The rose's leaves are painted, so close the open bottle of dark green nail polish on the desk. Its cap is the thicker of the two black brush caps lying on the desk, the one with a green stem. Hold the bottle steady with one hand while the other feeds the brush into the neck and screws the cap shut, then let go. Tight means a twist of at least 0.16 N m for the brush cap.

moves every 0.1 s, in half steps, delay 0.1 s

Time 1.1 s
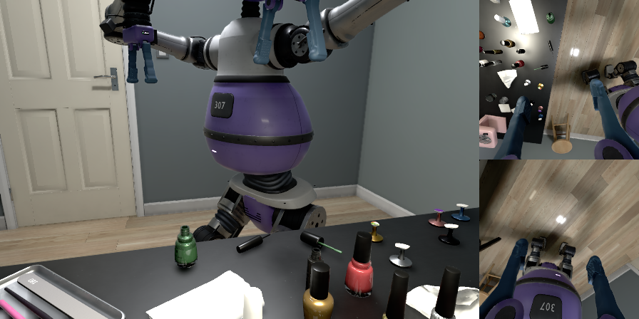C515 R436502449500600500434500575100e399458519 L519493375500600500434500575100e592445408

hold
L502500499
L505502493499498503500
L513506482499494503500
L522510473498492505500
L529516464499490507500e524534503
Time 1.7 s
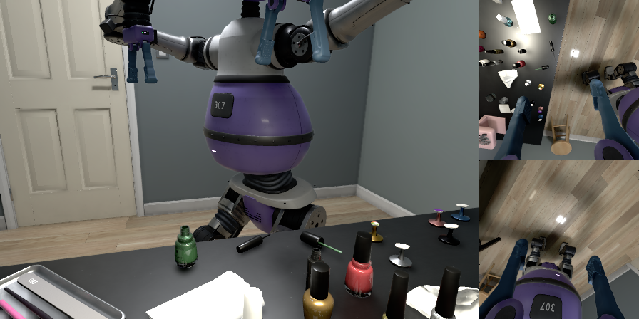C515 R436502449500600500434500575100e399458519 L520494374499600500433499574100e593447408

L535524459500488509500e524540503
L536532454498486510500e526554502
L534544453501486511500e521568498
L529554453503486510500e512574493
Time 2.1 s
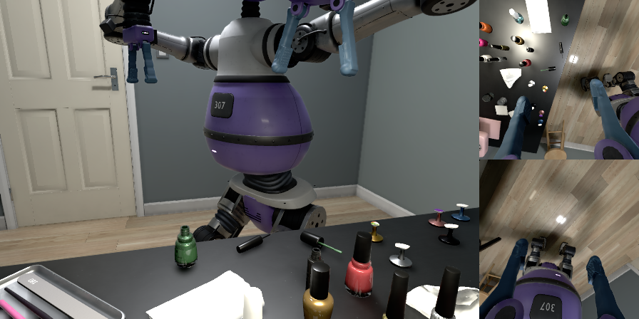C515 R436502449500600500434500575100e398458519 L528499364492600499426495567100e599457408

L519566454502488508500e504580491
L504574460502492508500e493586488
L486580465504496507500e480586483
L468582469505500504500e461584478
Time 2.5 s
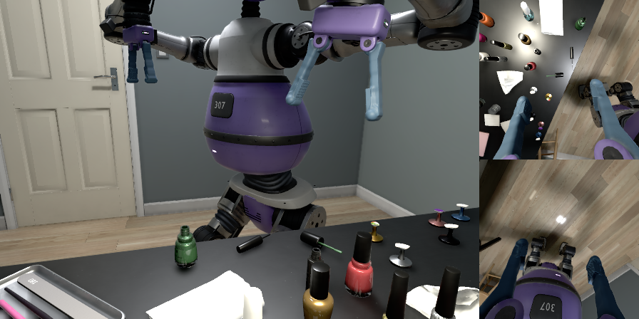C515 R436502449500600500434500575100e398458519 L532513354484599500421487561100e600475406

L446576474502504504500e448576475
L429570481500508500500e436566473
L416560486499512498500e426552471
L408546490495514496500e423540475
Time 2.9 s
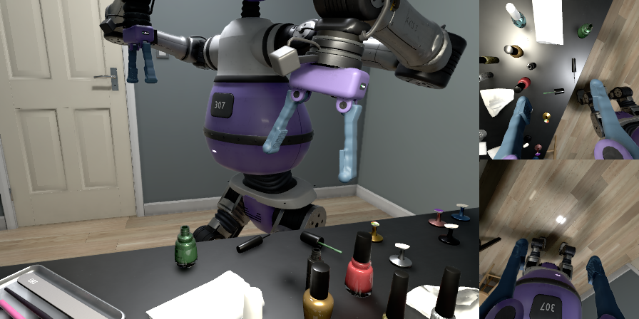C515 R436502449500600500434500575100e398458519 L521530348481598504424483562100e588492401

L404532494491516496500e420530477
L406518498491518496500e421518479
L411508499490516494500e424508481
L422500498488514495500e433500484
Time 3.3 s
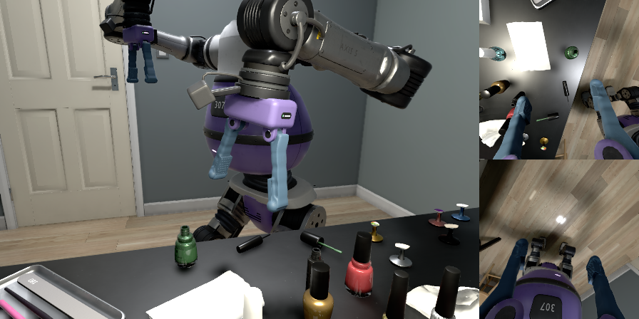C515 R436502449500600500434500575100e399458519 L503538347485599502430488571100e570499395

L434494499488512495500e444496489
L445492500489510497500e455494492
L460492501492508498500e465494494
L476494501495506498500
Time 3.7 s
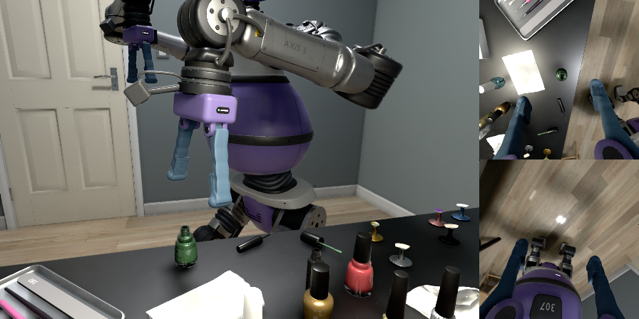C515 R436502449500600500434500575100e399458519 L485537347489599495438498579100e557498392

L491498500
hold
L500500500
hold
L500500500500500500460
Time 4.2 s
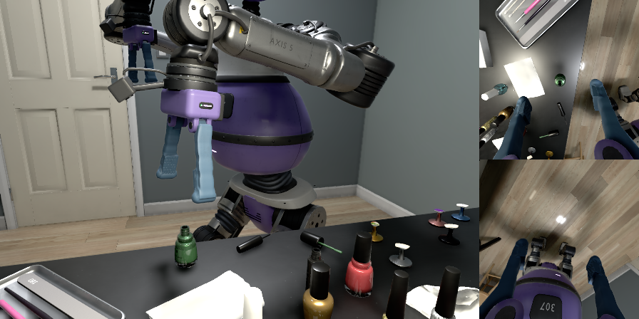C515 R436502449500600500434500575100e399458519 L482536347490599493441500580100e554498392

L500508500500500500460
L500518500500500500460
L499536498500500500460
L497552499500500500471
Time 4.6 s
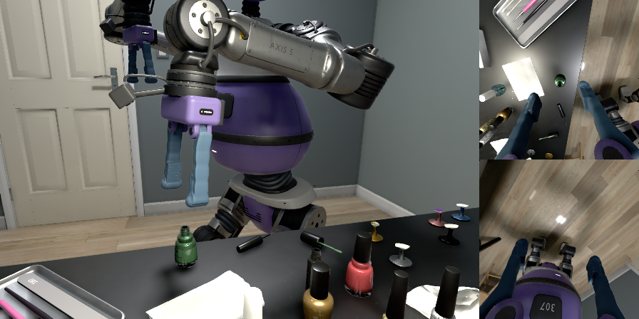C515 R436502449500600500434500575100e399458519 L482539347490599493441500580060e554499392

L499556498
L499550498
L500536500
L500520500
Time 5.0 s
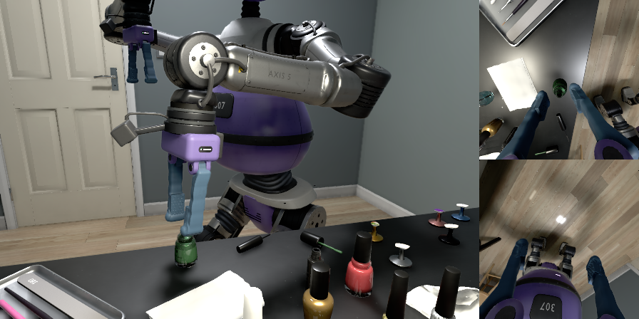C515 R436502449500600500434500575100e399458519 L482551346490599493441500580036e554503394

L500510500
hold
hold
L500498500500500500471
hold
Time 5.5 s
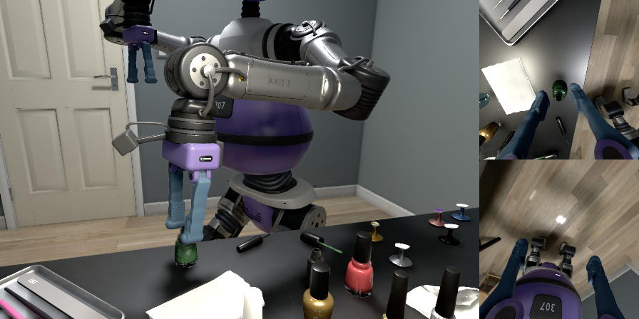C515 R436502449500600500434500575100e399458519 L482553346490599493441500580036e554504394

L500500500
hold
hold
hold
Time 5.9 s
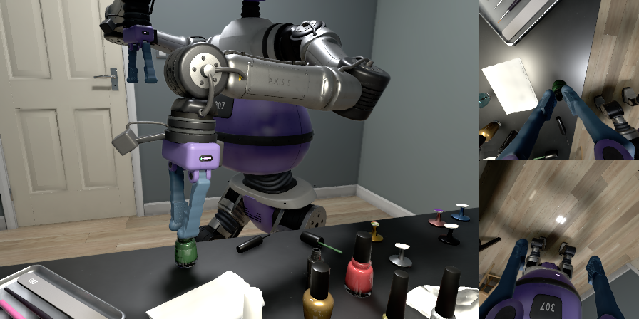C515 R436502449500600500434500575100e399458519 L482552346490599493441500580012e554504394

hold
L500500500500500500495
hold
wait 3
R501504493496496502475 L500496500
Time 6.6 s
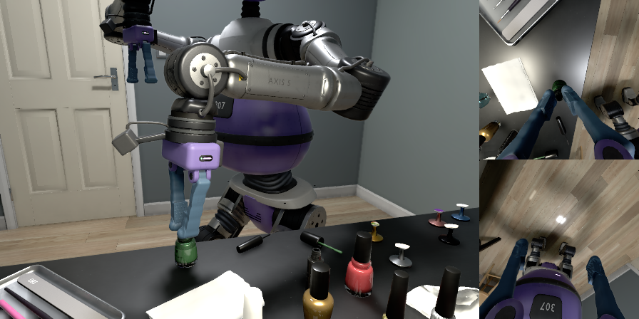C515 R436502449500600500434500575100e399458519 L482552346490599493441500580011e554504394

R501512484494492506500 L500490500
R498522471488486511500 L498480501
R498530458482482514500 L495470503500502500500
R499534451479478516500 L490458507500504500500
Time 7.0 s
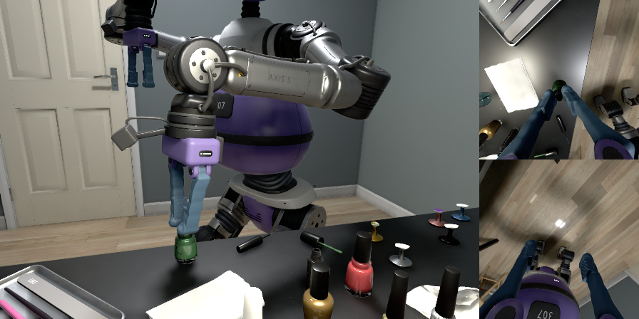C515 R436505446496600495429501571075e399459518 L481550346490599493441500580011e554503394

R498536449478476518500 L484448513500506500500
R500536448476476519500 L475448520500508500500
R499536446475476518500 L465452528502510499500
R499536446474476516500 L454464533502512499500
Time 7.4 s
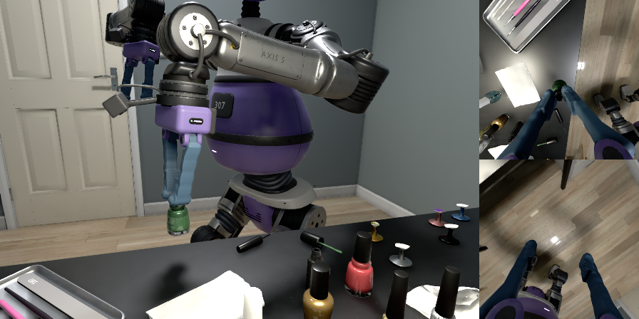C515 R436513434485596477418501557075e401462515 L478540349490599493444500583011e552500393

R500536448473476514500 L448474539500514500500
R500534448473476512500 L442482544500516500500e462494500
R500534448472476511500 L438488549500516500500e458494502
R500536448472476508500 L438492549500514500500
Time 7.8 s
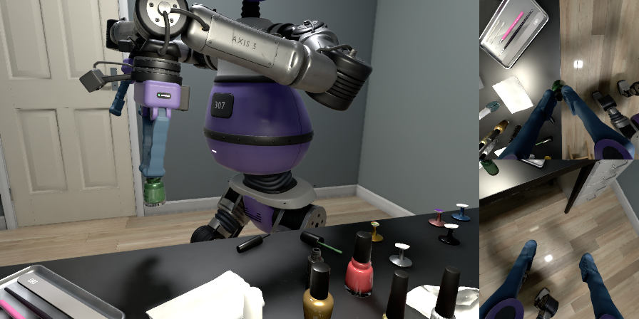C515 R436521423481588456409501541075e402467513 L467533358489599495453500588011e544499392

R501536447472476508500 L437492547500514500500
R501534447471476509500 L438492546500516500500
R501534447470476507500 L439494548500516500500
R500534448471476504500 L443498546501514502500
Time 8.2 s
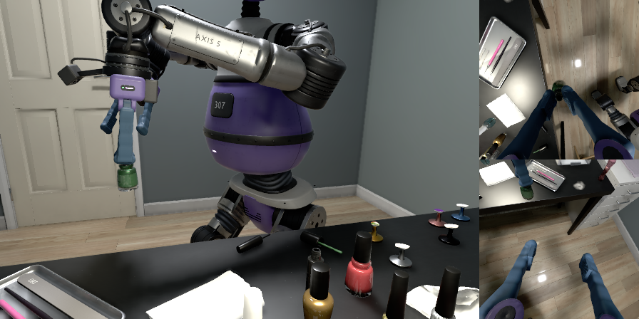C515 R437528411486575436403501523075e401474513 L453532368489599496464500593011e532498394

R500534448471476502500 L446500544501512502500
R500534448470478500500 L454502542500512500500
R502534449469478501500 L465506541500510500500
R502532452471476502500 L478510539500506500500
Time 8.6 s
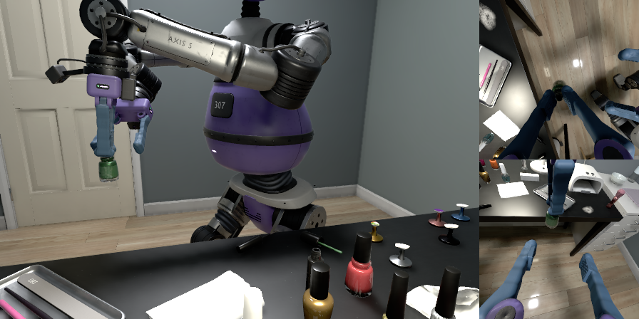C515 R437535401496561421400502506075e402485513 L442531377488599497472500596011e523499397

R502530456473478501500 L488512538500504500500
R501522468479486500500 L495512532501504502500
R499514480488492499500 L496510527
L499506519
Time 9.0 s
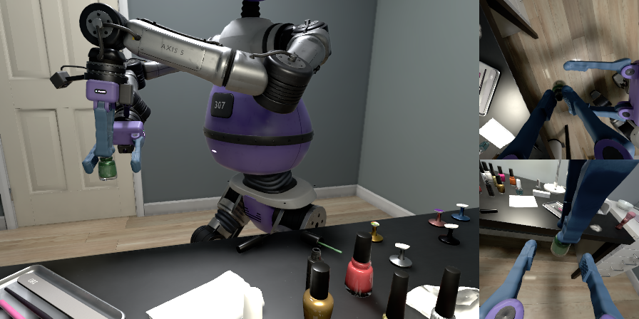C515 R438542390510543410401500489075e406497512 L437534386488599497477500597011e521501398

R499502498497498499500 L499504512
hold
L500500500499502498500
hold
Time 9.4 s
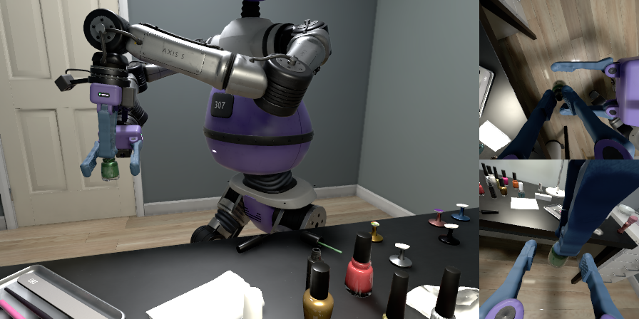C515 R438543389513541409401500486075e407499512 L437535389488599498478500597011e521502398

L500498500500500500500
R500500500500502500475
R499500498e503512501
Re503512501
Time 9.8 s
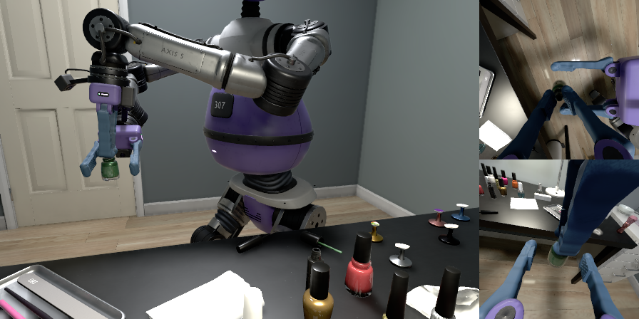C515 R438543389512540409401500486075e407499512 L437535389488599498478500598011e520502398

L500500500
hold
hold
R502500499500500500470
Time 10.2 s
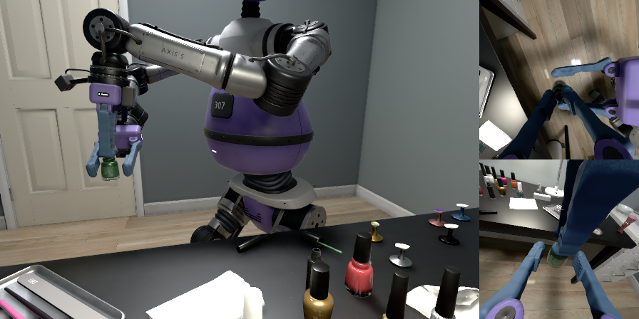C515 R438543389512541409401500487050e407501513 L437535389488599498478500598011e520502398

hold
R500500500
hold
hold
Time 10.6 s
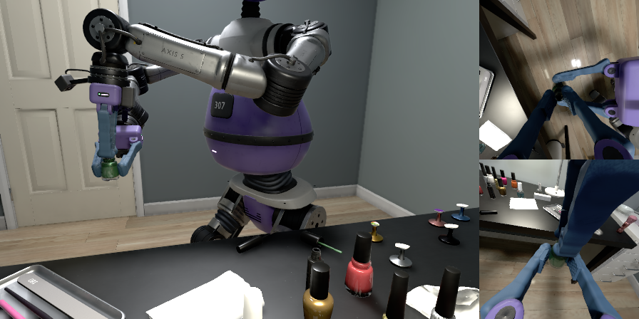C515 R438543389512541409401500487030e407501512 L437535389488599498478500598011e520502398

hold
L500500500500500500533
hold
hold
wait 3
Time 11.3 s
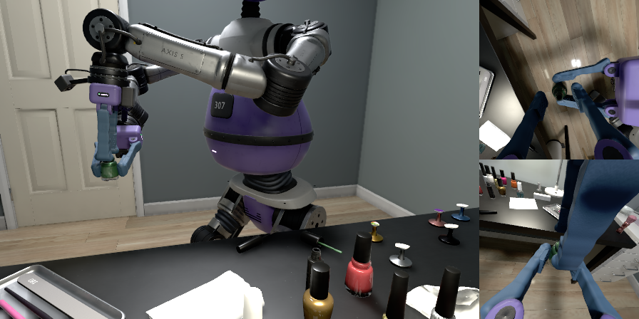C515 R437543389512541409401500487030e407501512 L437535389488599498478500598043e520502398

L500494500
L500486500
L510476497
L528468492e527484486
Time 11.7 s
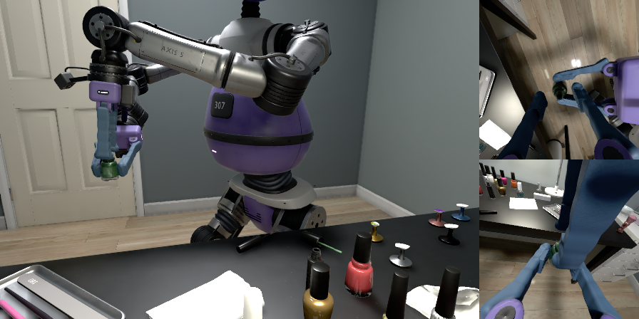C515 R438543389512541409401500487030e407501512 L437534389488599498478500598044e520502398

L552470484496502497500
L575478476492508493500e564478475
L590484473489516488500e574466472
L597486469483524482500e575452474
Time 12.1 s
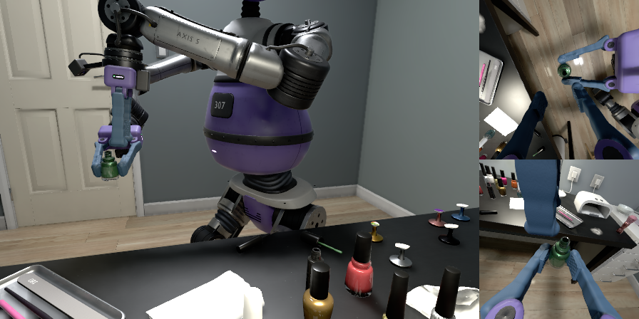C515 R438543389512541409401500487030e407501512 L448528386490599494481504598044e529498394

L598488471481528476500e568448480
L598488471481530472500e565452486
L597496469481530469500e563458491
L596508467481528469500e559464496
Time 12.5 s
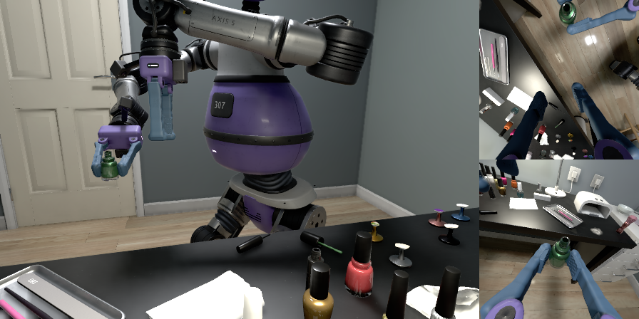C515 R438543389512541409401500487030e407501512 L470525380504598481503519598044e546488390

L593522471483528468500
L591532472485528467500
L590540473487528466500
L589540471488526464500
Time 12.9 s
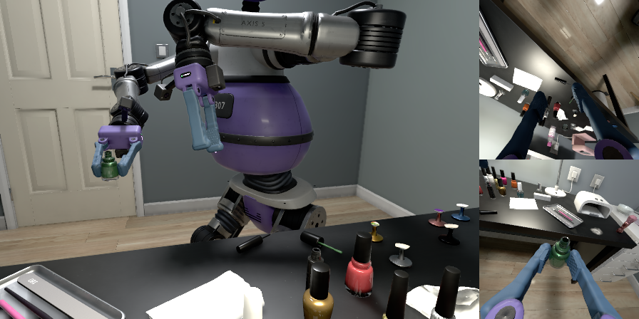C515 R438543389512541409401500487030e407501512 L491529373521591465530528591044e559483390

L589540471488524464500
L588540474489524463500
L588540474491524462500
L587540472493522461500
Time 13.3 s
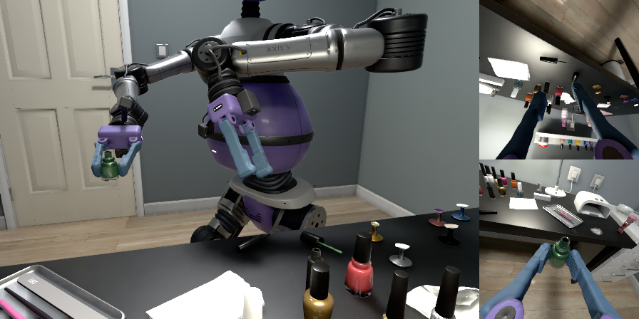C515 R438543389512541409401500487030e407501512 L510538367537579452555524580044e570484392

L577540475493520461500
L560542482493518461500
L539536488496514466500
L516526496499510476500e484506495
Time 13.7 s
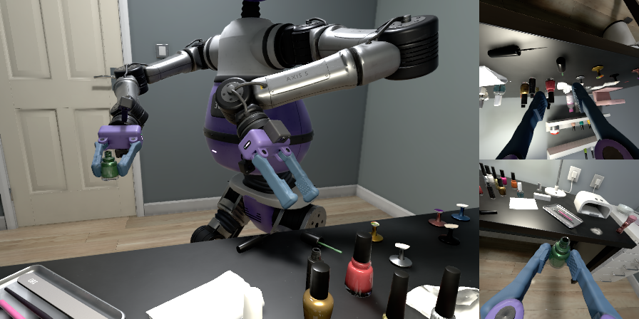C515 R438543389512541409401500487030e407501512 L527547361550563441572508569044e576486394

L504514500500506487500
L500506500499502494500
hold
L500502500
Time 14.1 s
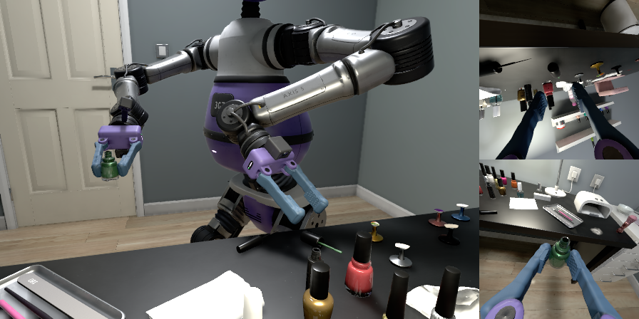C515 R438543389512541409401500487030e407501512 L530551361554556438576500566044e573488393

R500500500
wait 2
L502506499500500500491
L504514495
L507524492
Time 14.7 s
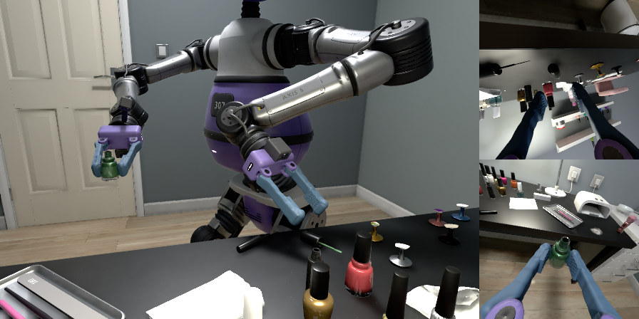C515 R438543389512541409401500487030e407501512 L530552361554556438575500566044e573488393

L507532492
L506534494
L504528495
L502518499
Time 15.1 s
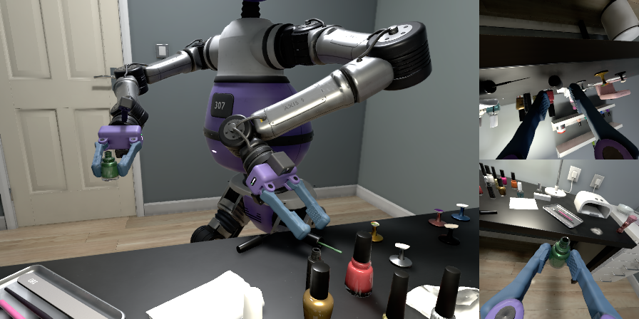C515 R438543389512541409401500487030e407501512 L531558359555556438575500566035e572490393

L500510500
hold
hold
L500500500500500500475
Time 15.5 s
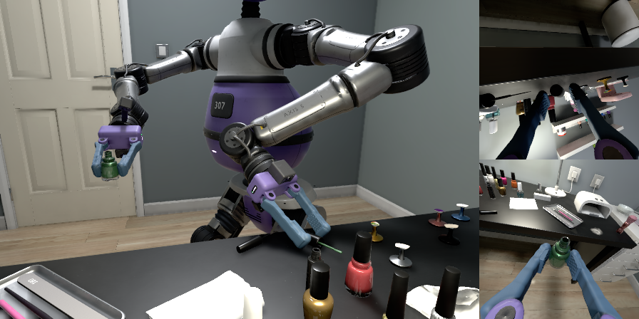C515 R438543389512541409401500487030e407501512 L531561359555556438575500566035e571491393

hold
hold
hold
hold
hold
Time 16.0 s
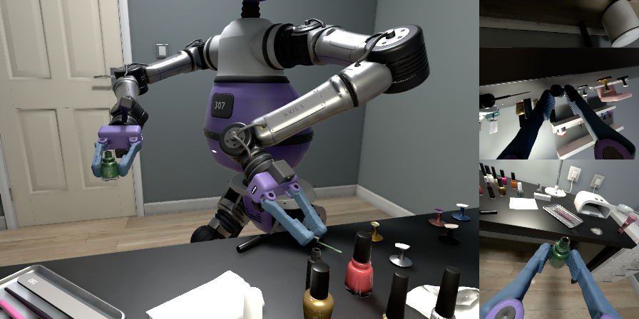C515 R438543389512541409401500487030e407501512 L531561359555556438575500566017e571491393

hold
L500500500498500501493
hold
L500500500500500500500
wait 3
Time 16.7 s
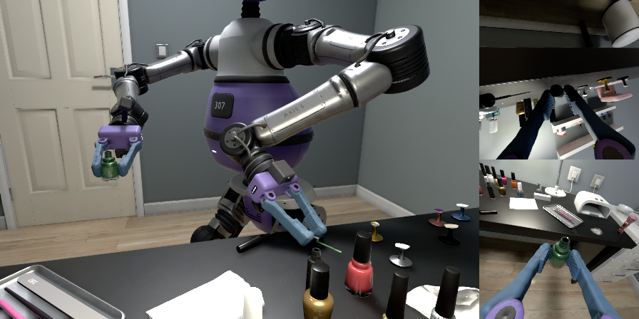C515 R438543389512541409401500487030e407501512 L531561359554556437575500566017e571491393

L500492500
L498484501
L487470505
L471458509501500502500
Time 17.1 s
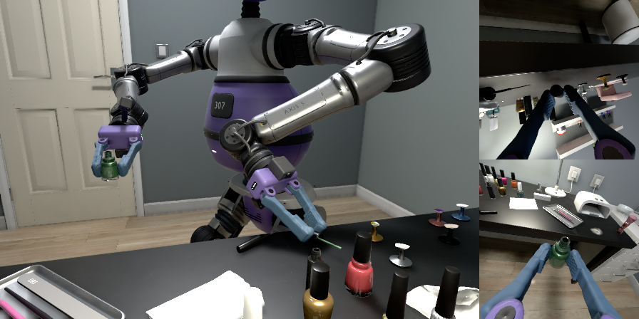C515 R438543389512541409401500487030e407501512 L531559359554556437575500566017e572490393

L449454516503500510500
L433454522504500520500
L425454524507500535500
L421454526511500546500
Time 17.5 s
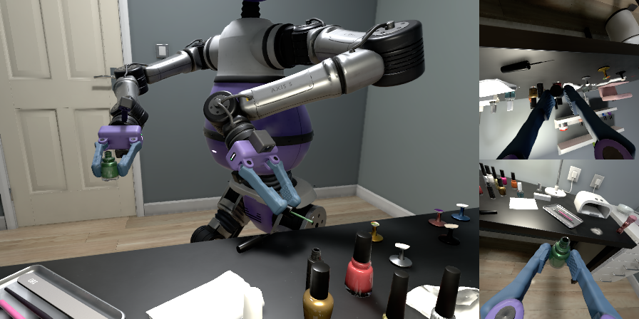C515 R438543389512541409401500487030e407501512 L519548363547563439575507565017e569488392

L419454527514498552500e508474498
L418454525515496553500
L418454525517494554500
L419456527521492552500
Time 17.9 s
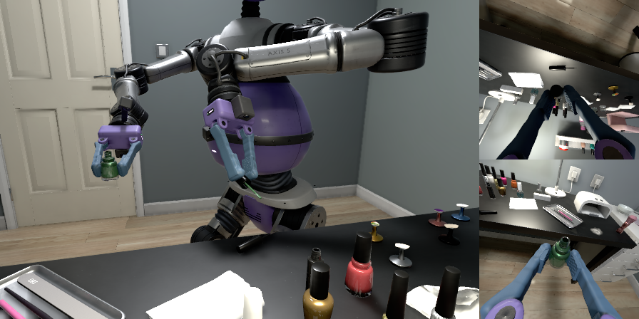C515 R438543389512541409401500487030e407501512 L501538369519583447566529569017e569484392

L417456528523490551500
L415458527522488550500
L413462528524486549500
L412466531527486547500
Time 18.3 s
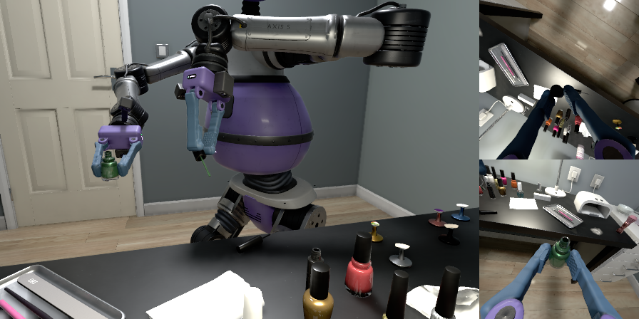C515 R438543389512541409401500487030e407501512 L482528375489592462547539580017e569483391

L410470532531484545500
L409470530531480542500
L410470532532478539500e468504495
L412470531536476538500
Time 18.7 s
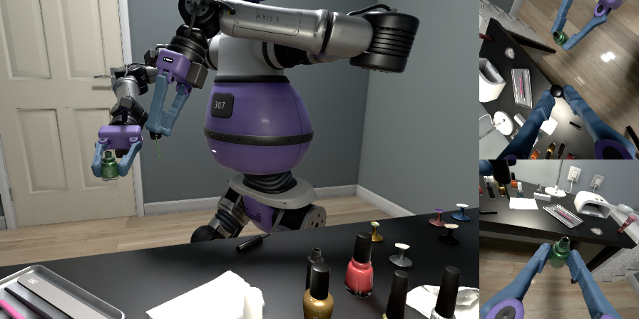C515 R438543389512541409401500487030e407501512 L462521382463591480522530593017e563484390

L414470530536476533500
L419474527535476527500
L435488523528480519500
L454502515518486513500
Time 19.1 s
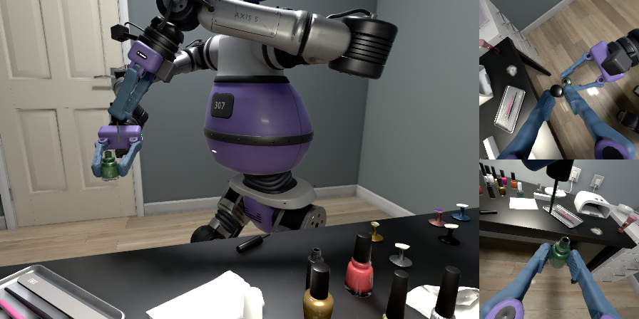C515 R438543389512541409401500487030e407501512 L444515388445583495500507600017e554486390

L477510508508492507500
L493512504
L500510500
hold
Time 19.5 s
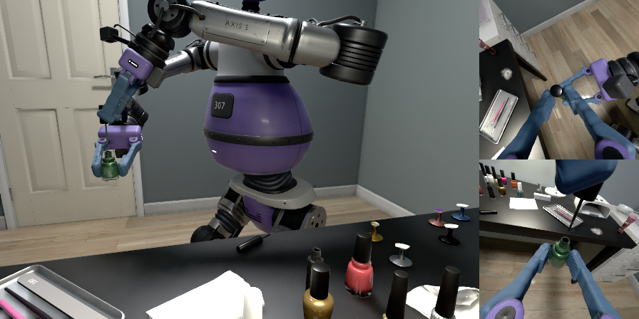C515 R438543389512541409401500487030e407501512 L439517390442581497495500600017e550489390

hold
hold
L500510500503500501500
L499520498504500503500
L501522497
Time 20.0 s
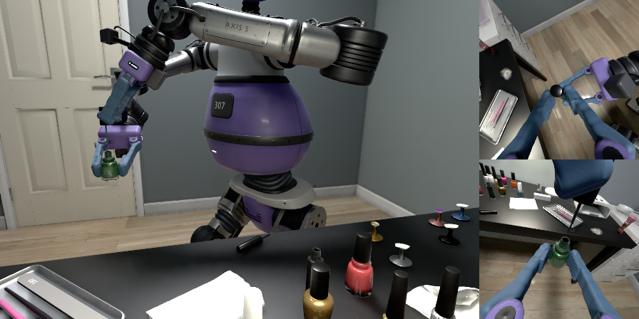C515 R438543389512541409401500487030e407501512 L439518390441581497495500600017e550490390

L502520499
L501522502499500503500
L501528502499500507500
L503530501501500511500
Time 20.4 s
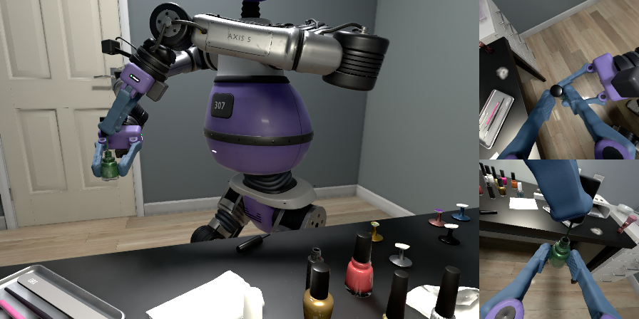C515 R438543389512541409401500487030e407501512 L439523389440580498495499600017e552492390

L502530499500500513500
L502526499499500514500
L504518500499500514500
L503510501
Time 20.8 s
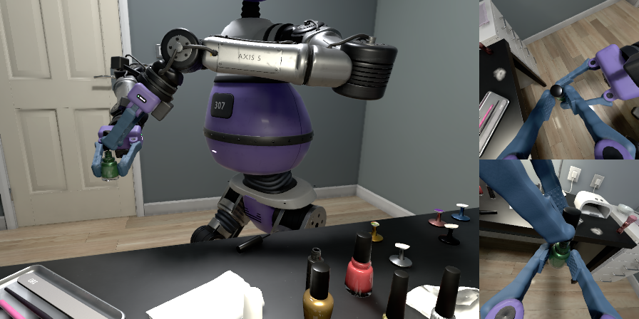C515 R438543389512541409401500487030e407501512 L440530389433574498495499600017e557496392

L500508500
L498506501
L496504500
L496504500
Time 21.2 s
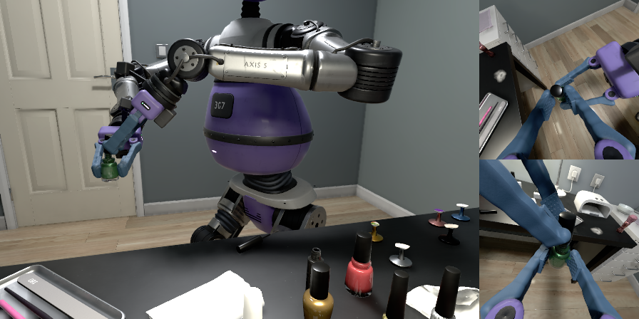C515 R438544389512541409401500487030e407501512 L440531389430571497495499600017e559497392

R502496499500500500500 L494504501
L494506501501500493500
R504496500 L496506500501500484500
L497508499500500479500
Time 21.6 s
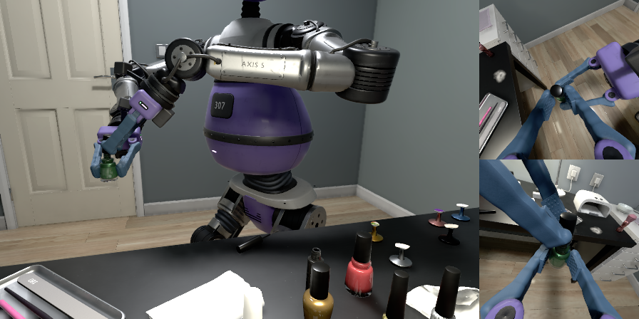C515 R437544389511541410401500488030e407501512 L439531389430572498495499600017e557497392

L500510500501500481500
L502512499501500488500
L503514501
hold
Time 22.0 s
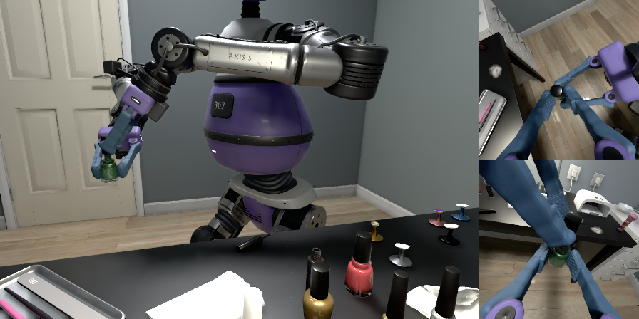C515 R437544389511541410401500488030e407501512 L439531389440580498495499600017e552495391

hold
hold
L503504501
L503498501
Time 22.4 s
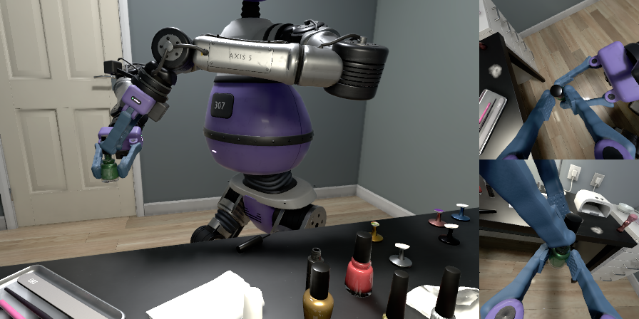C515 R438544389512541410401500487030e407501512 L439531389440580498495499600017e552495391

hold
L498504501
hold
hold
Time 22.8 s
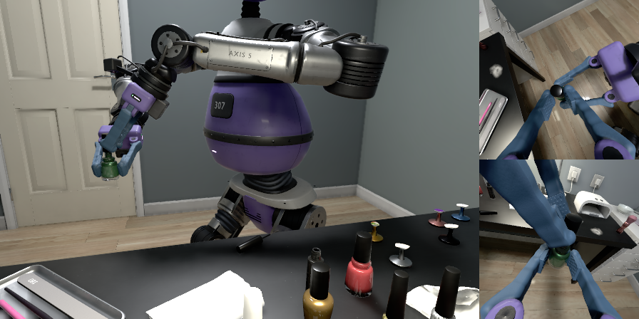C515 R438543388512541409401500487030e407500512 L439531389440580498495499600017e552495391

hold
L503506501
hold
L500506500
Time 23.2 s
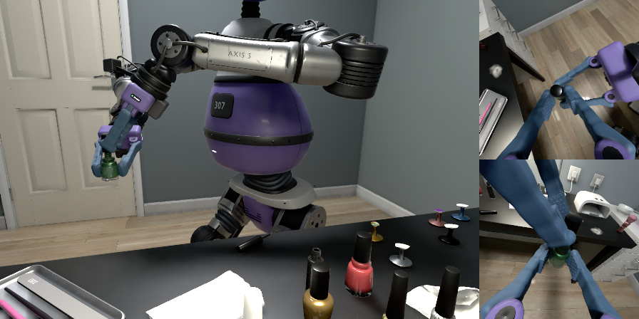C515 R438543388512541409401500487030e407500512 L439531389440580498495499600017e552495391

L500506500
L503506501
hold
L502506499
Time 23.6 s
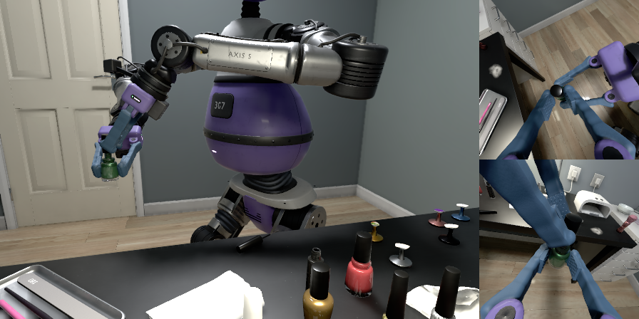C515 R438544388512541410401500487030e407501512 L439531389440580498495499600017e552495391

L502508499
hold
L503508501
L501508502
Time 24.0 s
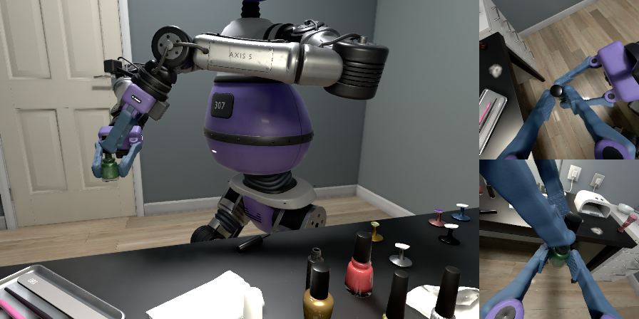C515 R438544388512541410401500487030e407500512 L439531389440580498495499600017e552495391

hold
hold
hold
hold
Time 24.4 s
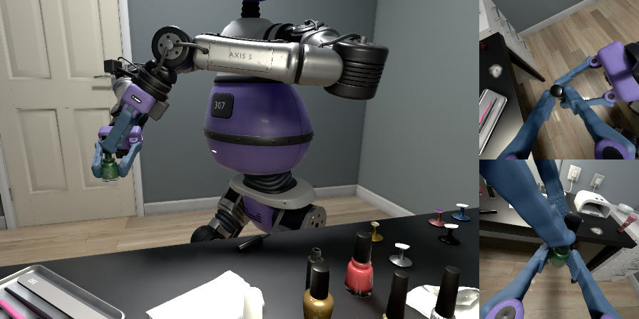C515 R438544389512541409401500487030e407501512 L439531389440580498495499600017e552495391

L503506501
hold
hold
L500508500
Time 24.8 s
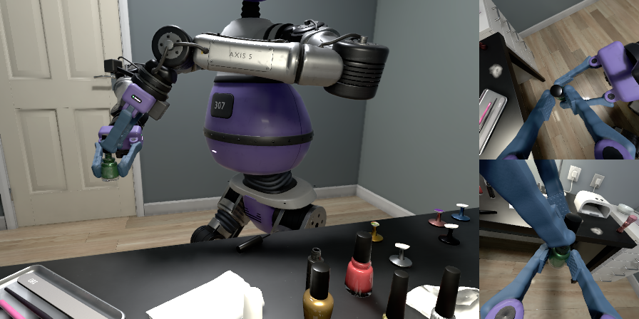C515 R438543388512541409401500487030e407501512 L439531389440580498495499600017e552495391

hold
L498508501
L499506503
L502506504
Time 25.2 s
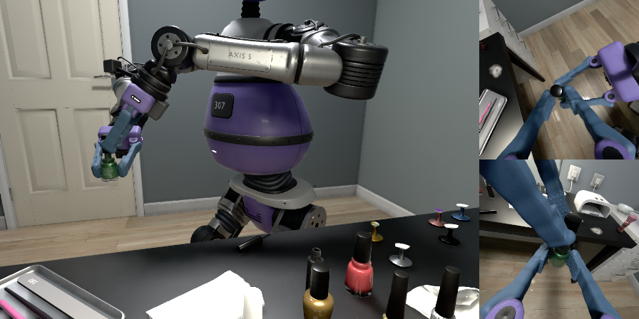C515 R438544388512541410401500487030e407501512 L439531389440580498495499600017e552495391

L505508504
L501504502
hold
L498502501
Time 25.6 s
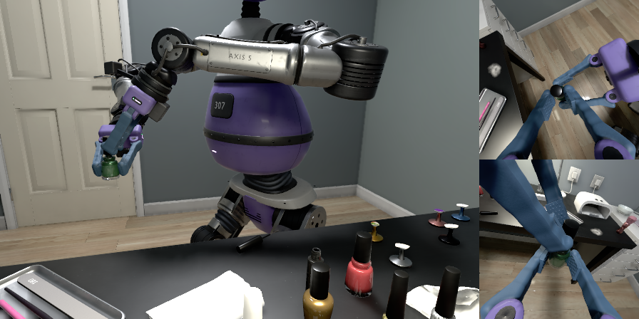C515 R438543389512540409401500487030e407501512 L439532390441580498495499600017e552495391

L500504500
L500506500500500500500
L500506500
L500506500
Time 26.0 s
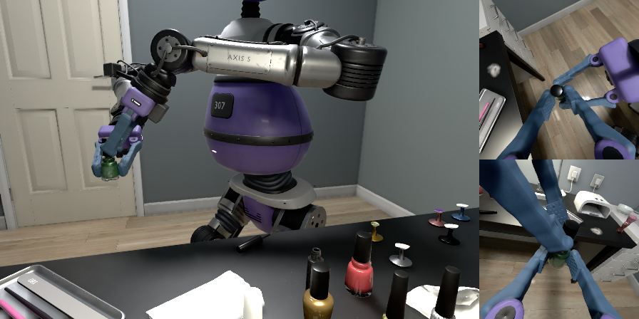C515 R438543389512541409401500487030e407500512 L439533390441580498495499600017e552496391

L500506500499500498500
hold
L503506501
hold
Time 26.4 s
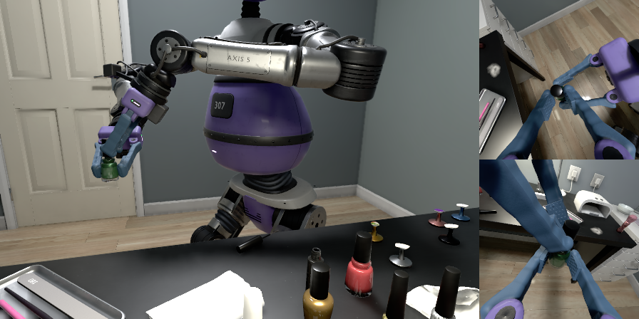C515 R438544389512541409401500487030e407501512 L439533390441580498495499600017e551496391

hold
L500508500
R500500500 L500500500500500500500
hold
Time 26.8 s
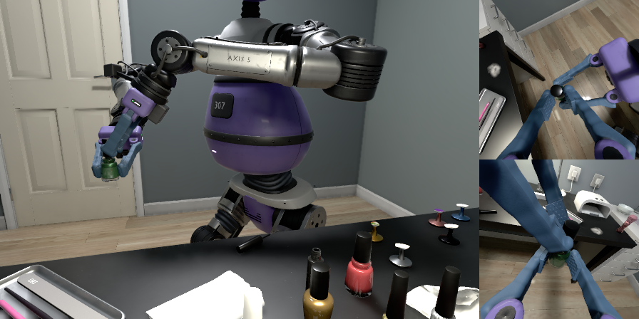C515 R438544389512541409401500487030e407501512 L439533390441580498495500600017e552496391

hold
hold
hold
L500500500500500500515
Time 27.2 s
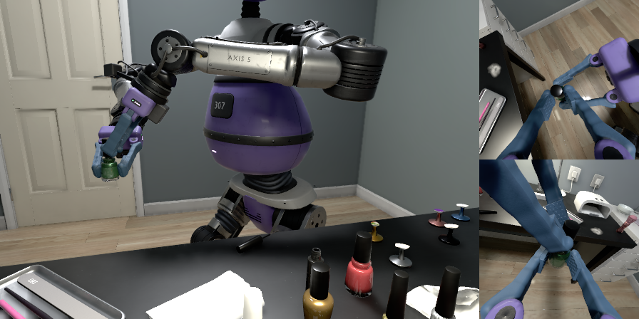C515 R438544389512541409401500487030e407501512 L439533390441580497495500600017e552496391

hold
hold
hold
hold
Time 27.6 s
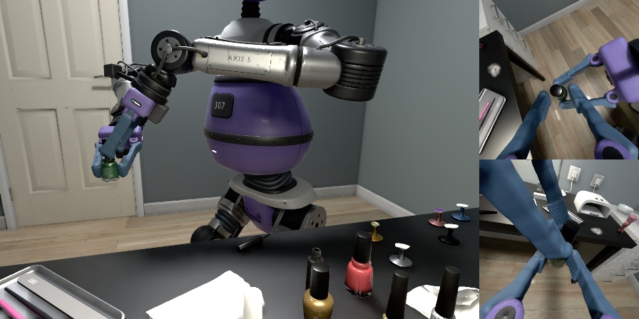C515 R438544389512541409401500487030e407501512 L439533390441580498495500600032e552496391

L500500500500490496500
L498500501502476487500
L498500501505454479500
L498500501508432473500
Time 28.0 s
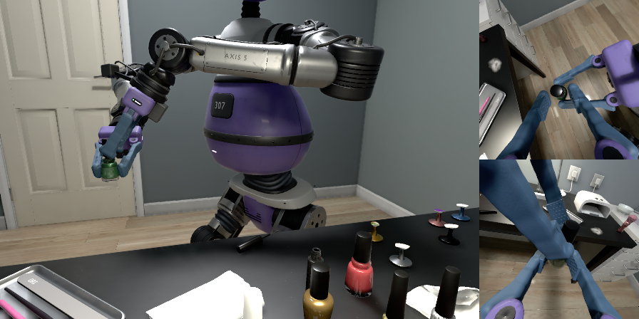C515 R438544389512541409401500487030e407501512 L439533390445583493487499599032e549495391

L498498501514422470500
L497498499517418473500
L497498499521418475500e419486514
L498498501525418478500
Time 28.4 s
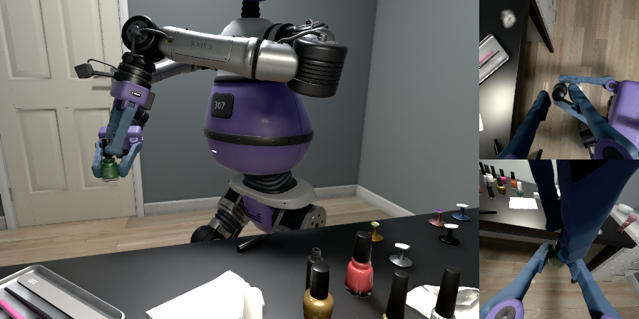C515 R438544389512541409401500487030e407501512 L438533390472594478436498576032e533494392

L500498500529418482500
L500498500530420489500
L499498498526432493500
L500498500520448496477
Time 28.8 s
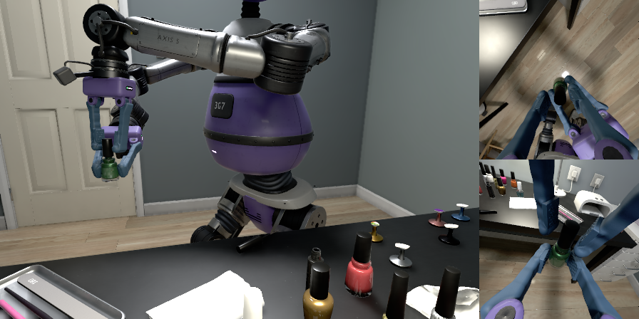C515 R438544389512541409401500487030e407501512 L438532390496599490403498524032e519493396

L500498500513472500500
L500500500504494500500
L500502500500522500500
L500500500498546501500
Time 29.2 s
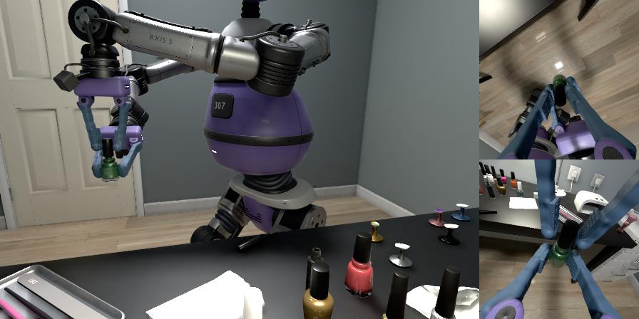C515 R438544389512541409401500487030e407501512 L438532389499600500400499500017e517494397

L500500500498570501500e504488495
L502500499500590500500
L502500499500598500500
L500502500498600501500
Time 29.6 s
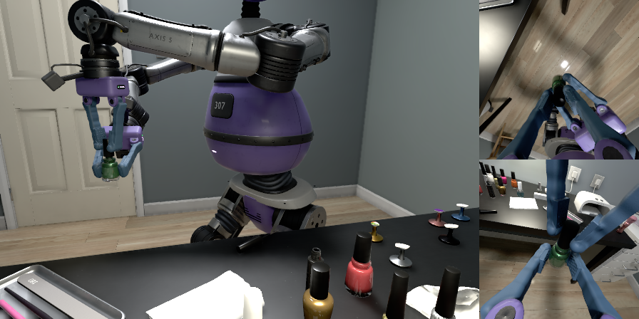C515 R438544389512541409401499487030e407501512 L438532390499600500412499548017e517492397

L500500500498600501500
L500500500498600501500e504488495
L500500500500600500500
L502500499500600500500
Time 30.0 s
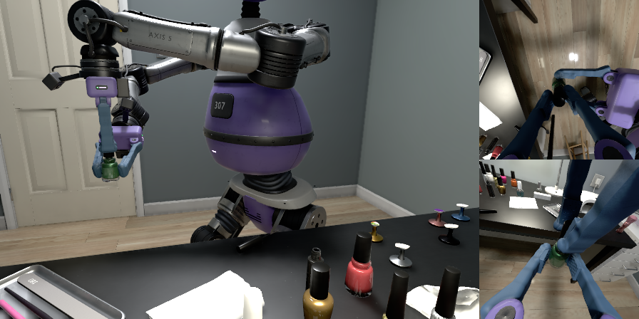C515 R438544389511541410401499487030e407501512 L438532389499600500469500595017e517490396

L501500502501600502500
L501500502501600502500
L501500502498600501500e503488496
L500500500498600501500
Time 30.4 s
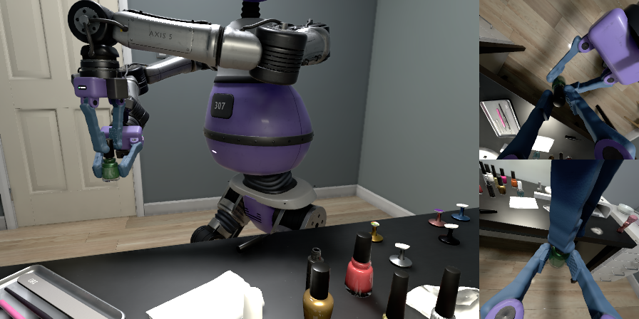C515 R438544389512541410401500487030e407501512 L438532389499600500544500590017e518489396

L502500499500602500500
L502502499500600500500
L501500502500600500500
L501500502500600500500
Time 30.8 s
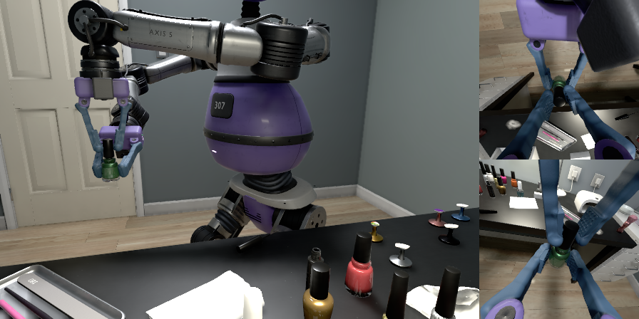C515 R438544389512541410401500487030e407501512 L438532389499600500594501535017e518487395

L501500502500600500500e504492498
L502500499500600500500
L502500499500602500500
L502500499500600500500
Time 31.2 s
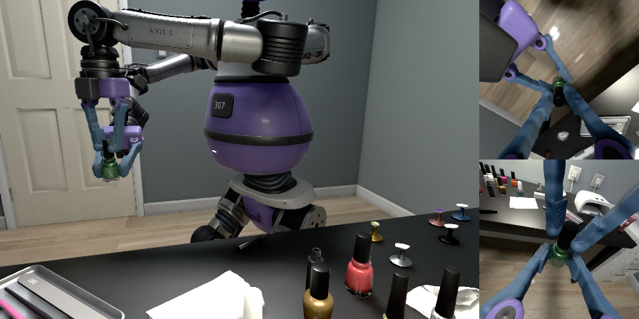C515 R438544389512541410401500487030e407501512 L438532389499600500592501460017e518486395

L501500502500588500500e504490498
L501500502500574500500
L501500502500554500500
L502500499500532500500
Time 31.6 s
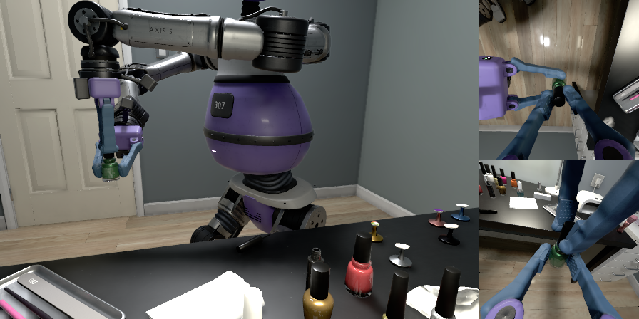C515 R438544389512541410401500487030e407501512 L438533389499600500547500412017e518484395

L502500499500516500500
hold
hold
L501500502500496500513
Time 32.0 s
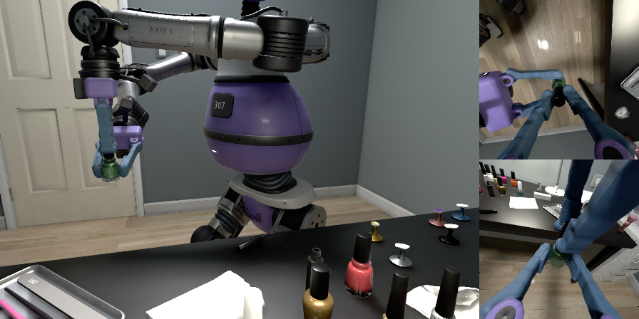C515 R438544389512541410401500487030e408501512 L438533389499600500532500405017e519484395

L501500502500490500500
L501500502502470499500
L500500500502446499500
L500500500500422500500
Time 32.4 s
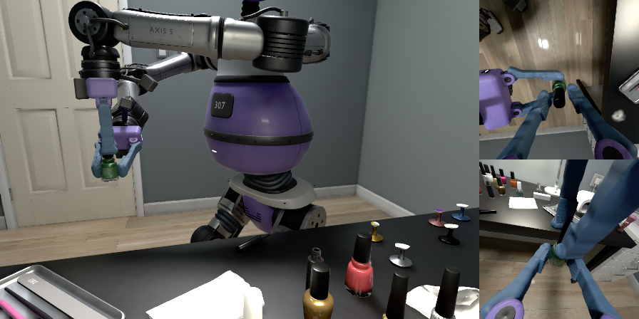C515 R438544389511541409401500487030e407501512 L438533390499600500542500409030e518484395

L500500500501402502500
L500500500501394502500e502502499
L500500500502394499500
L500500500502394499500
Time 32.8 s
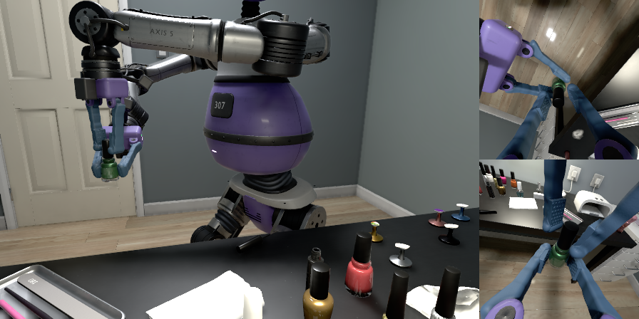C515 R438544389512541409401500487030e407501512 L438533390498600500590501457030e519486395

L500500500502394499500
L500500500500394500500e498504501
L500500500500392500500
L500500500500394500500
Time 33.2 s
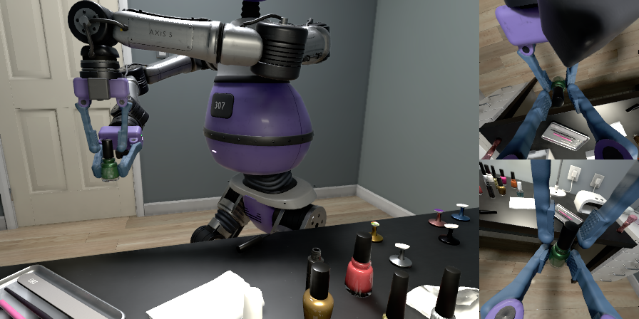C515 R438544389512541409401500487030e407501512 L438533389499600500597501526030e518487395

L500500500503394501500
L500500500503394501500e500502500
L500500500502394499500
L500500500500392500500
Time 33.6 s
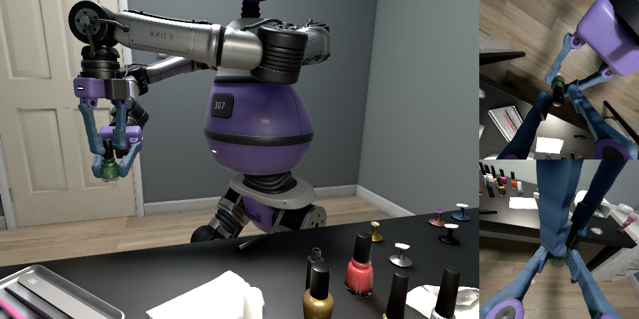C515 R438544389512541409401500487030e407501512 L438533389498600500538500592030e518489396

L500500500500394500500
L500500500502394499500
L500500500502394499500e499506503
L500500500502394499500
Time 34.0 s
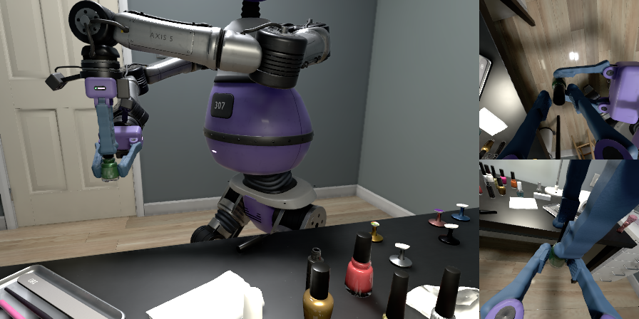C515 R438544389512541409401500487030e407501512 L438533389499600500459499591030e518491396

L500500500500396500500
L501500502500410500500
L500500500501432502500
L500500500501462502500
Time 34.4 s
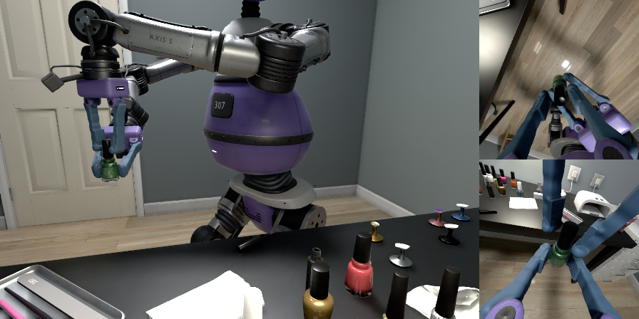C515 R438544389512541409401500487030e407501512 L438533390499600500408499538030e517493397

hold
hold
L500500500500504500479e501492497
L500500500500510500500
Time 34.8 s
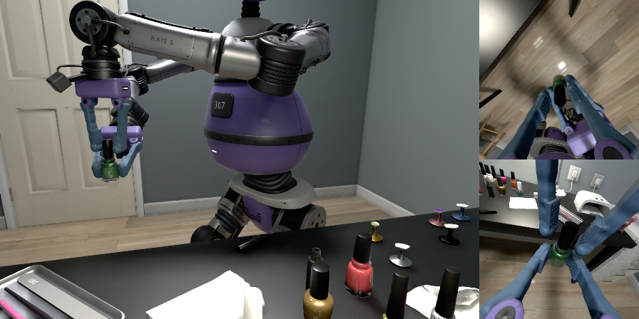C515 R438544389512541409401500487030e407501512 L438533390498600500402498522030e517493397

L500500500500528500500
L500500500500552500500
L500500500499574498500
L500500500497590499500
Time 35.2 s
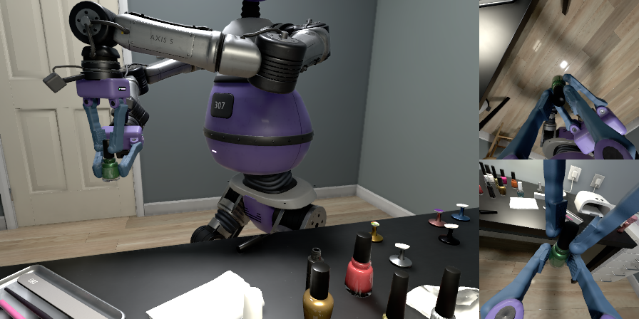C515 R438544389512541409401500487030e407501512 L438533390498600500407498537017e518492397

L500500500498596501500
L502500499500596500500
L502500499499596498500e503484496
L500500500497598499500
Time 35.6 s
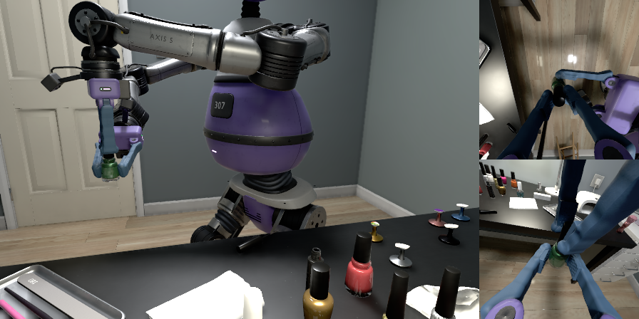C515 R438544389512541409401500487030e407501512 L438533389498600500459499591017e518491396

L500498500498598501500
L500500500500598500500
L500500500500598500500
L501500502498596501500
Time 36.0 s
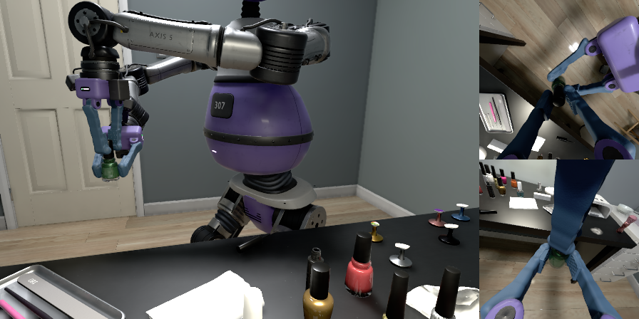C515 R438544389511541409401500487030e407501512 L438533389499600500532500595017e518489396

L501498502498596501500
L501498502500598500500e501488497
L500500500500598500500
L501500502500596500500
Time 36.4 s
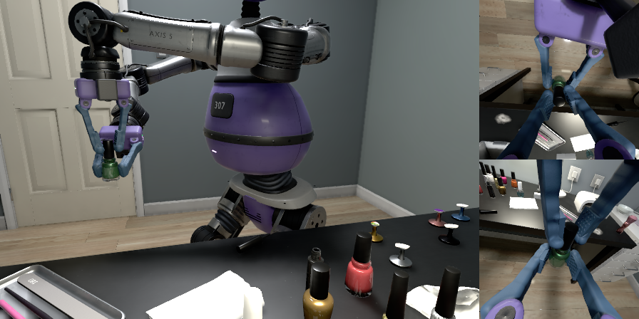C515 R438544389512541409401500487030e407501512 L438533389499600500587501549017e518487395

L501500502500590500500
L501500502500584500500
L501500502500574500500
L501500502500562500500e504492498
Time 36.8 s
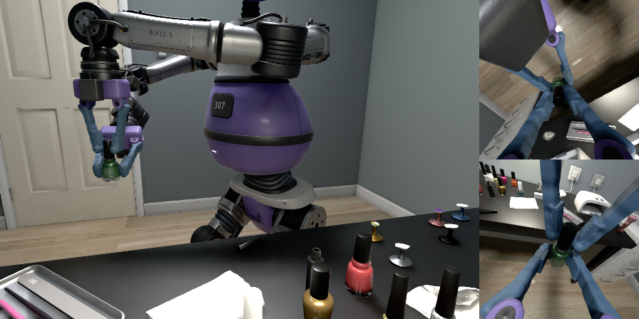C515 R438544389512541409401500487030e407501512 L438533389499600500598501482017e518487395

L501500502500552500500
L501498502502544499500
L503500501502530499500
L503500501501518502500
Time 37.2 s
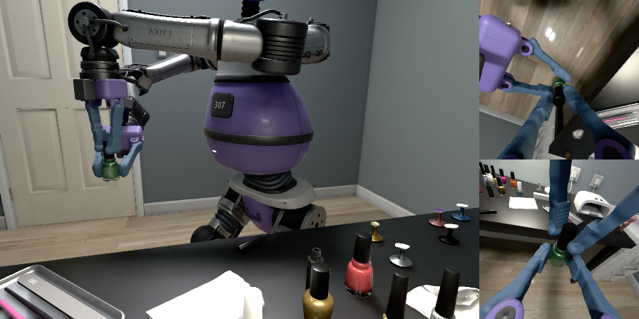C515 R438543389511541409401499488030e408501512 L438533389499600500583501445017e518485395

L503500501500514500500
L501500502500512500500
L501500502500512500500
L501500502502512499500
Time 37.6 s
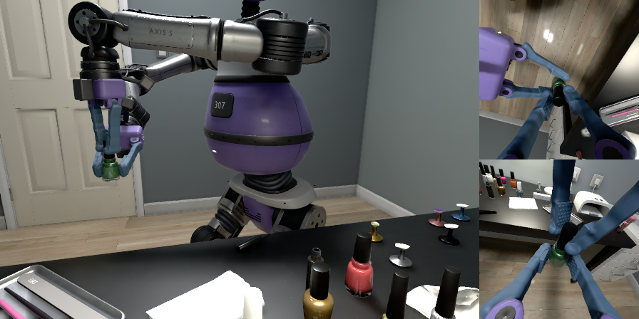C515 R438543389511541409401500488030e408501512 L438533389499600499577501436017e518485395

L503500501502512499500
L503500501500512500500
L503500501500510500500
L503500501500510500500
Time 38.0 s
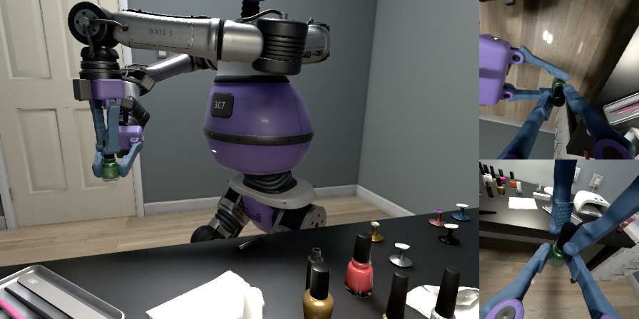C515 R438543389511541409401500488030e408501512 L438533389499600500572501431017e518485395

R500500500500500500500 L500500500500500500500
hold
hold
hold
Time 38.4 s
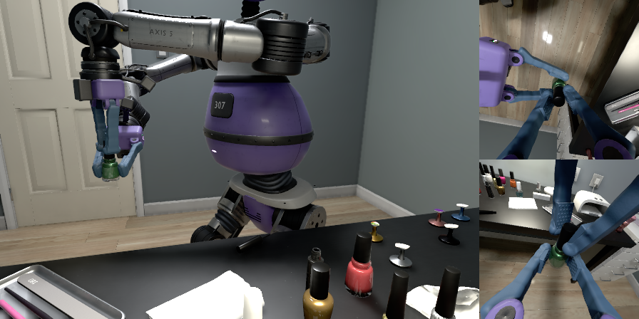C515 R438544389511541409401500488030e408501512 L438533389498600500570501429017e518485395

hold
L500500500500496500515
L500500500500490500500
L500500500500480500500
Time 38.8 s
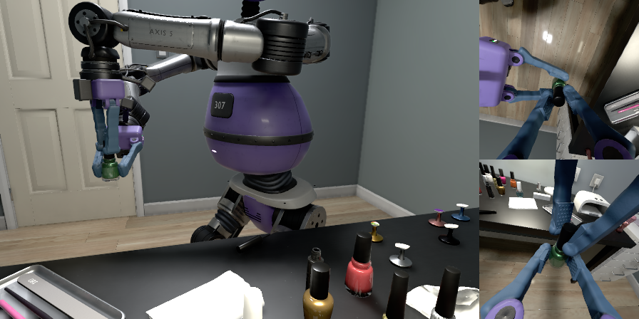C515 R438544389511541409401500488030e408501512 L438533389498600500571501429017e518485395

L500500500500466500500
L500500500500442500500
L500500500503424501500
L500502500503416501500
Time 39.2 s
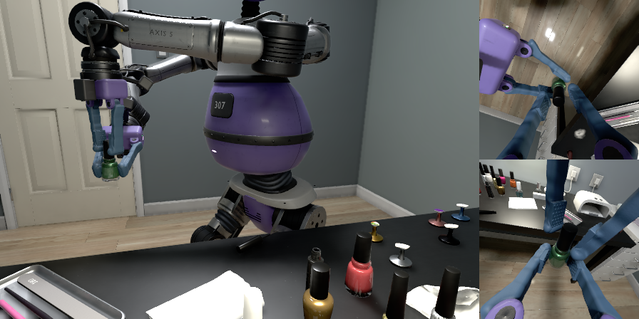C515 R438544389511541409401500488030e408501512 L438533389499600499588501452032e518486395

L502502499500412500500e500502500
L500500500500412500500
L500500500502414499500
L502502499502414499500
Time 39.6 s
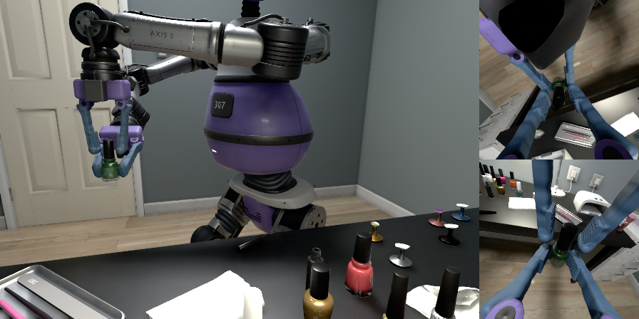C515 R438543389511541409401500488030e408501512 L438533389498600499599502515032e519487395

L502502499502414499500
L500500500501414502500e502502499
L500500500501414502500
L500500500502412499500
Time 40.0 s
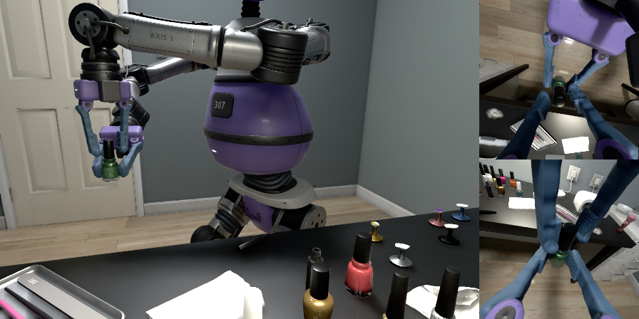C515 R438544388511541409401500488030e408501512 L438534389498600500569501572032e518489396

L500500500503414501500
L500500500503414510500
L502502499502418517500
L502502499501438515500e529510491
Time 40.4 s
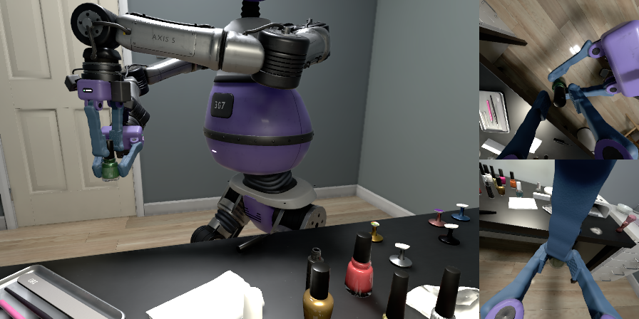C515 R438544389511541409401500488030e408501512 L438534389495600500510500600032e520491396

L500500500499464512476
L498498501499484507500
hold
hold
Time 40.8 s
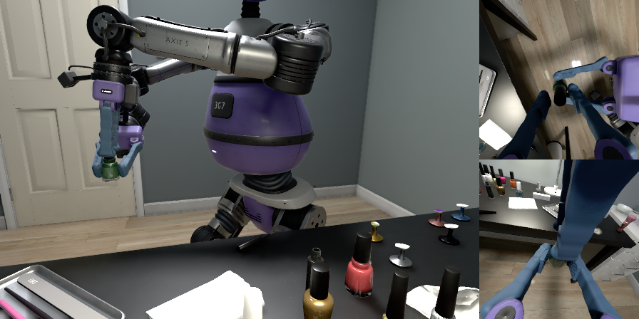C515 R438543389511541409401500488030e408501512 L438534389486599497478500598024e525493394

hold
hold
hold
hold
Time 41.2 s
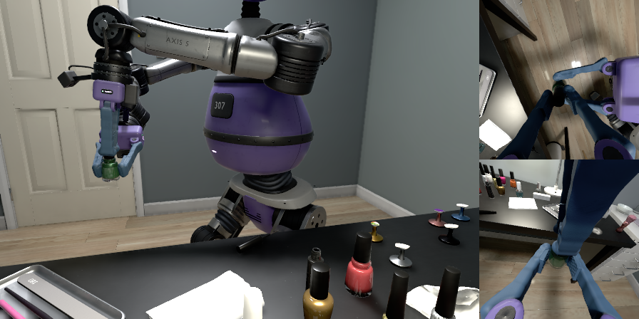C515 R438543388511541409401500488030e408501512 L438534389486599497478500598017e525493394

R500500500500500500540
R500500500500500500540
R500500500500500500540
R500500500500500500535
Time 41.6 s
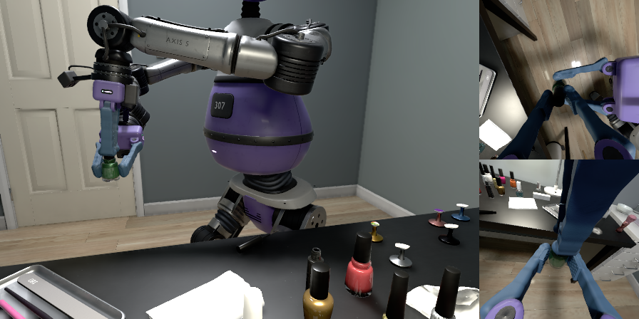C515 R438543388511541409401500488040e408501512 L438534389486599497478500598016e525493394

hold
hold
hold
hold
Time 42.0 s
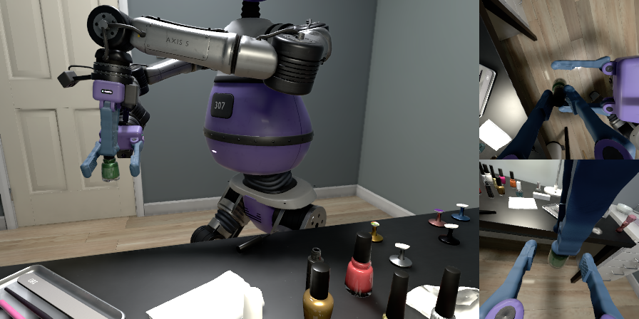C515 R438544388511541409401500488075e408501512 L438534389486599497478500598016e525493394

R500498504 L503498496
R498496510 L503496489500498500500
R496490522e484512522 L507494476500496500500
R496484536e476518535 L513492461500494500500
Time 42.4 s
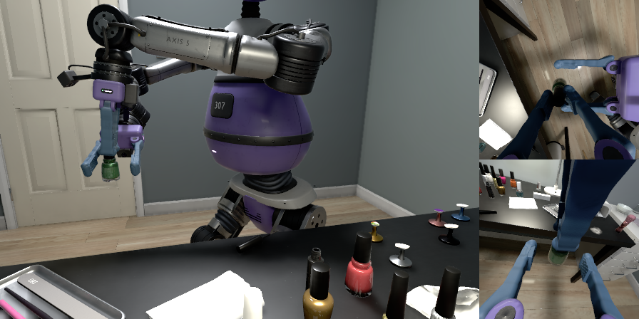C515 R438543389511541409401500488075e407501513 L439533388486599497477499597016e525493394

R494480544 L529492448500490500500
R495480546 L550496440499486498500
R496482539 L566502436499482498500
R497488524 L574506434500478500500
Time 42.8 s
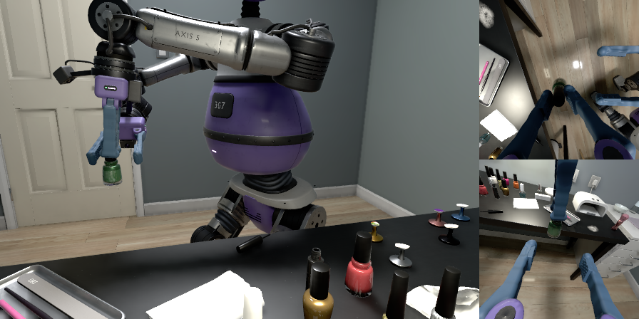C515 R437539399510541409401500488075e400504522 L445532377487599496470500595018e530492392

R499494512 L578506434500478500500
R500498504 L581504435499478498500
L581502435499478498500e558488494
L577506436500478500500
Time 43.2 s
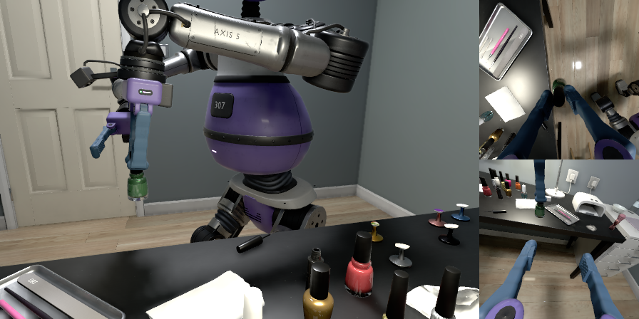C515 R436537402511541409401500488075e398503525 L462533363488599494455500589019e544492390

L569518443500480500500
L554536453499486498500
L540550465499490498500
L527560479500494500500
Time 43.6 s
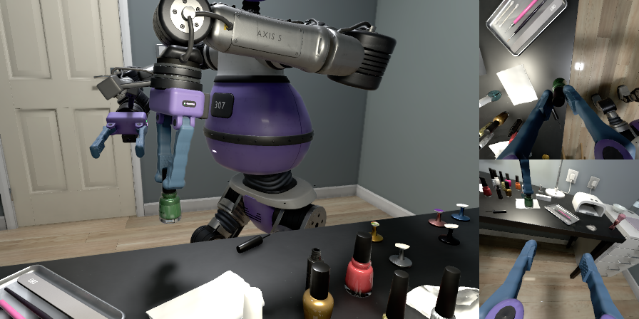C515 R436537402511541409401500488075e398503525 L477537350489599492442500582017e554491390

L518556486
L510542493
L504526498
L500514500
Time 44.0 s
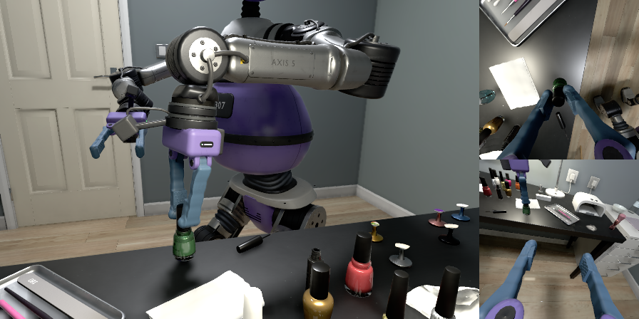C515 R436537402511541409401500488075e398503525 L482549347490599492440500580016e557495391

hold
L500502500
hold
hold
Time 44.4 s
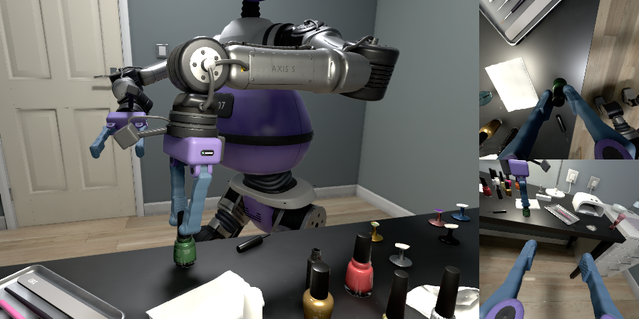C515 R436537402511541409401500488075e398503525 L482551347490599492440500580016e557496392

L500502500500500500528
hold
hold
hold
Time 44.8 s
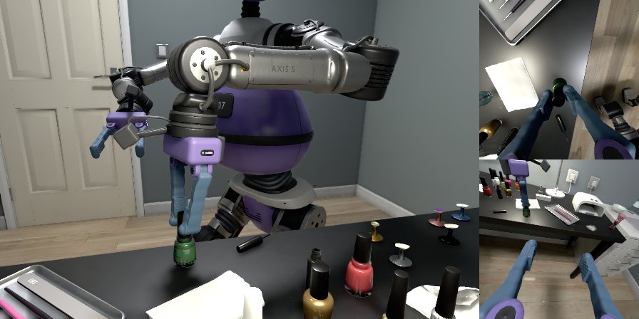C515 R436537402511541409401500488075e398503525 L482551347490599492440500580016e557496392

hold
R500500500
L500496500
L500488500
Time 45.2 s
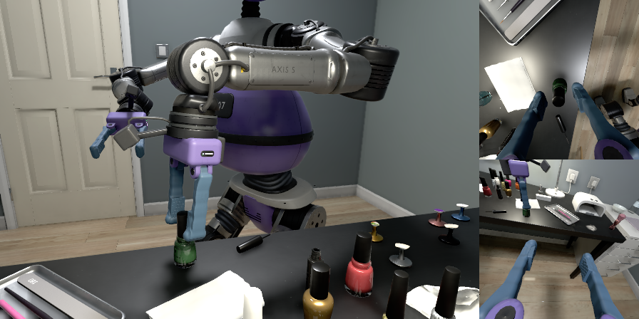C515 R436537402511541409401500488075e398503525 L482551347490599492440500580045e557496392

L500476500
L503462501
L503450501
L501442502
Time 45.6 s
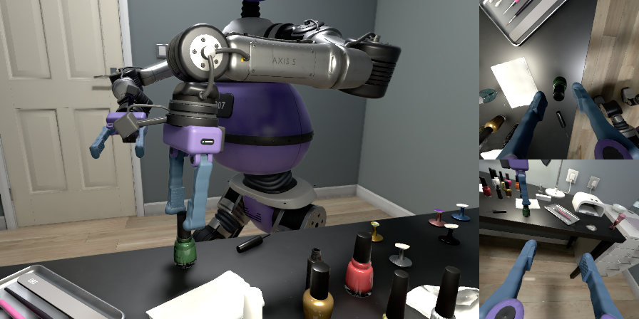C515 R436537402511541409401500488075e398503525 L482546347490599492440500580045e557494391

L499438503e502470495
L501440502e500474496
L502450499e495480496
L500468500e496488497
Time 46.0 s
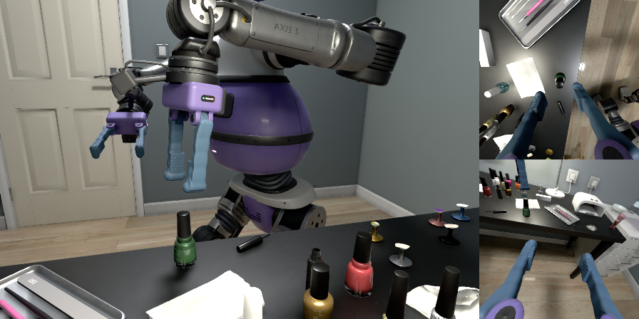C515 R436537402511541409401500488075e398503525 L482533347489599492440500580045e558489390

L500482500e497496499
hold
hold
hold
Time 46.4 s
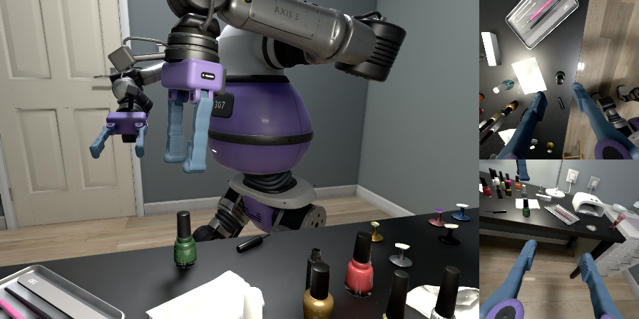C515 R436537402511541409401500488075e398503525 L482528347490599492440500580045e557487390

L500500500
hold
hold
hold
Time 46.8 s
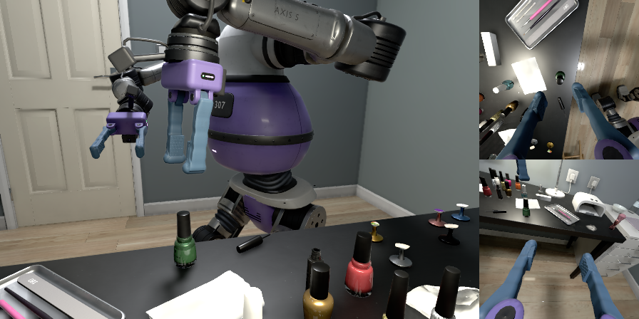C515 R436537402511541409401500488075e398503525 L482528347490599492440500580045e557487390

hold
hold
hold
hold
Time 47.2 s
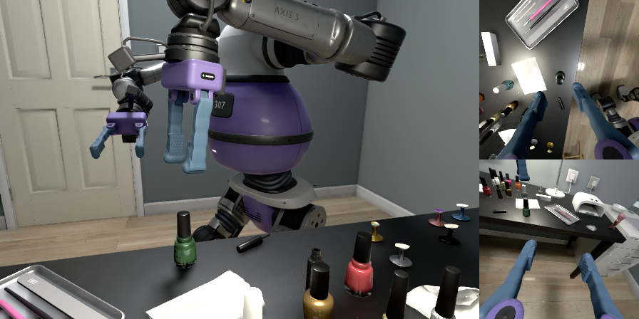C515 R436537402511541409401500488075e398503525 L482528347490599492440500580045e557487390

hold
hold
hold
hold
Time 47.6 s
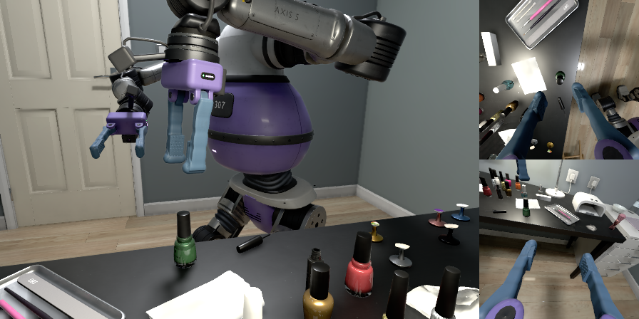C515 R436537402511541409401500488075e398503525 L482528347490599492440500580045e557487390

hold
hold
hold
hold
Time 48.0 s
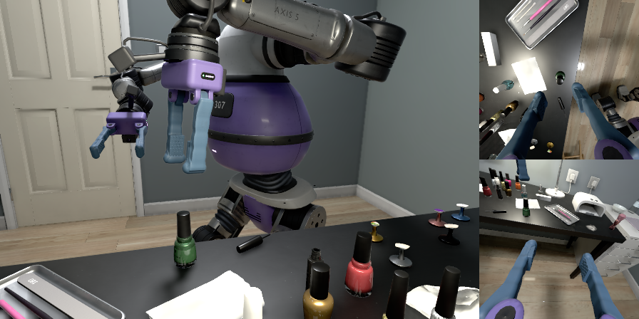C515 R436537402511541409401500488075e398503525 L482528347490599492440500580045e557487390

done
